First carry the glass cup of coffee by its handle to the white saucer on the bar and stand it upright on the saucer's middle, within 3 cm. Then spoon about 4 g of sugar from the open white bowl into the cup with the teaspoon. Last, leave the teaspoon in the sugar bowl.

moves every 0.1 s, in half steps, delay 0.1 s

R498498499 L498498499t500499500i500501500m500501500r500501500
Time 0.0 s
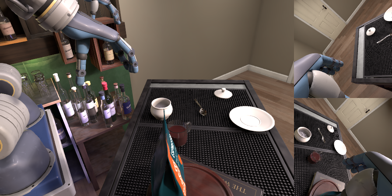C531 R476534335500600500585500553081t513490603i518589604m503590605r489590602e376476322 L459528429500600500415499447080t513510603i518411604m503411605r489410602e362470383

L508508490500508500500t500489501i500512501m500512500r500512500
L527524477500520500500i500514501
L545540464500532500500t500486501i500513501m500512500r500512500
L557552455500540500500t500488500i500511500m500512500r500512500
L563556449500544500500t500488500i500511500m500512500r500512500
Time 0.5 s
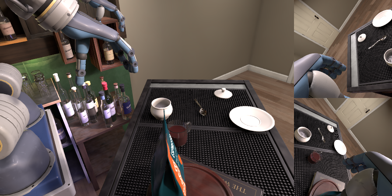C531 R476534335500600500585500553081t513490603i518589604m503590605r489590602e376476322 L466534423499600500407499463060t513497605i518426606m503424605r489423602e366470385

L565558448500546498500t500489500i500510500m500512500r500512500
L565556448500546498500t500489500i500511500m500512500r500512500
L563558449502546500500t500491500i500506500m500505500r500505500
L563558449502546500500t500497500i500505500m500505500r500505500
L563558447500546500500t500497500m500503500r500503500
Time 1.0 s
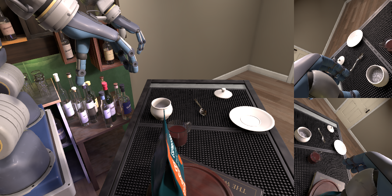C531 R476534335500600500585500553081t513490603i518589604m503590605r489590602e376476322 L484550410499600500400499504029t513482605i518440606m503439605r489439602e384470393

L563556447500546498500t500496499i500504499m500503499
L563556449500546498500t501487497i500508498m500505499
L565556448500548500500t500499500i500500499m500501500
L565556448500548500500i500497501
L563558449500546498500i500496501
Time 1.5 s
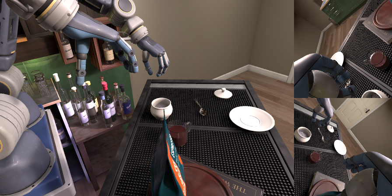C531 R476534335500600500585500553081t513490603i518589604m503590605r489590602e376476322 L502566396499600500411499546017t513475604i518446604m504444605r490442602e407478401

L563558447500546498500m500499500
L563556447500546500500
L562556449500546500500
L555558455500542498500
L546562462500536498500
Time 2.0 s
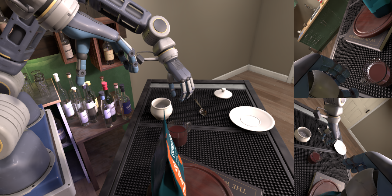C531 R476534335500600500585500553081t513490603i518589604m503590605r489590602e376476322 L519582382499600500438500579023t513479605i518443605m503443605r490442602e432494407

L532558471500524498500
L518550483500512500500
L507532494
hold
hold
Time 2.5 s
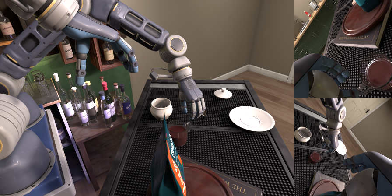C531 R476534335500600500585500553081t513490603i518589604m503590605r489590602e376476322 L526594377499600500451500587023t513479605i518443605m503443605r490442602e444509408

L496498499
hold
L498498500
hold
L498500500
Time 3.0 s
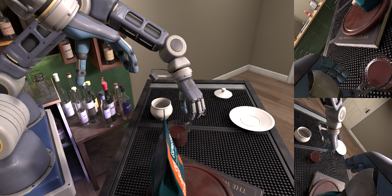C531 R476534335500600500585500553081t513490603i518589604m503590605r489590602e376476322 L525594377500600500451500587023t513479605i518443605m503443605r490442602e444509408

L498508499
L498516499500498500500t500499500i500501500m500501500r500501500
L498522500
L498524500t500498500m499500500r500501500
L498526499t500499500m500501500r500501500
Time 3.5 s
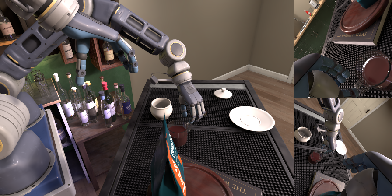C531 R476534335500600500585500553081t513490603i518589604m503590605r489590602e376476322 L525598377499600500450500587022t513478605i518443605m503443605r490443602e445510408

L498526499500498498500t500498500i500501500
L498524500t500499500
L498518500
hold
L498500499t500501500
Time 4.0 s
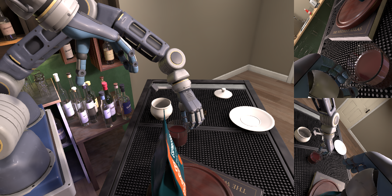C531 R476534335500600500585500553081t513490603i518589604m503590605r489590602e376476322 L525605377500600499449501586019t513476605i518445605m503444605r490444602e447514410

L498498499t500499500i500501500m500501500r500501500
Lt500495500i500505500m500505500r500505500
Lr500505500
Lt500495500i500505500m500505500r500505500
Lt500499500i500501500m500501500r500504500
Lt500495498i500503499m500501499
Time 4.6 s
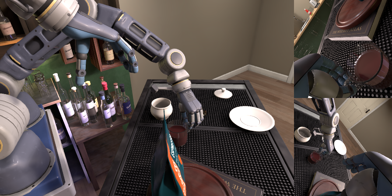C531 R476534335500600500585500553081t513490603i518589604m503590605r489590602e376476322 L525605377500600499449501586009t513472605i518450605m503449605r490449602e447514410

Lt500499500i500501500m500501500
Lt500496499i500503499m500501500
Lt500493498i500504499m500502500r500504500
Lr500501500
Lm500502499r500504500
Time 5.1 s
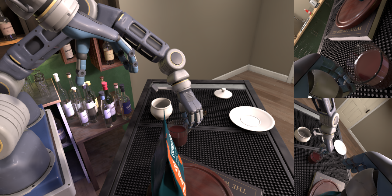C531 R476534335500600500585500553081t513490603i518589604m503590605r489590602e376476322 L525605377500600499449501586004t513468604i518453605m503450605r490453602e447514410

Li500503499m500503499
hold
hold
Lt501495498
hold
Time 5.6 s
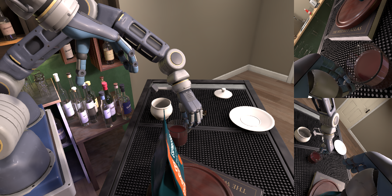C531 R476534335500600500585500553081t513490603i518589604m503590605r489590602e376476322 L526605377500600499449501586003t513468604i518453605m503451605r490456602e447514410

L496496499
hold
L498496499
hold
hold
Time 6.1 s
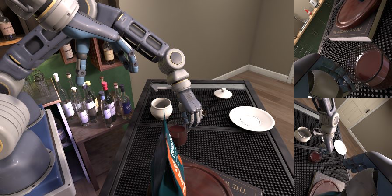C531 R476534335500600500585500553081t513490603i518589604m503590605r489590602e376476322 L525605377500600499449501586003t513468603i518453604m503451605r490456602e447514410

L496498501500496500500
L493498504500484500500
L490498509502472500500
L488498511502466500500
L488496511500464500500
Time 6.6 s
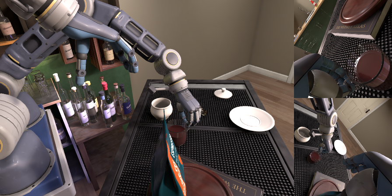C531 R476534335500600500585500553081t513490603i518589604m503590605r489590602e376476322 L524605379500600500438500578003t513468603i518453604m503451605r490456602e445511410

L488496511500464500500
L488496509500464500500
L485496508500464500500
L485498508500464500500
L485498506500464500500
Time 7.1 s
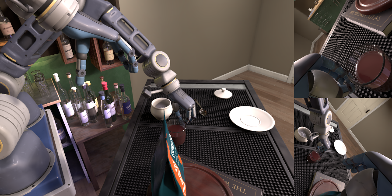C531 R476534335500600500585500553081t513490603i518589604m503590605r489590602e376476322 L522605381500600500417500556003t513468603i518454604m503451605r490456602e441505408

L483498506500464500500
L483496504500464500500
L484498504500464500500
L484496504502464500500
L484498502502464500500
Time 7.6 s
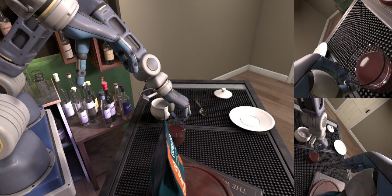C531 R476534335500600500585500553081t513490603i518589604m503590605r489590602e376476322 L518605383500600499402500522003t513468603i518454604m503451605r490456602e438499403

L484496500500464500500
L482498501500464500500e491488457
L483498498500464500500e493490454
L481498499500464500500t502494499e493492446
L483496496502464500500e492492442
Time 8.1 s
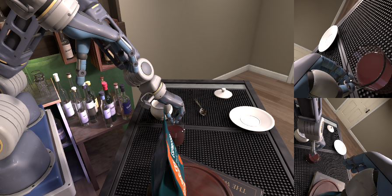C531 R476534335500600500585500553081t513490603i518589604m503590605r489590602e376476323 L514605383500600499401500489003t512468603i518454604m503451605r490456602e436496391

L483498496502464500500e493496446
L484498494500464500500e493498456
L484498494500464500500m500504498r500501500e494500468
L484498494500464500500
L484498494500464500500
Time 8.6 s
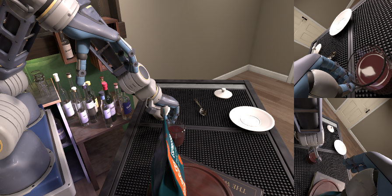C531 R476534335500600500585500553081t513490603i518589604m503590605r489590602e376476322 L510605382500600500410500457003t513468604i518454604m503451605r490456602e434495379

L483498492500464500500
L485498489500464500500
L487498489502464500500
L487498489502464500500
L486498487500464500500
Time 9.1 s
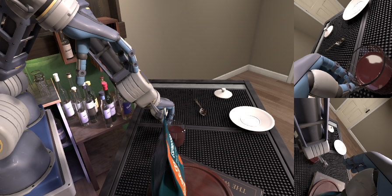C531 R476534335500600500585500553081t513490603i518589604m503590605r489590602e376476322 L506605380500600500429500429003t513468604i518454604m503451605r490457602e434496375

L489498488500464500500
L491498488500464500500
L490498486500464500500
L490498486500464500500
L492498485500464500500
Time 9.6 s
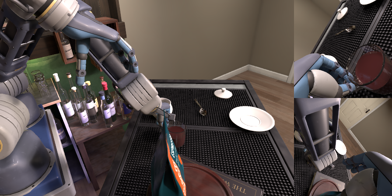C531 R476534335500600500585500553081t513490603i518589604m503590605r489590602e376476322 L504605376500600500456500410003t513468604i518454604m503451605r490457602e436499372

L492498485500464500500
L492498485500466500500t501495498m500503499
L496498491500480500500t500498500i500501500m500501500
L497498497t500501500i500499500m500499500r500499500
Lt500503500i500496500m500497500r500496500
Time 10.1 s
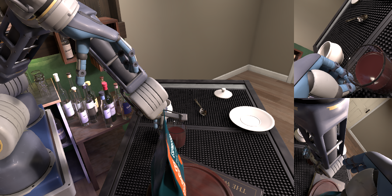C531 R476534335500600500585500553081t513490603i518589604m503590605r489590602e376476322 L503605373500600500481500402004t512469604i518454604m503451605r490457602e439503369

Lt501505500i500494500m500495500r500494500
Lt501513500i500488501m500490500r500486500
Lr500489500
Lt500508500i500492501r500492500
Lr500494500
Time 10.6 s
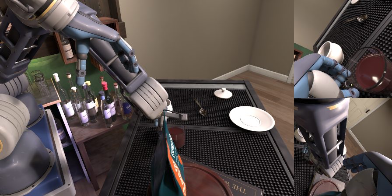C531 R476534335500600500585500553081t513490603i518589604m503590605r489590602e376476322 L503605373500600500481500402027t513481604i518442605m503441605r490444602e439503369

hold
hold
hold
hold
L490486502e488488495
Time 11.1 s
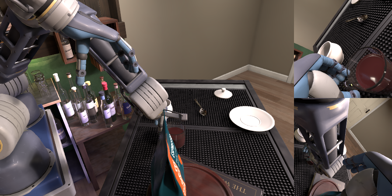C531 R476534335500600500585500553081t513490603i518589604m503590605r489590602e376476322 L503605373500600500481500402030t513483604i518440606m503439605r489439602e439503369

L481474507
L477468506
L477470508499498496500t500499500i500502500r500502500
L483480506496500484500t500494499i500504499m500501500
L487492505492504469500t500499500i500501500m501500500
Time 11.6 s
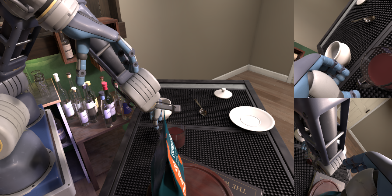C531 R476534335500600500585500553081t513490603i518589604m503590605r489590602e376476322 L499599375502600499481500402029t513482604i518441606m503439605r489440602e435498370

L487496505491506455500t500496499i500503499m500501500
L485498506487506450500t500502500i500499500m500499500
L485498506486506452500t500497500i500502500m500501500e458482455
L487500505487504458500t500493499i500503500m500502500e467494451
L487500505490504461500e483500473
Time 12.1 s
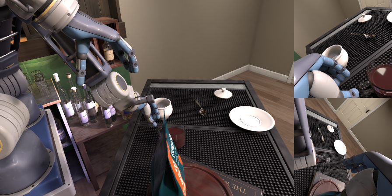C531 R476534335500600500585500553081t513490603i518589604m503590605r489590602e376476322 L497598376540591488476498403024t513479604i518443605m503440605r490441602e424490364

L487500505490504461500t499503500i500498500m500501500e504500507
L489500505489504457500t499506501e520502530
L491500504488504453500e532514527
L490502502485506450500
L488504503484508446500
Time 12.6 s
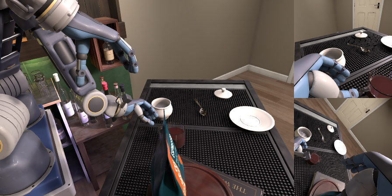C531 R476534335500600500585500553081t513490603i518589604m503590605r489590602e376476322 L495598378570568479472499404025t512479604i518442605m503442605r490441602e425491365

L488514503484508446500
L492524500487506456500
L494528500492502475500
L496526501
hold
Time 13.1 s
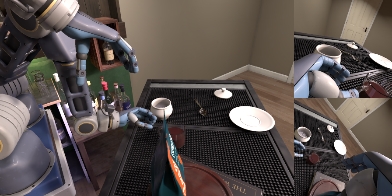C531 R476534335500600500585500553081t513490603i518589604m503590605r489590602e376476322 L494603378588537470467500406025t512480604i518442605m503442605r490441602e440507363

hold
hold
hold
L502502491500502500500
L509506485
L514510482500502500500
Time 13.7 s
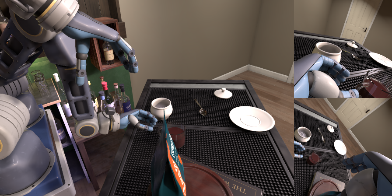C531 R476534335500600500585500553081t513490603i518589604m503590605r489590602e376476322 L495605377587537469467500406025t512480604i518442605m503442605r490441602e442509362

L518510483500502500500t501499500r500501500
L519510485
L519508487
L518508489t500495499i500502500m500501500
L515506492t499500500i499500500m500499500
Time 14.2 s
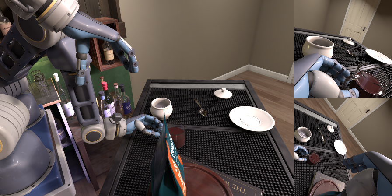C531 R476534335500600500585500553081t513490603i518589604m503590605r489590602e376476322 L500607373587537468466500406024t513479604i518442605m503442605r490442602e443512361

L507502496t500495500i500503500m500501500
Lt500502500i500499500
Lt500502500m500501500
Lt500497500i500504500m500504500r500505500
Lt500497500i500504500m500504500
Li500505500m500504500r500505500
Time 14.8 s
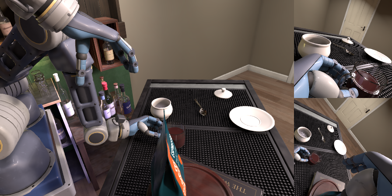C531 R476534335500600500585500553081t513490603i518589604m503590605r489590602e376476322 L502608373587537468466500406022t513478604i518443605m503443605r490443602e444513361

Lt500497500i500505500m500504500r500506500
Li500505500m500504500r500505500
Lt500497500i500505500m500504500r500501500
Lt500497500i500505500m500505500
Lt500497500i500505500m500505500
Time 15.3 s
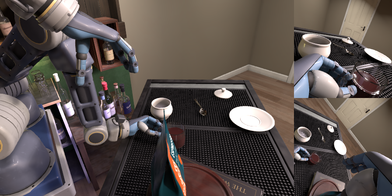C531 R476534335500600500585500553081t513490603i518589604m503590605r489590602e376476322 L502608373587537468466500406010t513473604i518451605m503450605r489450603e444513361

Lt500497500i500505500m500505500
Lt500497500i500505500m500505500
Lt500497500i500501499m500504500
Lt500497500
Lt500496498i499504498m500501499r500502499
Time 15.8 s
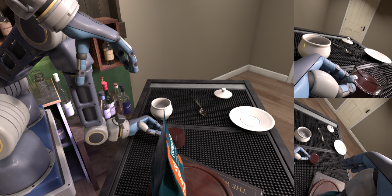C531 R476534335500600500585500553081t513490603i518589604m503590605r489590602e376476322 L502608373587537468466500406000t513468604i518457606m503457605r489449602e444513361

Lt501486495i499511497m500504498r500503499
Lt503479489i499515494m501506496r500504499
Lt503479490i499515493
Lt503479489i499516492m500505497r500502499
Lr500502499
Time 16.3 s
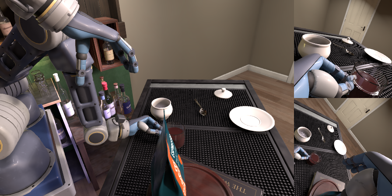C531 R476534335500600500585500553081t513490603i518589604m503590605r489590602e376476322 L502608373587537468466500406000t513464603i516458605m504460603r489452601e444513361

L498498499499496496500t503480490
L496496499498492490500
L495494497497488486500t503482491i499515493m501504498r501501500
L497492497498484484500
L497492497496482483500i499515493
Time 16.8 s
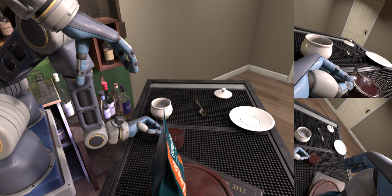C531 R476534335500600500585500553081t513490603i518589604m503590605r489590602e376476322 L501608373591532473471500404000t512464602i517458605m503461603r489453601e445515359

L497492497496484483500t503482491
L498490499496484483500t503481491
L498490499498484482500i498515493
L497490497498484482500t504479490i498517492m501504498r500502499
L497488497498484482500t505477487i498519490m501505497
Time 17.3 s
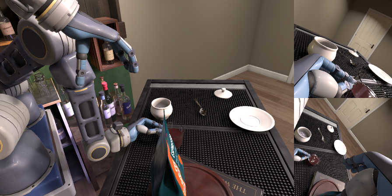C531 R476534335500600500585500553081t513490603i518589604m503590605r489590602e376476322 L502606373598516487486500401000t512462602i518458605m503461603r490452601e446520355

L497486497499486480500t505475485i497521489m501506497r500502499
L497484497499486482500
L498480499499490488500t506475485m502507497r500502500
L498476500498496492500
L496472501499498496500i497521489
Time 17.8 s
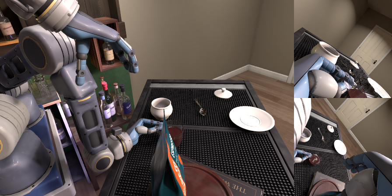C531 R476534334500600500585500553081t513490603i518589604m503590605r489590602e376476322 L502602372600502499499500400000t511461602i518459605m502461603r490454601e446524352

L496470499t507474485r500502499
L498472499
L500478498
L498486500
hold
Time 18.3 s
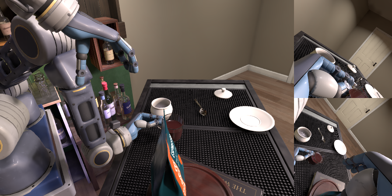C531 R476534334500600500585500553081t513490603i518589604m503590605r489590602e376476322 L502595372600500500500500400000t511462602i518459605m503462603r489455601e444519353

hold
hold
hold
hold
hold
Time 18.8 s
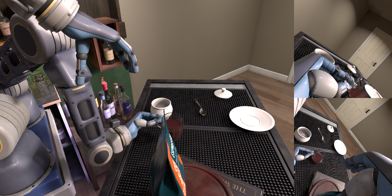C531 R476534334500600500585500553081t513490603i518589604m503590605r489590602e376476322 L501595373600500500500500400000t511462602i518459605m503462603r489455601e444518353

hold
hold
hold
hold
hold
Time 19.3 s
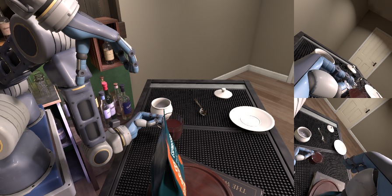C531 R476534334500600500585500553081t513490603i518589604m503590605r489590602e376476322 L501595373600500500500500400000t511462602i518460605m503462603r489455601e444518353

hold
hold
Lt508473484r501501500
L504494501
L516490504
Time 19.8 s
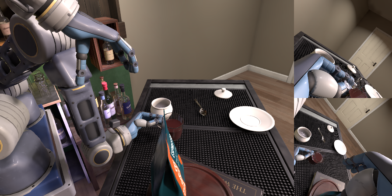C531 R476534334500600500585500553081t513490603i518589604m503590605r489590602e376476322 L501595373600500500500500400000t511462602i518460605m503462603r490455601e444518353

L527484510
L536480514
L541480514
L545482515
L550486518
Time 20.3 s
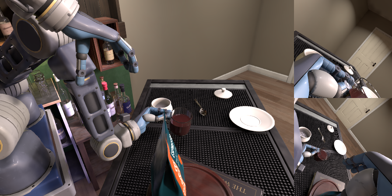C531 R476534335500600500585500553081t513490603i518589604m503590605r489590602e376476322 L508592375600500500500500400000t511462602i518459605m503462603r490455601e444516356

L554490519
L556494519
L559496520
L561496520e515518511
L561496522
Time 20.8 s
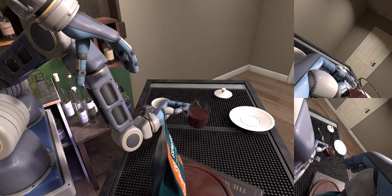C531 R476534335500600500585500553081t513490603i518589604m503590605r489590602e376476322 L525590380600500500500500400000t511461602i518459605m503462603r490455601e447518361

L561496520
L559498520
L559498520
L561496520
L561496522t509473483i497521488r500502499
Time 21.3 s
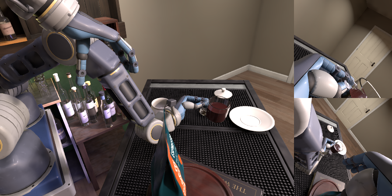C531 R476534335500600500585500553081t513490603i518589604m503590605r489590602e376476322 L542590386600500500500500400000t511461602i518460605m503462603r490455601e452525365

L559496520
L559496520
L561498522
L561498522
L557498521
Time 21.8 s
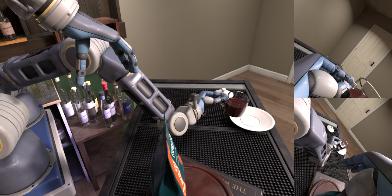C531 R476534334500600500585500553081t513490603i518589604m503590605r489590602e376476322 L560590392600500500500500400000t511461602i518460605m503462603r490455601e457534371

L552502518500500500500
L548508517500500502500
L540514513
L533516510499500504500
L526518506500500508500
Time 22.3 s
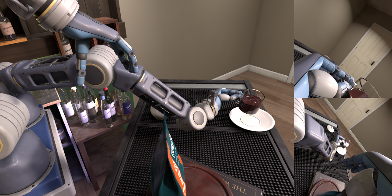C531 R476534334500600500585500553081t513490603i518589604m503590605r489590602e376476322 L574592397600501500500500400000t511461602i518460605m503462603r490455601e461548376

L520518505499500513500
L514520505500500516500
L509518502501500518500
L506516499500500516500
L502514500500500515500
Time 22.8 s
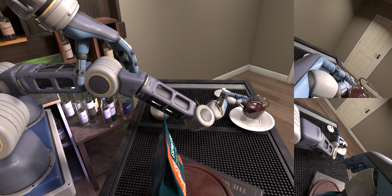C531 R476534334500600500585500553081t513490603i518589604m503590605r489590602e376476322 L580598398599514500500500400000t511461602i518460605m503462603r490456601e462556379

L498512499499502513500
L496508499
L494508500
L492510500
L491508498t509474484
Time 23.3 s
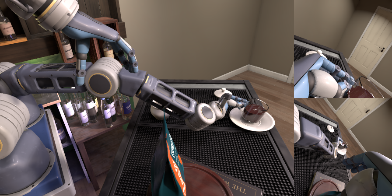C531 R476534334500600500585500553081t513490603i518589604m503590605r489590602e376476322 L580602398597522499499500400000t511461602i518460605m503462603r490455601e462557380

L491508498i497522488
L491508498
L491506498
L491506498i497523487
L491508498
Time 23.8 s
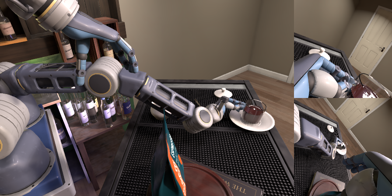C531 R476534335500600500585500553081t513490603i518589604m503590605r489590602e376476322 L578605397597522499499500400000t512461602i518459605m503463603r490455601e462556379

L491506498
L491504498
L494502500
Lm502506497
hold
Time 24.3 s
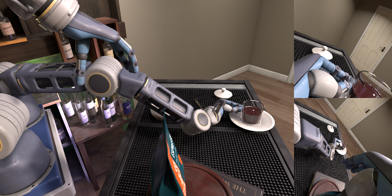C531 R476534334500600500585500553081t513490603i518589604m503590605r489590602e376476322 L576607397597522499499500400000t512461602i518460605m503463603r490455601e462556379

hold
hold
hold
Lt505486493i498512494m501503498r500501500
Lt500499500i500501500m500501500r500500501
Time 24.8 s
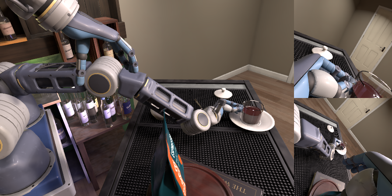C531 R476534334500600500585500553081t513490603i518589604m503590605r489590602e376476322 L576607397597522499499500400000t512461602i518460605m503463603r490456601e462556379

L496498499t500502500i500498500m500498500r500498500
Lt500504500i499496500m499495500r500496500
Lt500504500i500496501m499495500r500497499
Lt500504501i500495500m499492501r500499500
Lt500504502m499492501
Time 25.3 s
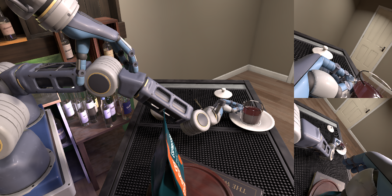C531 R476534334500600500585500553081t513490603i518589604m503590605r489590602e376476322 L576607397597523499499500400000t512463601i518455606m502460603r490452601e462555379

L498496500500498500500t500504502i499498499m500493501r500500501
Lt500508502i499496500m500493501r500497501
L496496499t501509502r500496501
L494496500t501513502i500494500m501494501r500494500
L491496498t501511501
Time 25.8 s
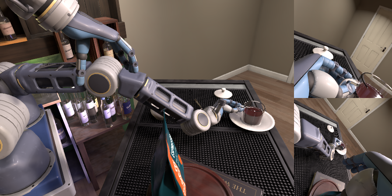C531 R476534335500600500585500553081t513490603i518589604m503590605r489590602e376476322 L576607397597523500500500400008t512470604i518450605m502450605r489450602e462555379

L491496498t501512500i500494500m501494500r500494500
L492496500t501510500
L494496500t501511499i500494500m501494500r500494500
L494496500
L492496500t502509499i500494500m500494500r500494500
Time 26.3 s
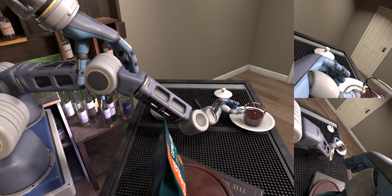C531 R476534334500600500585500553081t513490603i518589604m503590605r489590602e376476322 L574607397597523500500500400030t512485604i518442605m503442605r489442602e462553378

L492496500t501503500m500496500
Lt500497501
Lt499494501
hold
hold
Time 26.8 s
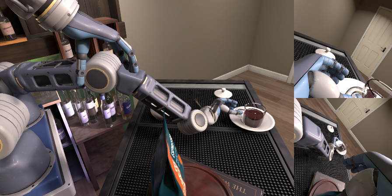C531 R476534334500600500585500553081t513490603i518589604m503590605r489590602e376476322 L574606397597523500500500400039t513488604i518437605m503437605r489436602e462552378

hold
hold
hold
L495496495t500501500i500499500m500499500r500499500
L489492490t500502500i500497500m500497500r500498500
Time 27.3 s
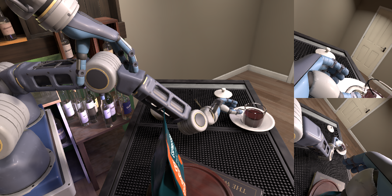C531 R476534334500600500585500553081t513490603i518589604m503590605r489590602e376476322 L574606397597523500500500400036t513486605i518437605m503437605r489436602e462552378

L478486487r500498500
L468482489r500498500
L463468493e488444485
L462456497t500501500i500499500m500499500r500498500
L465438501
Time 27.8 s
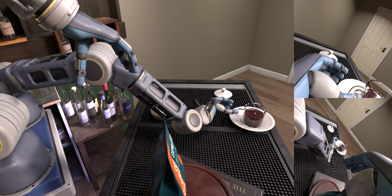C531 R476534335500600500585500553081t513490603i518589604m503590605r489590602e376476322 L568603395597523500500500400041t513487605i518434605m503434605r489434602e460543375

L470424505t500502500i500499500m500499500
L477422506t500501500
L483432504
L490460502
L496484501
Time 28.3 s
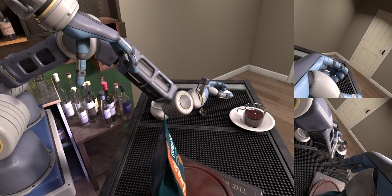C531 R476534334500600500585500553081t513490603i518589604m503590605r489590602e376476322 L561585396597523500500500400043t513489605i518433605m503433605r489432602e454524376

hold
hold
hold
Lt500503500i500496500m500498500r500501500
Lt500509501i501490501m500493501r500511497
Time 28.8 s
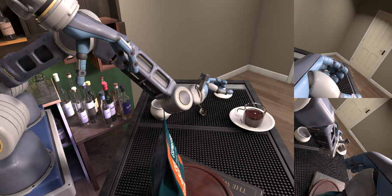C531 R476534335500600500585500553081t513490603i518589604m503590605r489590602e376476322 L561583396597523500500500400043t513489605i518433605m503433605r489432602e453523376

Lt500516500i502483500m501485501r501526483
Lt500518498i502483499m502481500r502532463
Lt500514498i501490499m502485499r502522459
Li501494498
Li500498499
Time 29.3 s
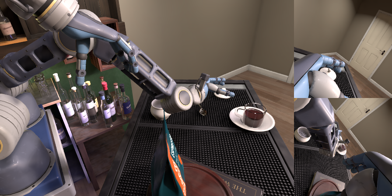C531 R476534335500600500585500553081t513490603i518589604m503590605r489590602e376476322 L561583396597523500500500400080t512507604i520413605m505414606r491466569e453523376

Lr500500496
hold
hold
hold
hold
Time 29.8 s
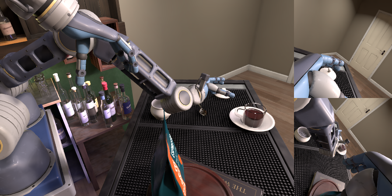C531 R476534334500600500585500553081t513490603i518589604m503590605r489590602e376476322 L561583396597523500500500400080t512511603i520411604m505411605r491467556e453523376

hold
hold
hold
hold
hold
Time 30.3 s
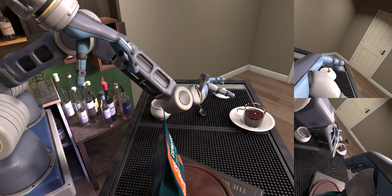C531 R476534334500600500585500553081t513490603i518589604m503590605r489590602e376476322 L561583396597523500500500400080t512511603i520411604m505411605r491467556e453523376

L492498508509512510500t500485501i500515501m500511500
L488500517519524520500t500483501i500516501m500512500
L484500527525532527500i500514501m500512500
L483502529529538534500t500488500i500512500m500512500
L481500532532540535500t500486500i500512500m500512500
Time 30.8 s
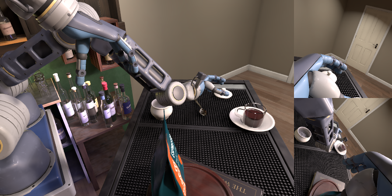C531 R476534335500600500585500553081t513490603i518589604m503590605r489590602e376476322 L559584399593535489484511402059t513496604i520426605m505422605r491467556e451518379

L481500530532540535500t500485500i500511500m500512500
L483500529532540535500t500489500i500510500m500512500
L483500531534540537500t500497500i500505500m500510500
L485502529534540537500t500498500i500504500m500505500
L484502527532540535500t500498499m500501499
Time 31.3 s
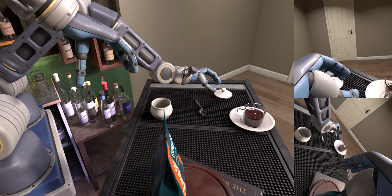C531 R476534335500600500585500553081t513490603i518589604m503590605r489590602e376476322 L554586406568568474444526421026t512480604i520442605m505440605r491467556e446508390

L485500524532542535500t501487497i499507498m500505498r500499498
L484502525532542535500t500496499i500503499m500503499r500500499
L485502524532540535500t501490497i500506498m500507498r500500498
L485504524532540535500t500506502i501497501m500499501r500500501
L485508524532540535500
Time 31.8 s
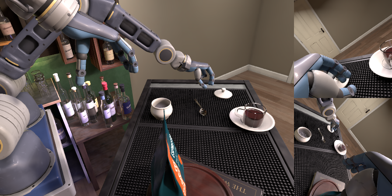C531 R476534335500600500585500553081t513490603i518589604m503590605r489590602e376476322 L549588414532593480413520456013t513472603i519447604m505446604r491466554e443506404

L485514522532538535500
L487524516526532529500
L490538511518522520500
L493554506509512510500
L496564501
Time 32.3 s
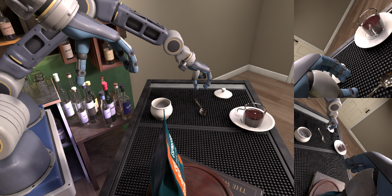C531 R476534335500600500585500553081t513490603i518589604m503590605r489590602e376476322 L545594420501600499401501488021t513478605i520444605m505444605r491466555e445513414

L496562501
L498550500
L498528499
hold
L500498498
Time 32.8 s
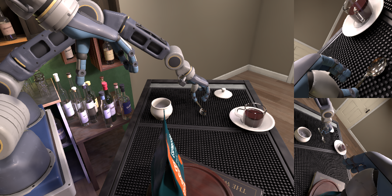C531 R476534335500600500585500553081t513490603i518589604m503590605r489590602e376476322 L545608420500600500401500490021t513478605i520444605m505444605r491466555e449520414

hold
hold
L498504500
L498510500t500499500
L498516500500502500500
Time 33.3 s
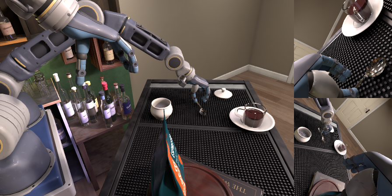C531 R476534335500600500585500553081t513490603i518589604m503590605r489590602e376476322 L545609420500600500401500490021t513478605i520444605m505444605r491466555e449520414

L498520500500504500500
L496524501500504500500
L498522500
L498518500500502500500
L498514500500502500500
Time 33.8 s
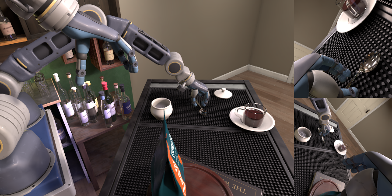C531 R476534335500600500585500553081t513490603i518589604m503590605r489590602e376476322 L545615420500600500400500492021t513477605i520444605m505444605r491466555e451524416

L496508501500502500500
L496508501
Lt499499500
hold
hold
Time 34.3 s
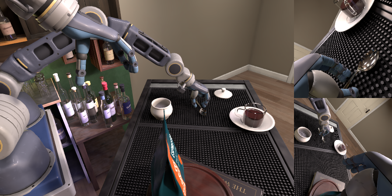C531 R476534335500600500585500553081t513490603i518589604m503590605r489590602e376476322 L545616421500600500400500494021t514478605i520444605m505444605r491466555e451525417

L496504501
L496500501t499494499i500505500m500504500
Lt499494500
L498498500i500505500m500505500
Lt499495500i500505500m500505500
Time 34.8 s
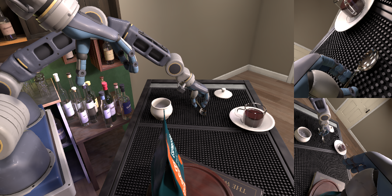C531 R476534335500600500585500553081t513490603i518589604m503590605r489590602e376476322 L545616421499600500400499494016t514476605i520447605m505447605r491466555e451525417

Lt499493499i500505500m500505500
L498500499t499493499i500505500m500505500
Lt500493499i500506500m500505500
Lt500494500i500506500m500505500
Lt501493498i499503499m500502499
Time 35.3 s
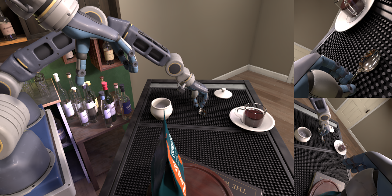C531 R476534335500600500585500553081t513490603i518589604m503590605r489590602e376476322 L545616421500600500400500494005t513471605i520454606m505453605r491466555e451525417

Lt502480492i497508496m499508496r500500498
Lt504469483i496513492m499513491
Lt505465480i497513492m499514491r500500497
Lt505473484i496512492m500512493
Lt504480488r500500498
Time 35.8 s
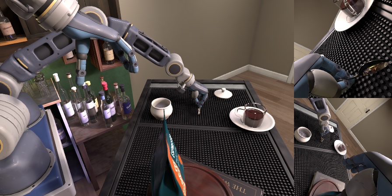C531 R476534335500600500585500553081t513490603i518589604m503590605r489590602e376476322 L545616421500600500400500494000t512459601i520461604m503459602r491466554e451525417

Lr500500498
Li496511494r500500498
Li496511495r500500498
L498496500m500504498r500499498
L498492500r500499498
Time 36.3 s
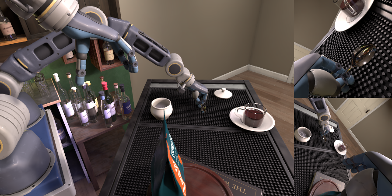C531 R476534335500600500585500553081t513490603i518589604m503590605r489590602e376476322 L545616421500600500400500494000t513451598i519462603m504466599r491466550e451525417

L498486499i497512493r500499498
L498480499r500499498
L498474499
L498468500i497511494r500499499
L498462499i497510495
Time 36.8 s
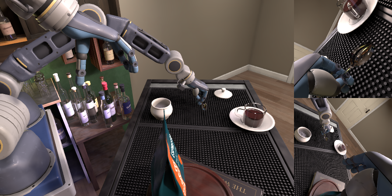C531 R476534335500600500585500553081t513490603i518589604m503590605r489590602e376476322 L545612421500600500400500493000t512451598i519462602m504467599r491464547e450523417

L498454499
L498446499
L498440500
L498438499
L498436499
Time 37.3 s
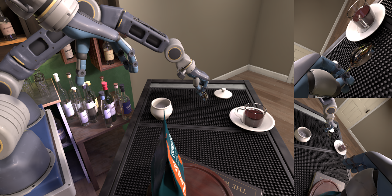C531 R476534335500600500585500553081t513490603i518589604m503590605r489590602e376476322 L545600421500600500400500494000t513451598i519462603m504467599r491464547e446516416

L498438500
L498446500
L498456499
L498474499
hold
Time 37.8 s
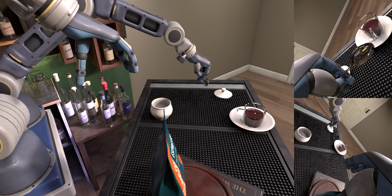C531 R476534335500600500585500553081t513490603i518589604m503590605r489590602e376476322 L545586421500600500400500494000t513451598i519462603m504467599r491464547e443510416

hold
hold
L489504497493490506500
L478510495483478513500
L469516493476470518500
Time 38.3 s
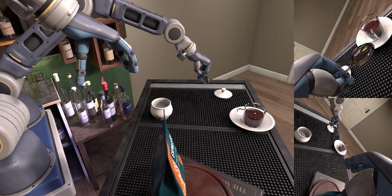C531 R476534335500600500585500553081t513490603i518589604m503590605r489590602e376476322 L544585420498600498400498491000t513451598i519462603m504467599r491464547e443510416

L463518493472464521500
L461520491470462522500
L461520491469462522500
L461518491469462524500
L463516491471462526500
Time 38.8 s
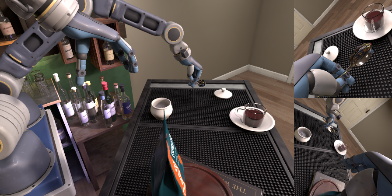C531 R476534335500600500585500553081t513490603i518589604m503590605r489590602e376476322 L536590418486595473409477466000t513451598i519462603m504467599r491464547e442510416

L464512488473460525500
L464508488475460525500
L466506486476460527500
L466506486474460527500
L467504486474462527500
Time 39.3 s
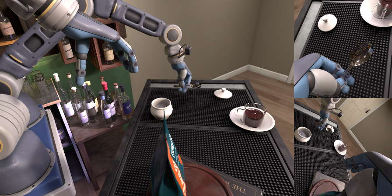C531 R476534335500600500585500553081t513490603i518589604m503590605r489590602e376476322 L525593414480579441438444445000t513451598i519462603m504467599r491464547e442510416

L468500487476462527500
L467498486476462529500
L467496486479462530500
L471492485479462532500
L473490484479462532500
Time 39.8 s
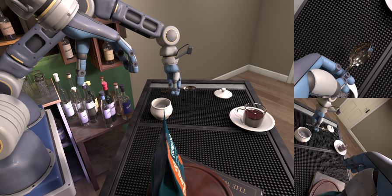C531 R476534335500600500585500553081t513490603i518589604m503590605r489590602e376476322 L517593409488558420477420445000t513451598i519462603m504467599r491464547e442511418

L473488484479462532500
L472488486479464532500
L474486486480464534500
L474484486480464536500
L476482485480466536500
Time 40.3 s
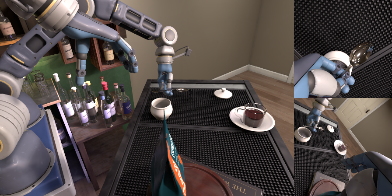C531 R476534335500600500585500553081t513490603i518589604m503590605r489590602e376476322 L511590405503540408520410461000t513451598i519462603m504467599r491464547e442511419

L476480487480468536500
L478480487479468538500e496506517
L478478487479468538500
L479478489481470540500
L479478489481472540500
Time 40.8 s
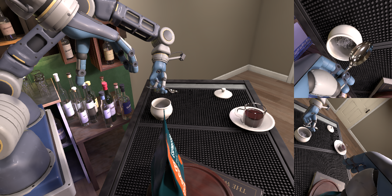C531 R476534335500600500585500553081t513490603i518589604m503590605r489590602e376476322 L506584402521527406559420490000t513451598i519462603m504467599r491464547e441511423

L479480491480474542500
L482480492478476543500
L484484494478476543500
L484490494480478542500
L489502497486484533500
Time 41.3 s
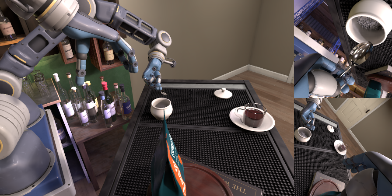C531 R476534335500600500585500553081t513490603i518589604m503590605r489590602e376476322 L502579400534520408584449520000t513451598i519462603m504467599r491464547e440513425

L494514500488490519500
L499526502492496510500
L501536504495500505500
L503538503497500503500
L503536503497500503500
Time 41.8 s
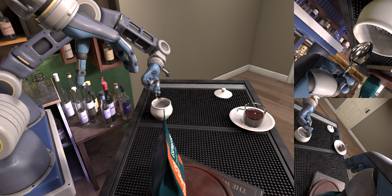C531 R476534335500600500585500553081t513490603i518589604m503590605r489590602e376476322 L501584400538518409589468531000t513451598i519462603m504467599r491464547e443519428

L503530503
L503526503
L503522503
L503520503
L502516501
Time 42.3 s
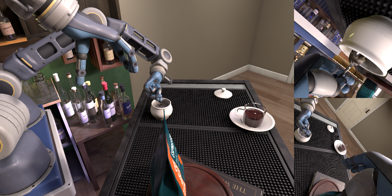C531 R476534335500600500585500553081t513490603i518589604m503590605r489590602e376476322 L503593401538517409590470532000t513451598i519462603m504467599r491464547e446526430

L502512501t503489493i497508496
L500506500t501496498i499503499m500501500
Lt500501500i500499500m500499500
Lt499503500i499497500m500497500
Lt499505500i500495500m500495500
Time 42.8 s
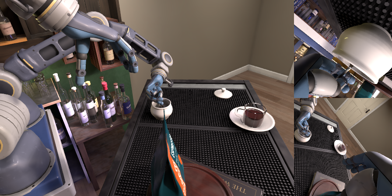C531 R476534335500600500585500553081t513490603i518589604m503590605r489590602e376476322 L504596401538517409590470532000t513452598i520461604m504466599r491464547e447529430

Lt499519504i500485501m500483504r500501504
Lt499523506i501485502m500483505r500502505
Lt499524507i501485502m500484506r500502506
Lt499521506i501491501m501482507r500501504
Lt500510502i499495500m501490503r500501503
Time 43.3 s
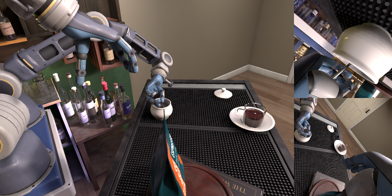C531 R476534335500600500585500553081t513490603i518589604m503590605r489590602e376476322 L503596401538517409590470532007t513469602i521446605m504452602r491466552e447529430

Lt500505501r500500502
hold
Li500500501r500500501
Lt500501500
hold
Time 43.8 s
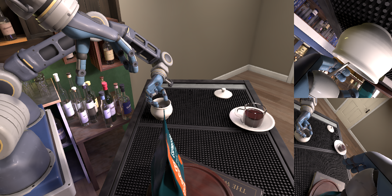C531 R476534335500600500585500553081t513490603i518589604m503590605r489590602e376476322 L503596401538517409590470532025t512479604i520441605m505442605r491466555e447529430

hold
hold
hold
hold
hold
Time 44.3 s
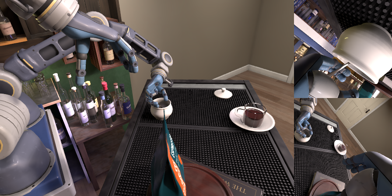C531 R476534335500600500585500553081t513490603i518589604m503590605r489590602e376476322 L503596401538517409590470532025t512480604i520442606m505442605r491466555e447529430

hold
hold
hold
hold
hold
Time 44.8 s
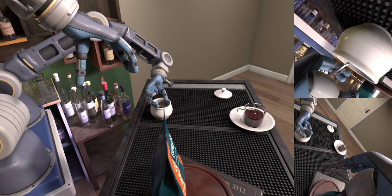C531 R476534335500600500585500553081t513490603i518589604m503590605r489590602e376476322 L503596401538517409590470532025t512480604i520442606m505442605r491466555e447529430

hold
hold
hold
hold
hold
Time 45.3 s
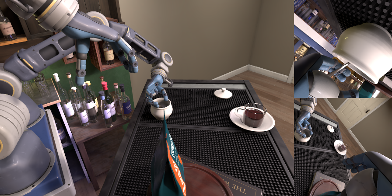C531 R476534335500600500585500553081t513490603i518589604m503590605r489590602e376476322 L503596401538517409590470532025t512480604i520442606m505442605r491466555e447529430

hold
hold
hold
hold
hold
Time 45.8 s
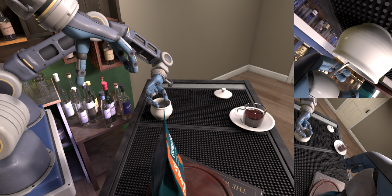C531 R476534335500600500585500553081t513490603i518589604m503590605r489590602e376476322 L503596401538517409590470532025t512480604i520442606m505442605r491466555e447529430

hold
hold
hold
hold
hold
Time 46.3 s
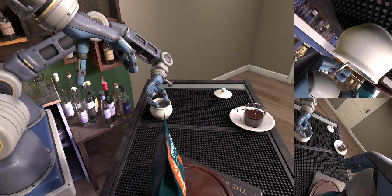C531 R476534335500600500585500553081t513490603i518589604m503590605r489590602e376476322 L503596401538517409590470532025t512480604i520442606m505442605r491466555e447529430

hold
hold
hold
hold
hold
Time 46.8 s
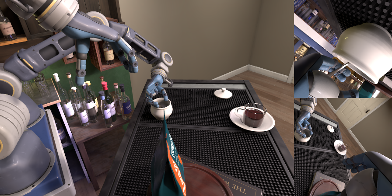C531 R476534335500600500585500553081t513490603i518589604m503590605r489590602e376476322 L503596401538517409590470532025t512480604i520442606m505442605r491466555e447529430

hold
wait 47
L489498499504496491500
L483498496506494482500
L476496494506492476500
L473498492508490473500
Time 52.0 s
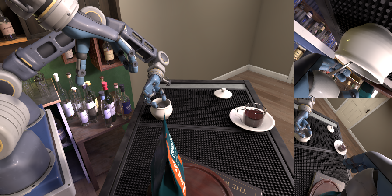C531 R476534335500600500585500553081t513490603i518589604m503590605r489590602e376476322 L501596401542516411586461534025t512480604i520442606m505442605r491466555e445525430

L471496493509488471500
L471498493509488469500
L471498491509490469500
L469498491509490471500i500501499
L471498491507490471500t500499500
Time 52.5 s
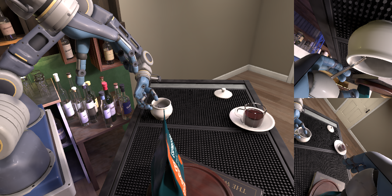C531 R476534335500600500585500553081t513490603i518589604m503590605r489590602e376476322 L495595399555509417568437538025t512480604i520442606m505442605r491466555e436512431

L471498493507490471500
L476498494508490473500
L480498495507492480500
L487498497503496489500
hold
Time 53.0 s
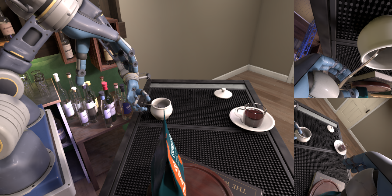C531 R476534335500600500585500553081t513490603i518589604m503590605r489590602e376476322 L489595398563501422549421538024t513479604i520443605m505442605r491466555e428504433

hold
hold
hold
hold
hold
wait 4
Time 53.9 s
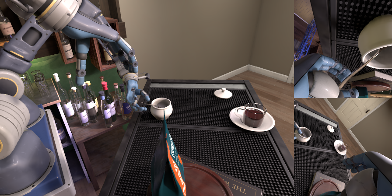C531 R476534335500600500585500553081t513490603i518589604m503590605r489590602e376476322 L489595398563500422548421539024t513479604i520443605m505442605r491466555e427504434

L498498509501506498500
L496498517503512495500t500496500i500503500m500504500
L495500514
Lm500504500
Lt500497500i500503500m500504500
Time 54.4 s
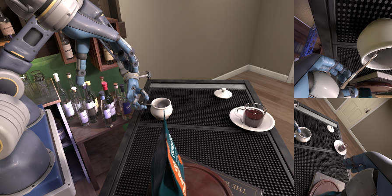C531 R476534335500600500585500553081t513490603i518589604m503590605r489590602e376476322 L488595400559500419548420535018t513476604i520445605m505445605r491466555e428505435

Lt500497500i500503500m500504500
Lt500497500i500503500m500504500
Lt500497500i500503500m500504500
Lt500497500i500503500m500504500
Lt500497500i500503500m500504500
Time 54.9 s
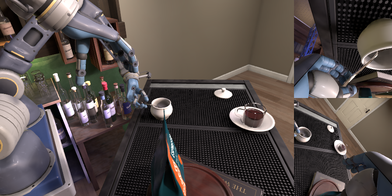C531 R476534335500600500585500553081t513490603i518589604m503590605r489590602e376476322 L488595400559500419548420535009t513472604i520449605m505451605r491466555e428505435

Lt500496500i500504500m500505500
Lm500505500
Lt500502500i500504500m500505500
Li500504500m500503500
Li500504500m500500499
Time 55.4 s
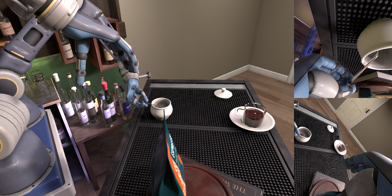C531 R476534335500600500585500553081t513490603i518589604m503590605r489590602e376476322 L488595400559500419548420535002t513470604i520454605m505457606r491466555e428505435

Lt500497499i499500500m500501499
Lt500492498i499501499m500503498r500500499
Lt501487496i499503498m500506497r500500497
Lt501488496i499504498
Lm499506497
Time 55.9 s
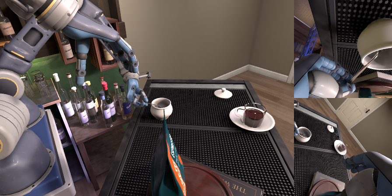C531 R476534335500600500585500553081t513490603i518589604m503590605r489590602e376476322 L488595400559500419548420535000t513468604i520457604m506458605r491466554e428505435

Lr500500498
Lm498507497r500500498
Lr500500498
hold
Lr500499498
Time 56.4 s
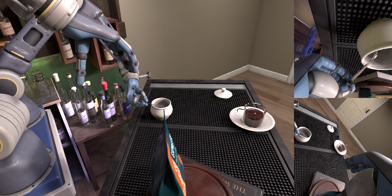C531 R476534335500600500585500553081t513490603i518589604m503590605r489590602e376476322 L488595400559500419548420535000t513468604i519457604m504458605r491466551e428505435

hold
hold
Lr500499498
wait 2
L500490498497500505500
L501484496496500509500
L502478493493498512500
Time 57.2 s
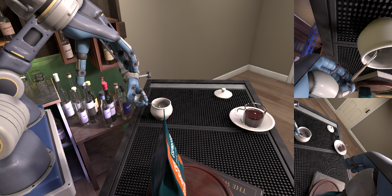C531 R476534335500600500585500553081t513490603i518589604m503590605r489590602e376476322 L489594400559500419550421536000t513468604i519457604m504458605r491464547e428505434

L502474493491498515500
L503472495489498515500
L502472493491498515500t499490497r500499499
L502476493491498513500
L503480495492498510500
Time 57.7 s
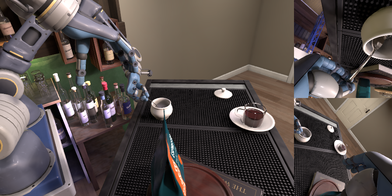C531 R476534335500600500585500553081t513490603i518589604m503590605r489590602e376476322 L490588399560502420559432543000t513467604i519456604m504459605r491464547e428503432

L501488498
hold
hold
hold
hold
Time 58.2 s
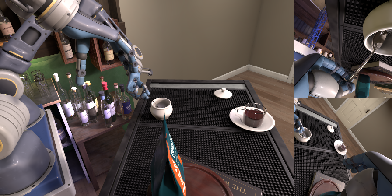C531 R476534335500600500585500553081t513490603i518589604m503590605r489590602e376476322 L490586398560502420561435545000t513467604i519456605m504459605r491463546e428502432

hold
L502498500499502511500
L507496502499502519500
L509494504499502521500
L509496502499502521500
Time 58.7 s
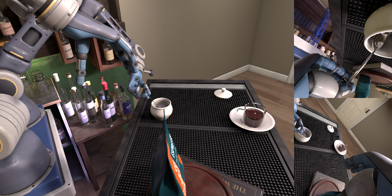C531 R476534335500600500585500553081t513490603i518589604m503590605r489590602e376476322 L491586399559507420567441545000t513467604i519456605m504459605r491463546e429503431

L504508501499500513500
L500518502
L498520499508500490500t498491496
L495518497515500480500
L493516496520500474500
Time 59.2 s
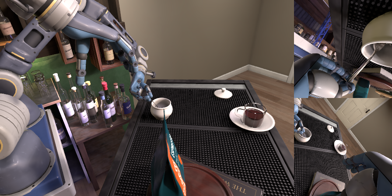C531 R476534335500600500585500553081t513490603i518589604m503590605r489590602e376476322 L492589399559511420569442543000t513467604i519456604m504459605r491463546e431506431

L495516497520500474500
L495516497520500474500
L495518497520500474500
L496516499520500474500
L498514499519500477500
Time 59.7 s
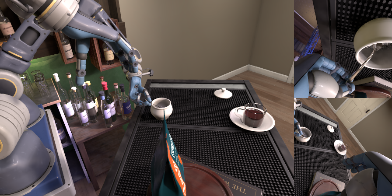C531 R476534335500600500585500553081t513490603i518589604m503590605r489590602e376476322 L492595399561511422552420530000t513467603i519456604m504459605r491463546e428501429

L495512497515500480500
L495510495516500482500
L493506496515500480500
L492506494517500479500
L490504494517500477500
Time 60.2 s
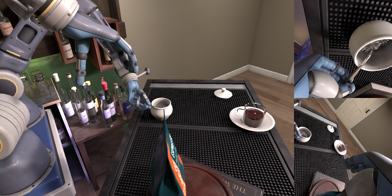C531 R476534335500600500585500553081t513490603i518589604m503590605r489590602e376476322 L491598398563510423535408517000t513468603i519456604m504460604r491463546e426499429

L490502492517500477500
L487502491518500475500
L484504487522500472500
L484504487524500471500
L485504489524502471500e479506530
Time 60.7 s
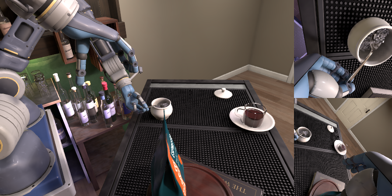C531 R476534335500600500585500553081t513490603i518589604m503590605r489590602e376476322 L488599396566509426513401500000t513467603i519456605m504460604r491463546e421497432

L485500489523502469500e486504520
L487496491523502469500e500496494
L492492494524500471500e512488472
L495492497520500474500
L498494500513500484500
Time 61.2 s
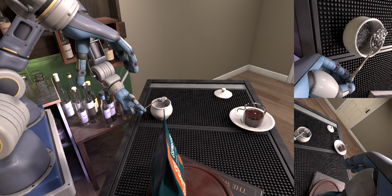C531 R476534335500600500585500553081t513490603i518589604m503590605r489590602e376476322 L486599394568507427487403479000t513467603i519456605m504460604r491463546e419496433

L498496500
hold
hold
hold
hold
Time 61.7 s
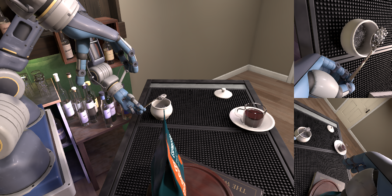C531 R476534335500600500585500553081t513490603i518589604m503590605r489590602e376476322 L486598394568506427483405475000t513467603i519456605m504460604r491463546e420495431

hold
hold
L504486499501502498500
L508474498503504495500
L512466499505506495500
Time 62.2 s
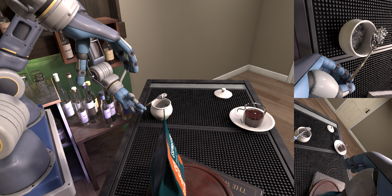C531 R476534335500600500585500553081t513490603i518589604m503590605r489590602e376476322 L487596394568506426481405475000t513467603i519456605m504460604r491463546e420495431

L516462498505508495500t497491497i499505498
L524462498505508495500
L530466497502506493500
L541476492501508496500
L553486489500510500500
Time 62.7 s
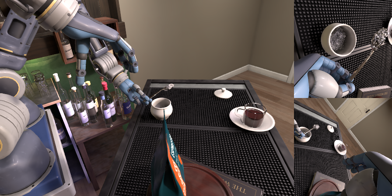C531 R476534335500600500585500553081t513490603i518589604m503590605r489590602e376476322 L493588394563505422475407473000t512468604i519456604m504460604r491463546e416491429

L565494488500510500500
L573500486500510500500
L574502483500512500500
L574502481500512500500
L572502482500510500500
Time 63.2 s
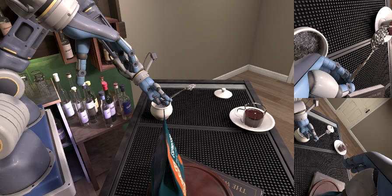C531 R476534335500600500585500553081t513490603i518589604m503590605r489590602e376476322 L511587390554505416473407477000t512468604i519456604m504460604r491463546e424498431

L572500482500508500500
L571500478
L568500475499496502500
L565500473499490502500
L563500472500488502500
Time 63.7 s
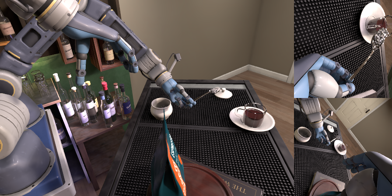C531 R476534335500600500585500553081t513490603i518589604m503590605r489590602e376476322 L531588384552505414474406478000t512468604i519456604m504460604r491463546e437506424

L563498470500488500500
L563498470498488500500
L561498470499488502500
L559498471499490502500
L556500476497490503500
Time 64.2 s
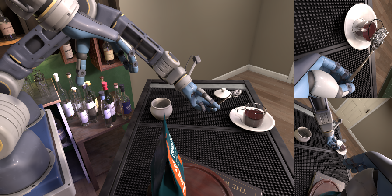C531 R476534335500600500585500553081t513490603i518589604m503590605r489590602e376476322 L548589376560506420478405476000t512468604i519456604m504460604r491463546e446513413

L553500480495488505500
L547500482492490510500
L539500484491490515500
L532500490491492515500
L524498490491492513500
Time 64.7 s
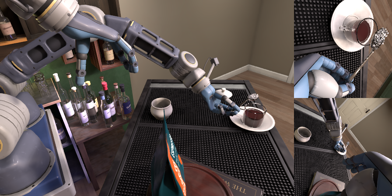C531 R476534335500600500585500553081t513490603i518589604m503590605r489590602e376476322 L561589371566507425489403481000t512468604i519456604m504460604r491463546e453521400

L518494489487488514500
L514488488482482519500
L511484487481478521500
L511486487479476522500
L514484488478476520500
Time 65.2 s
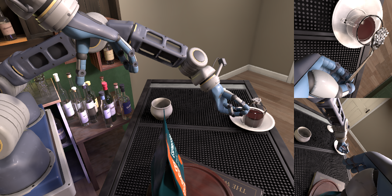C531 R476534334500600500585500553081t513490603i518589604m503590605r489590602e376476322 L567588369575509434507400495000t512468604i519456604m504460604r491463546e456526393

L515484488478476518500
L515482488477474516500
L514482488477474516500
L515480492477476514500
L517482496478474512500
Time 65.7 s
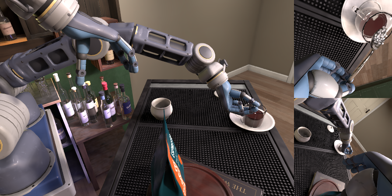C531 R476534335500600500585500553081t513490603i518589604m503590605r489590602e376476322 L571584366587510451522404519000t512468604i519456604m504460604r491463546e457530388

L520482499478474510500
L518484499476474510500
L519484503476474510500
L519482503475474508500
L518484506475474506500
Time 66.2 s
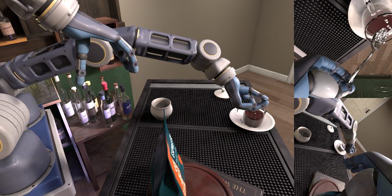C531 R476534335500600500585500553081t513490603i518589604m503590605r489590602e376476322 L578580367595511471524414545000t512468604i519456604m504460604r491463546e459535387

L517484510474472504500
L516484513474474502500
L514484515472476503500
L513486517472476503500
L511484518471476501500
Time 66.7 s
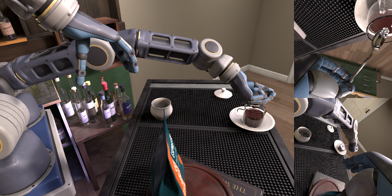C531 R476534335500600500585500553081t513490603i518589604m503590605r489590602e376476322 L583576371599511491514429569000t512468604i519456604m504460604r491463546e460538388

L508484523471476499500
L506484525471478499500
L505488528468482498500
L502486526470484495500
L499490519481490497500
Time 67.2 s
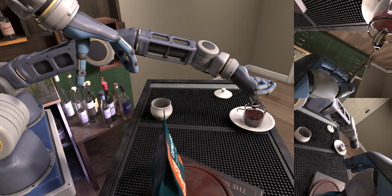C531 R476534334500600500585500553081t513490603i518589604m503590605r489590602e376476322 L585573378599510508498451587000t512468604i519456604m504460604r491463546e459536392

hold
L498498499500500500500
hold
hold
hold
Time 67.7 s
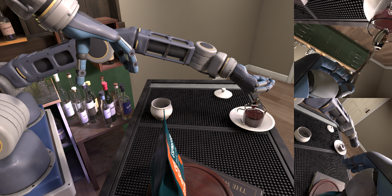C531 R476534335500600500585500553081t513490603i518589604m503590605r489590602e376476322 L585572380599510511495456590000t512468604i519456604m504460604r491463546e459535394

Lt499490497i499505498m501505497
hold
L496494499
L489482497502504500500t499490496m499504498
L479470497504510501500
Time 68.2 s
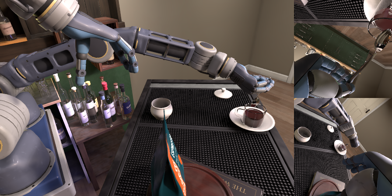C531 R476534335500600500585500553081t513490603i518589604m503590605r489590602e376476322 L585572379599510510495456590000t512468604i519457604m506459604r491463546e459535394

L459468500507514502500
L441470504508516500500
L423478507508520500500
L412488510508524500500t502492497i499502499m500504498e455422528
L403494514510524499500
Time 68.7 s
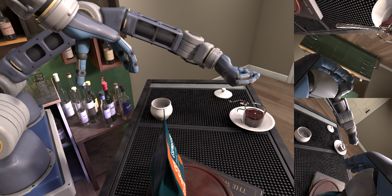C531 R476534335500600500585500553081t513490603i518589604m503590605r489590602e376476322 L571565380599510496509450586000t511464603i519458604m505460604r491463546e452519399

L399498517510524499500
L397500518510524499500i500503499
L397502516508524500500
L397504518508526500500
L398506520510526499500t501496499i500501500m500503499
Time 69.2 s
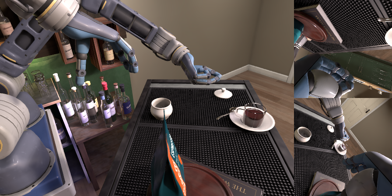C531 R476534335500600500585500553081t513490603i518589604m503590605r489590602e376476322 L544565383596510475526443578000t513464603i519457604m505460604r491463546e439501406

L400506519510524498500t500501501i500499501m500501500
L400508519508524498500r500501502
L400510521508526498500m500501499r500501503
L401510523507526496500t500498499i500501499r500501503
L406508522507524496500r500501502
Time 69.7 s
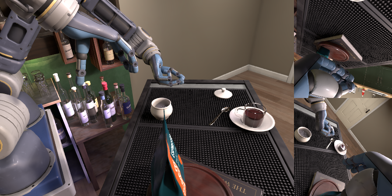C531 R476534335500600500585500553081t513490603i518589604m503590605r489590602e376476322 L518568388589510455541436565000t513466604i520456605m505460605r491464549e427491411

L441504513
L480500503502504500500r500500501
Lr500500501
L498498499
Rm500497500
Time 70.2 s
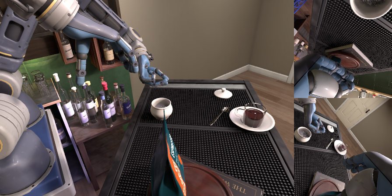C531 R476534335500600500585500553081t513490603i518589604m503590605r489590602e376476322 L508569391585510448545434560000t514465603i520456604m506459605r491465550e422488413

Ri498500500m500480498r500487501
Ri496500500m501457483r500463494
Ri495500500m502453463r502447471
Rm501470463r502458456 L498498499
Rm501488476r502482463
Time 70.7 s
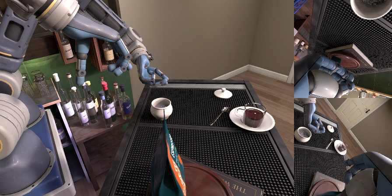C531 R476534335500600500585500553063t513490603i514589604m504542580r490543587e376476322 L507569391585510448545434560000t514465603i520456604m506459605r491465551e422488413

Rr501496482
Rm500499495r500499494
Rr500500496
hold
R498500500t500503501i500497501
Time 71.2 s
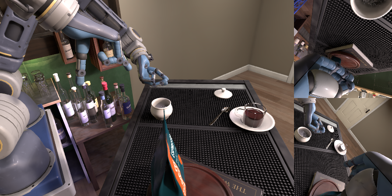C531 R476534335500600500585500553060t513489603i513587604m505537563r491534557e376476322 L507569391585510448545434560000t514465603i520456604m506459605r491465551e422488413

R514510513500508500500t500509500i500490497 L484488510500496500500t499501501i500498501m500497500r500500501
R536524528500520500500t500511497i500488493 L469476524500492500500t499503501i500497501m500495500r500501503
R556538544500530500500t500512492i500489488 L454462538500488500500t499515501i500488501m500486501r500501504
R569546555500538500500t500512487i500491488 L443456545500484500500t499508501i500492501m500493501r500501504
R575550560500540498500t500511489i501490493 L438454549500484500500t500513500i500487500m500486500
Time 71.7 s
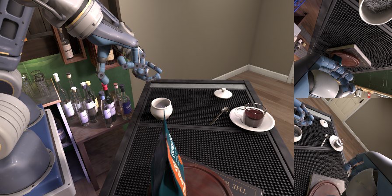C531 R486541342499600500592501538039t513503599i513572596m505537562r491534556e383473326 L501563397588511454541434563009t513472604i520450606m506451605r491466554e416484413

R574550558500540498500t500511493i501490497 L438454549500484500500t500502500i500496500m500495500
R564544550501534498500t501510497i502489499 L443460543500484500500t500508500i500492500m500490500
R552534541502528500500t502512499i501495500 L449470536500484498500i500495500
R542528537502524500500t501509500i500495500 L453474528500486498500
R542530537500524500500t500502501i500499500 L456474530500486500500t500504500i500497500m500496500
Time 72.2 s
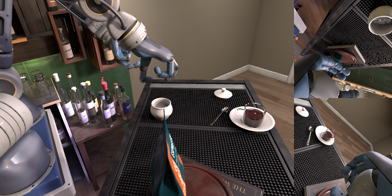C531 R503553355499600499600501508015t514520590i514559591m505537562r491534556e405470336 L486554409594510468530434569031t512482605i520439606m506439606r491466556e399476408

R544530536500524500500t499499499i501493498m500500499r500500498 L452476531500486500500
R546528534501524498500t500499500i500497500m501500500r500500499 L450476531500484500500
R546528536501526498500t500502500 L448476532500484500500t500502500i500498500m500499500
R554536544501530498500t500501499i500498500 L438470538500482500500t500502500i500497500m500498500
R569544553500536498500t501509496i502491496m500500498r500500499 L423464548500476500500t500502500
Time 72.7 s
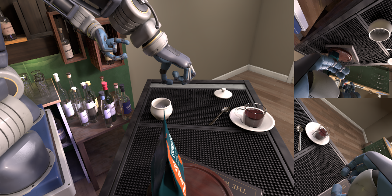C531 R516561366499600500599501485011t514522591i515555591m506537562r491534555e426471334 L473547418598510482520434572037t512486605i520436606m506436606r491466556e387472403

R577550559500540498500t500501500i500499500m499500500r500500501 L416462552500474500500t500503500i500497500m500497500
R577552561500542498500t500500501i499503501 L414462553500474500500
R577550561500542498500 L415460555500472500500t500504500i500497500m499497500
R577550561501542498500m500500501 L417460554500472500500
R575552560502540500500 L427466547500476500500t501503500i500497500m500497500
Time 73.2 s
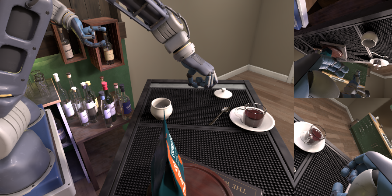C531 R537575382500600500587500451009t514524590i515554591m505537562r491534556e458485343 L451537434599510507502434575045t512489605i520432606m505432606r491466556e371469391

R572552556500540500500e585600565 L439472538500482500500
R564552550500534498500 L462482522500490500500
R554554542501526498500 L484492508t500501500
R539556531501516498500
R528558522
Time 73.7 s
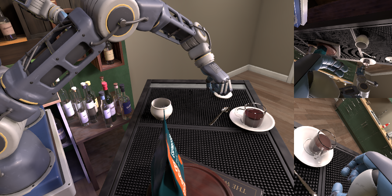C531 R554590395500600500568500426009t514524590i515555591m505537562r491534556e478511360 L441533441598510518493434575049t513492605i520430606m506429606r491466556e366470385

R518558516
R516558513
R513552509500500500500
R508544508 L498498499500498500500
R503526505
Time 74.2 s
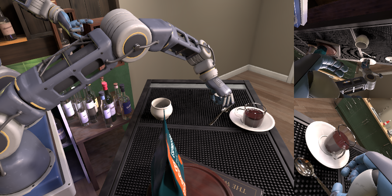C531 R559605399500600500567500425009t514524590i515555591m505537562r491534556e483525367 L441533441598510518493434575050t513492605i520430606m506429606r491466556e366470385

hold
hold
hold
hold
hold
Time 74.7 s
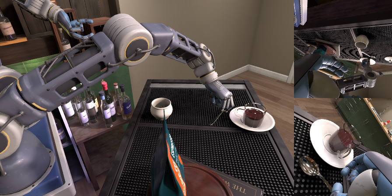C531 R560608400500600500567500426009t514524590i515555591m505537562r491534556e484528369 L441533441598510519493434575050t513492605i520430606m506429606r491466556e366470384

R497496497
hold
hold
hold
hold
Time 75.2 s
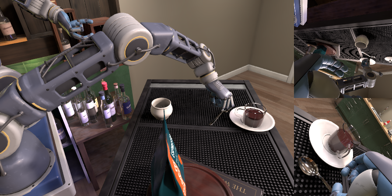C531 R560608400500600500567500426009t514524590i515555591m505537562r491534556e484528368 L441533441598510519493434575050t513492605i520430606m506429606r491466556e366470384

hold
R495506497498500499500
R493516496497500497500t500501500
R491526496495500495500t501503499i501497499m500500499r500500499
R493528496494500493500t501500500i500499500m501500500r500499500e501514506
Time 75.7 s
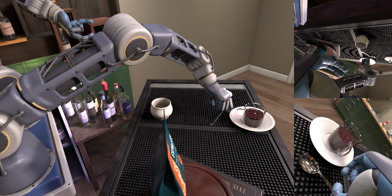C531 R559610399501600498567498426009t514524590i515555591m505537562r491534556e484528369 L441533441598510519493434575050t513492605i520430606m506429606r491466556e366470384

R493528496t500502499i500498499m500500499r500500499
R495522495498500499500t500500501i500501501m500500501r500500501
R495520497
R498520499
R498516499
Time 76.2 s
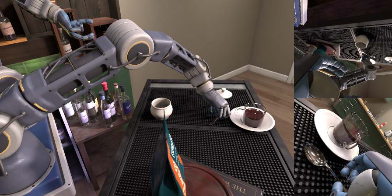C531 R558617398504600495567494426007t514525591i515554592m505537563r491534556e484531370 L441533441598510519493434575050t513492605i520430606m506429606r491466556e366470384

R498510500
R498504500r500500499
hold
hold
R500500498t501499500
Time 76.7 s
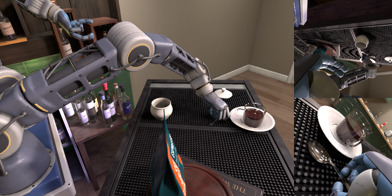C531 R558619399504600495567494426007t514526590i515554592m505537563r491534555e485533371 L441533441598510519493434575050t513492605i520430606m506429606r491466556e366470384

hold
Rt500504500i500495500
hold
R498500499i500495500
Ri501495500
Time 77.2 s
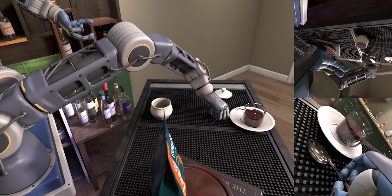C531 R558619398504600495567494426003t514528590i515551592m505537563r491534555e485533371 L441533441598510519493434575050t513492605i520430606m506429606r491466556e366470384

Ri501495500
Rt500502500i500495500
Rt500503500i500495499
Rt500500499i500499499m500500499
Rt501502498i501497498m500500498r500500498
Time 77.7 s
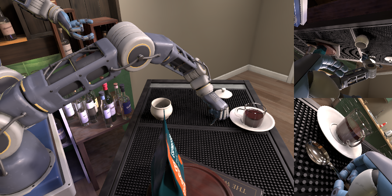C531 R558619398504600495567494426000t514530591i516545592m505537563r491534555e485533371 L441533441598510519493434575050t513492605i520430606m506429606r491466556e366470384

Rt501504498i501496498m500500497
Rr500500498
Rm500500497r500500498
Rt500502500m500500497r500500498
Rr500500498
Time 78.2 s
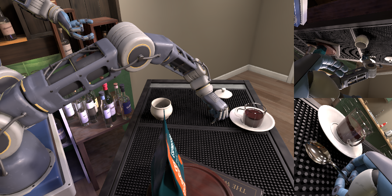C531 R558620398504600495567494426000t515533589i517542590m505537559r491534552e485533371 L441533441598510519493434575050t513492605i520430606m506429606r491466556e366470384

Rm500500497r500500498
R500494498i500498499r500500498
R500486498t500502499m500500498r500501498
R498480499m500501498
R498478499i500497499r500501499
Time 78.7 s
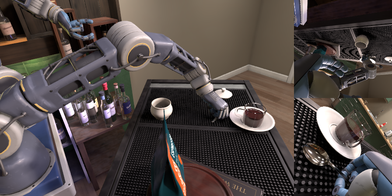C531 R558618398504600495567494426000t515533589i516542590m505537555r491535549e485533371 L441533441598510519493434575050t513492605i520430606m506429606r491466556e366470384

R498478499r500501499
R498480499t500503499
R498480500
R498478500
R498474499
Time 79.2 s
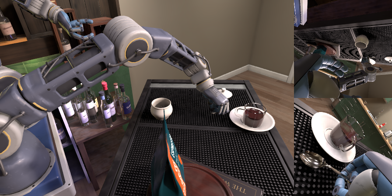C531 R558613398504600495567494426000t514533590i516542591m505538554r491536548e484529370 L441533441598510519493434575050t513492605i520430606m506429606r491466556e366470384

R498472499
R500470498
R500466498
R498460499
R498458499
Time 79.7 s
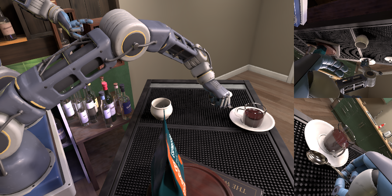C531 R558605398504600495567494426000t514533590i516542591m505538554r491536548e482525369 L441533441598510519493434575050t513492605i520430606m506429606r491466556e366470384

R498466499t500502499i500498499m500500501e498486490
R498482499m500499502r500499501
Rr500499502
hold
Rm500500501
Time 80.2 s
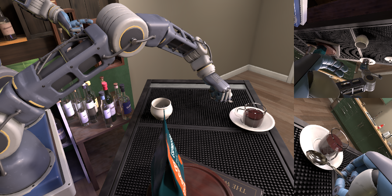C531 R558600398504600495567494426000t514533590i516542591m506537556r491535550e482522368 L441533441598510519493434575050t513492605i520430606m506429606r491466556e366470384

Rm500500501
hold
Rt501502500m500500501
hold
hold
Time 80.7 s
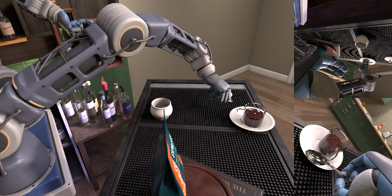C531 R558600398504600495567494426000t514533590i516542591m506537556r491535550e482522368 L441533441598510519493434575050t513492605i520430606m506429606r491466556e366470384

hold
hold
hold
hold
R493488498500498500500
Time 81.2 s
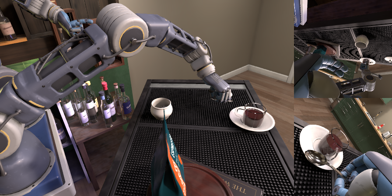C531 R558600398504600495567494426000t515533590i516542591m506537557r491535550e482522368 L441533441598510519493434575050t513492605i520430606m506429606r491466556e366470384

R489476497500496500500
R483464496500494500500
R478462495500492500500
R472464495500488500500
R466472494500486500500
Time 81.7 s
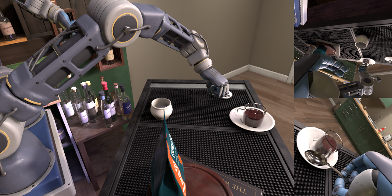C531 R554593398504600495571494429000t515533590i516542591m506537557r491535550e479515366 L441533441598510519493434575050t513492605i520430606m506429606r491466556e366470384

R455478493498482500500
R449484492499478502500
R444488491499474502500
R442492492499474502500e469454475
R440492492496474501500e469458477
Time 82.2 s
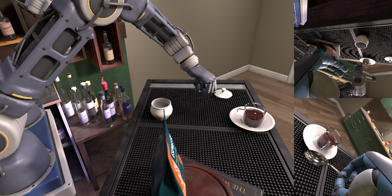C531 R543589396504600495582494443000t515533590i516542591m506537557r491535550e471502360 L441533441598510519493434575050t513492605i520430606m506429606r491466556e366470384

R440494490496476501500
R440494490499476502500
R440494490499474502500
R440492492499474502500
R440492492499476502500
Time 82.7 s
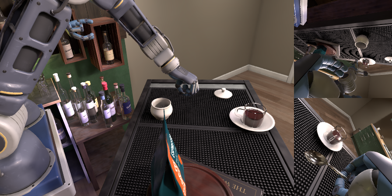C531 R526588394504600493594494466000t515533590i516542591m506537557r491535550e462491355 L441533441598510519493434575050t513492605i520430606m506429606r491466556e366470384

R440494492498476500500
R440494492496474501500
R443494494497476503500
R448496497495478503500
R452498500490482502500
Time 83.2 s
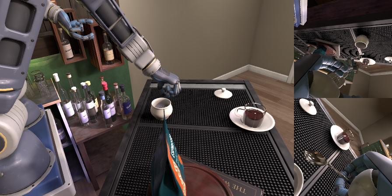C531 R511587392504600492599495488000t515533590i516542591m506537557r491535550e451483351 L441533441598510519493434575050t513492605i520430606m506429606r491466556e366470384

R455500501488484503500
R463500501488488503500
R471500501490492502500
R484498502494496501500
R494498500498498500500
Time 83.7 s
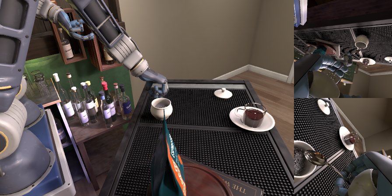C531 R501587393503598482600497500000t515533590i516542591m506537557r491535550e446480351 L441533441598510519493434575050t513492605i520430606m506429606r491466556e366470384

R498498499
hold
hold
R499504502494500500500
R500510508488500501500
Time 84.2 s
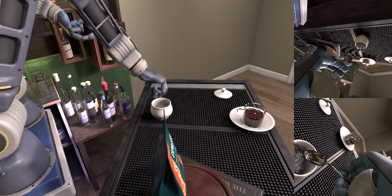C531 R501587393503598482600497501000t515533590i516542591m506537557r491535550e446480352 L441533441598510519493434575050t513492605i520430606m506429606r491466556e366470384

R501514512482500502500
R499516513480500503500e533526525
R499518511478500503500
R501520510480500503500
R501518510488500501500
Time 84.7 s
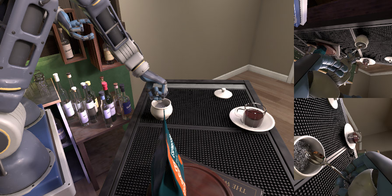C531 R501592395501594465600500501000t515533590i516542591m506537557r491535550e453486358 L441533441598510519493434575050t513492605i520430606m506429606r491466556e366470384

R500518508
R500516506
R499518504
R499516504
R499516504502500500500
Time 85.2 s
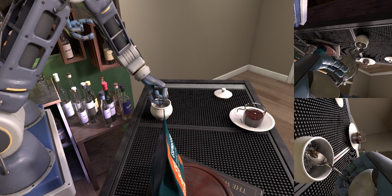C531 R502597397500592461600500501000t515533590i516542591m506537557r491535550e457491363 L441533441598510519493434575050t513492605i520430606m506429606r491466556e366470384

R499514504
R499510502t500502499r500500501
R498504500t500498500i500502500m500500502r500500502
Rt500492501i499510500m500500504r500499504
Rt499488500i498515500m500500504r500499504
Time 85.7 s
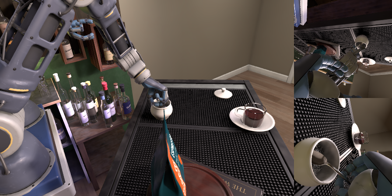C531 R502600399501593462600500501000t515532590i516544591m506536558r491535551e459493365 L441533441598510519493434575050t513492605i520430606m506429606r491466556e366470384

Rt499489500i498515500m500500504r500499503
hold
Rt500497500i499503500r500500501
hold
Ri500499500
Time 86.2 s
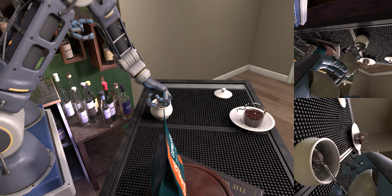C531 R502600398501593462600500501015t514520590i514559591m506536562r491534555e459493364 L441533441598510519493434575050t513492605i520430606m506429606r491466556e366470384

hold
hold
hold
hold
hold
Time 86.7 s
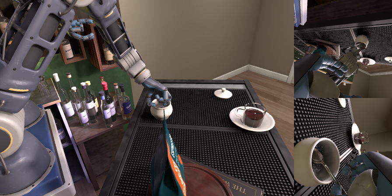C531 R502600398501593462600500501015t514520590i514559591m506536562r491534556e459493364 L441533441598510519493434575050t513492605i520430606m506429606r491466556e366470384

hold
hold
hold
hold
hold
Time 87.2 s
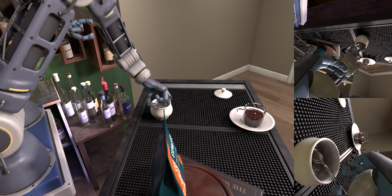C531 R502600398501593462600500501015t514520590i514559591m506536562r491534556e459493364 L441533441598510519493434575050t513492605i520430606m506429606r491466556e366470384

hold
hold
hold
hold
hold
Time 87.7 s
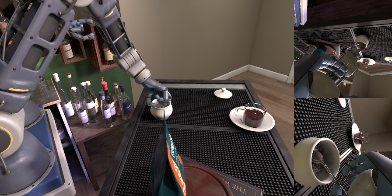C531 R502600398501593462600500501015t514520590i514559591m506536562r491534556e459493364 L441533441598510519493434575050t513492605i520430606m506429606r491466556e366470384

R498486500t500499500i500502500
R498470500t500496500i500504500
R498456500
R498450499t499495500i499505500
R496444491
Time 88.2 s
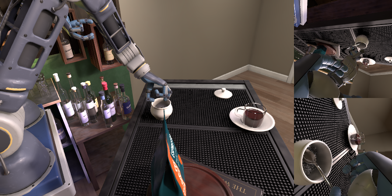C531 R502595399501593462600500501019t514517590i514562591m506536562r491534556e456490363 L441533441598510519493434575050t513492605i520430606m506429606r491466556e366470384

R496438483t499496500i499505500
R493434473t499496500
R491432465t499495501i499505501
R488432452t500495502i500504502
R485434440t500495502i500505503
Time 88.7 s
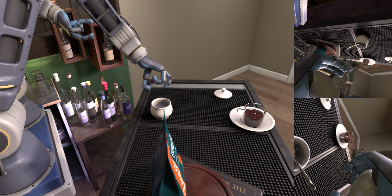C531 R501577392501593462600500501030t512511591i513569592m506536562r491534556e446481354 L441533441598510519493434575050t513492605i520430606m506429606r491466556e366470384

R483438432t500496503
R481442426t500496504i500504504
R480446420i500502503
R479448417t500498503i500502503
R481456426t500498502
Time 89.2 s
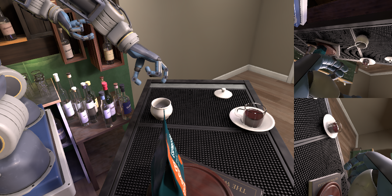C531 R496561373501593462600500501039t512504596i513575597m506536562r491534556e425472341 L441533441598510519493434575050t513492605i520430606m506429606r491466556e366470384

R485464442
R490480468500500500500
R495492489
hold
hold
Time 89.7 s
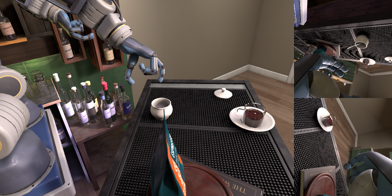C531 R494555363501593462600500501041t513503598i513575598m506536562r491534556e411470337 L441533441598510519493434575050t513492605i520430606m506429606r491466556e366470385

hold
R498498499
hold
hold
hold
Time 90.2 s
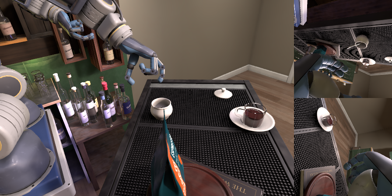C531 R494555363501593462600500501041t513503598i513575598m506536562r491534556e411470337 L441533441598510519493434575050t513492605i520430606m506429606r491466556e366470384

hold
hold
hold
hold
hold
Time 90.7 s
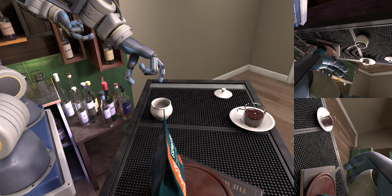C531 R494555363501593462600500501041t513503598i513575598m506536562r491534556e411470337 L441533441598510519493434575050t513492605i520430606m506429606r491466556e366470384

hold
hold
hold
hold
hold
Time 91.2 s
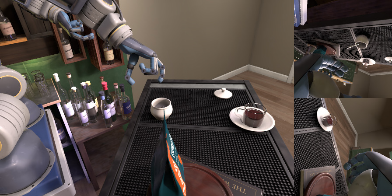C531 R494555363501593462600500501041t513503598i513575598m506536562r491534556e411470337 L441533441598510519493434575050t513492605i520430606m506429606r491466556e366470384

done
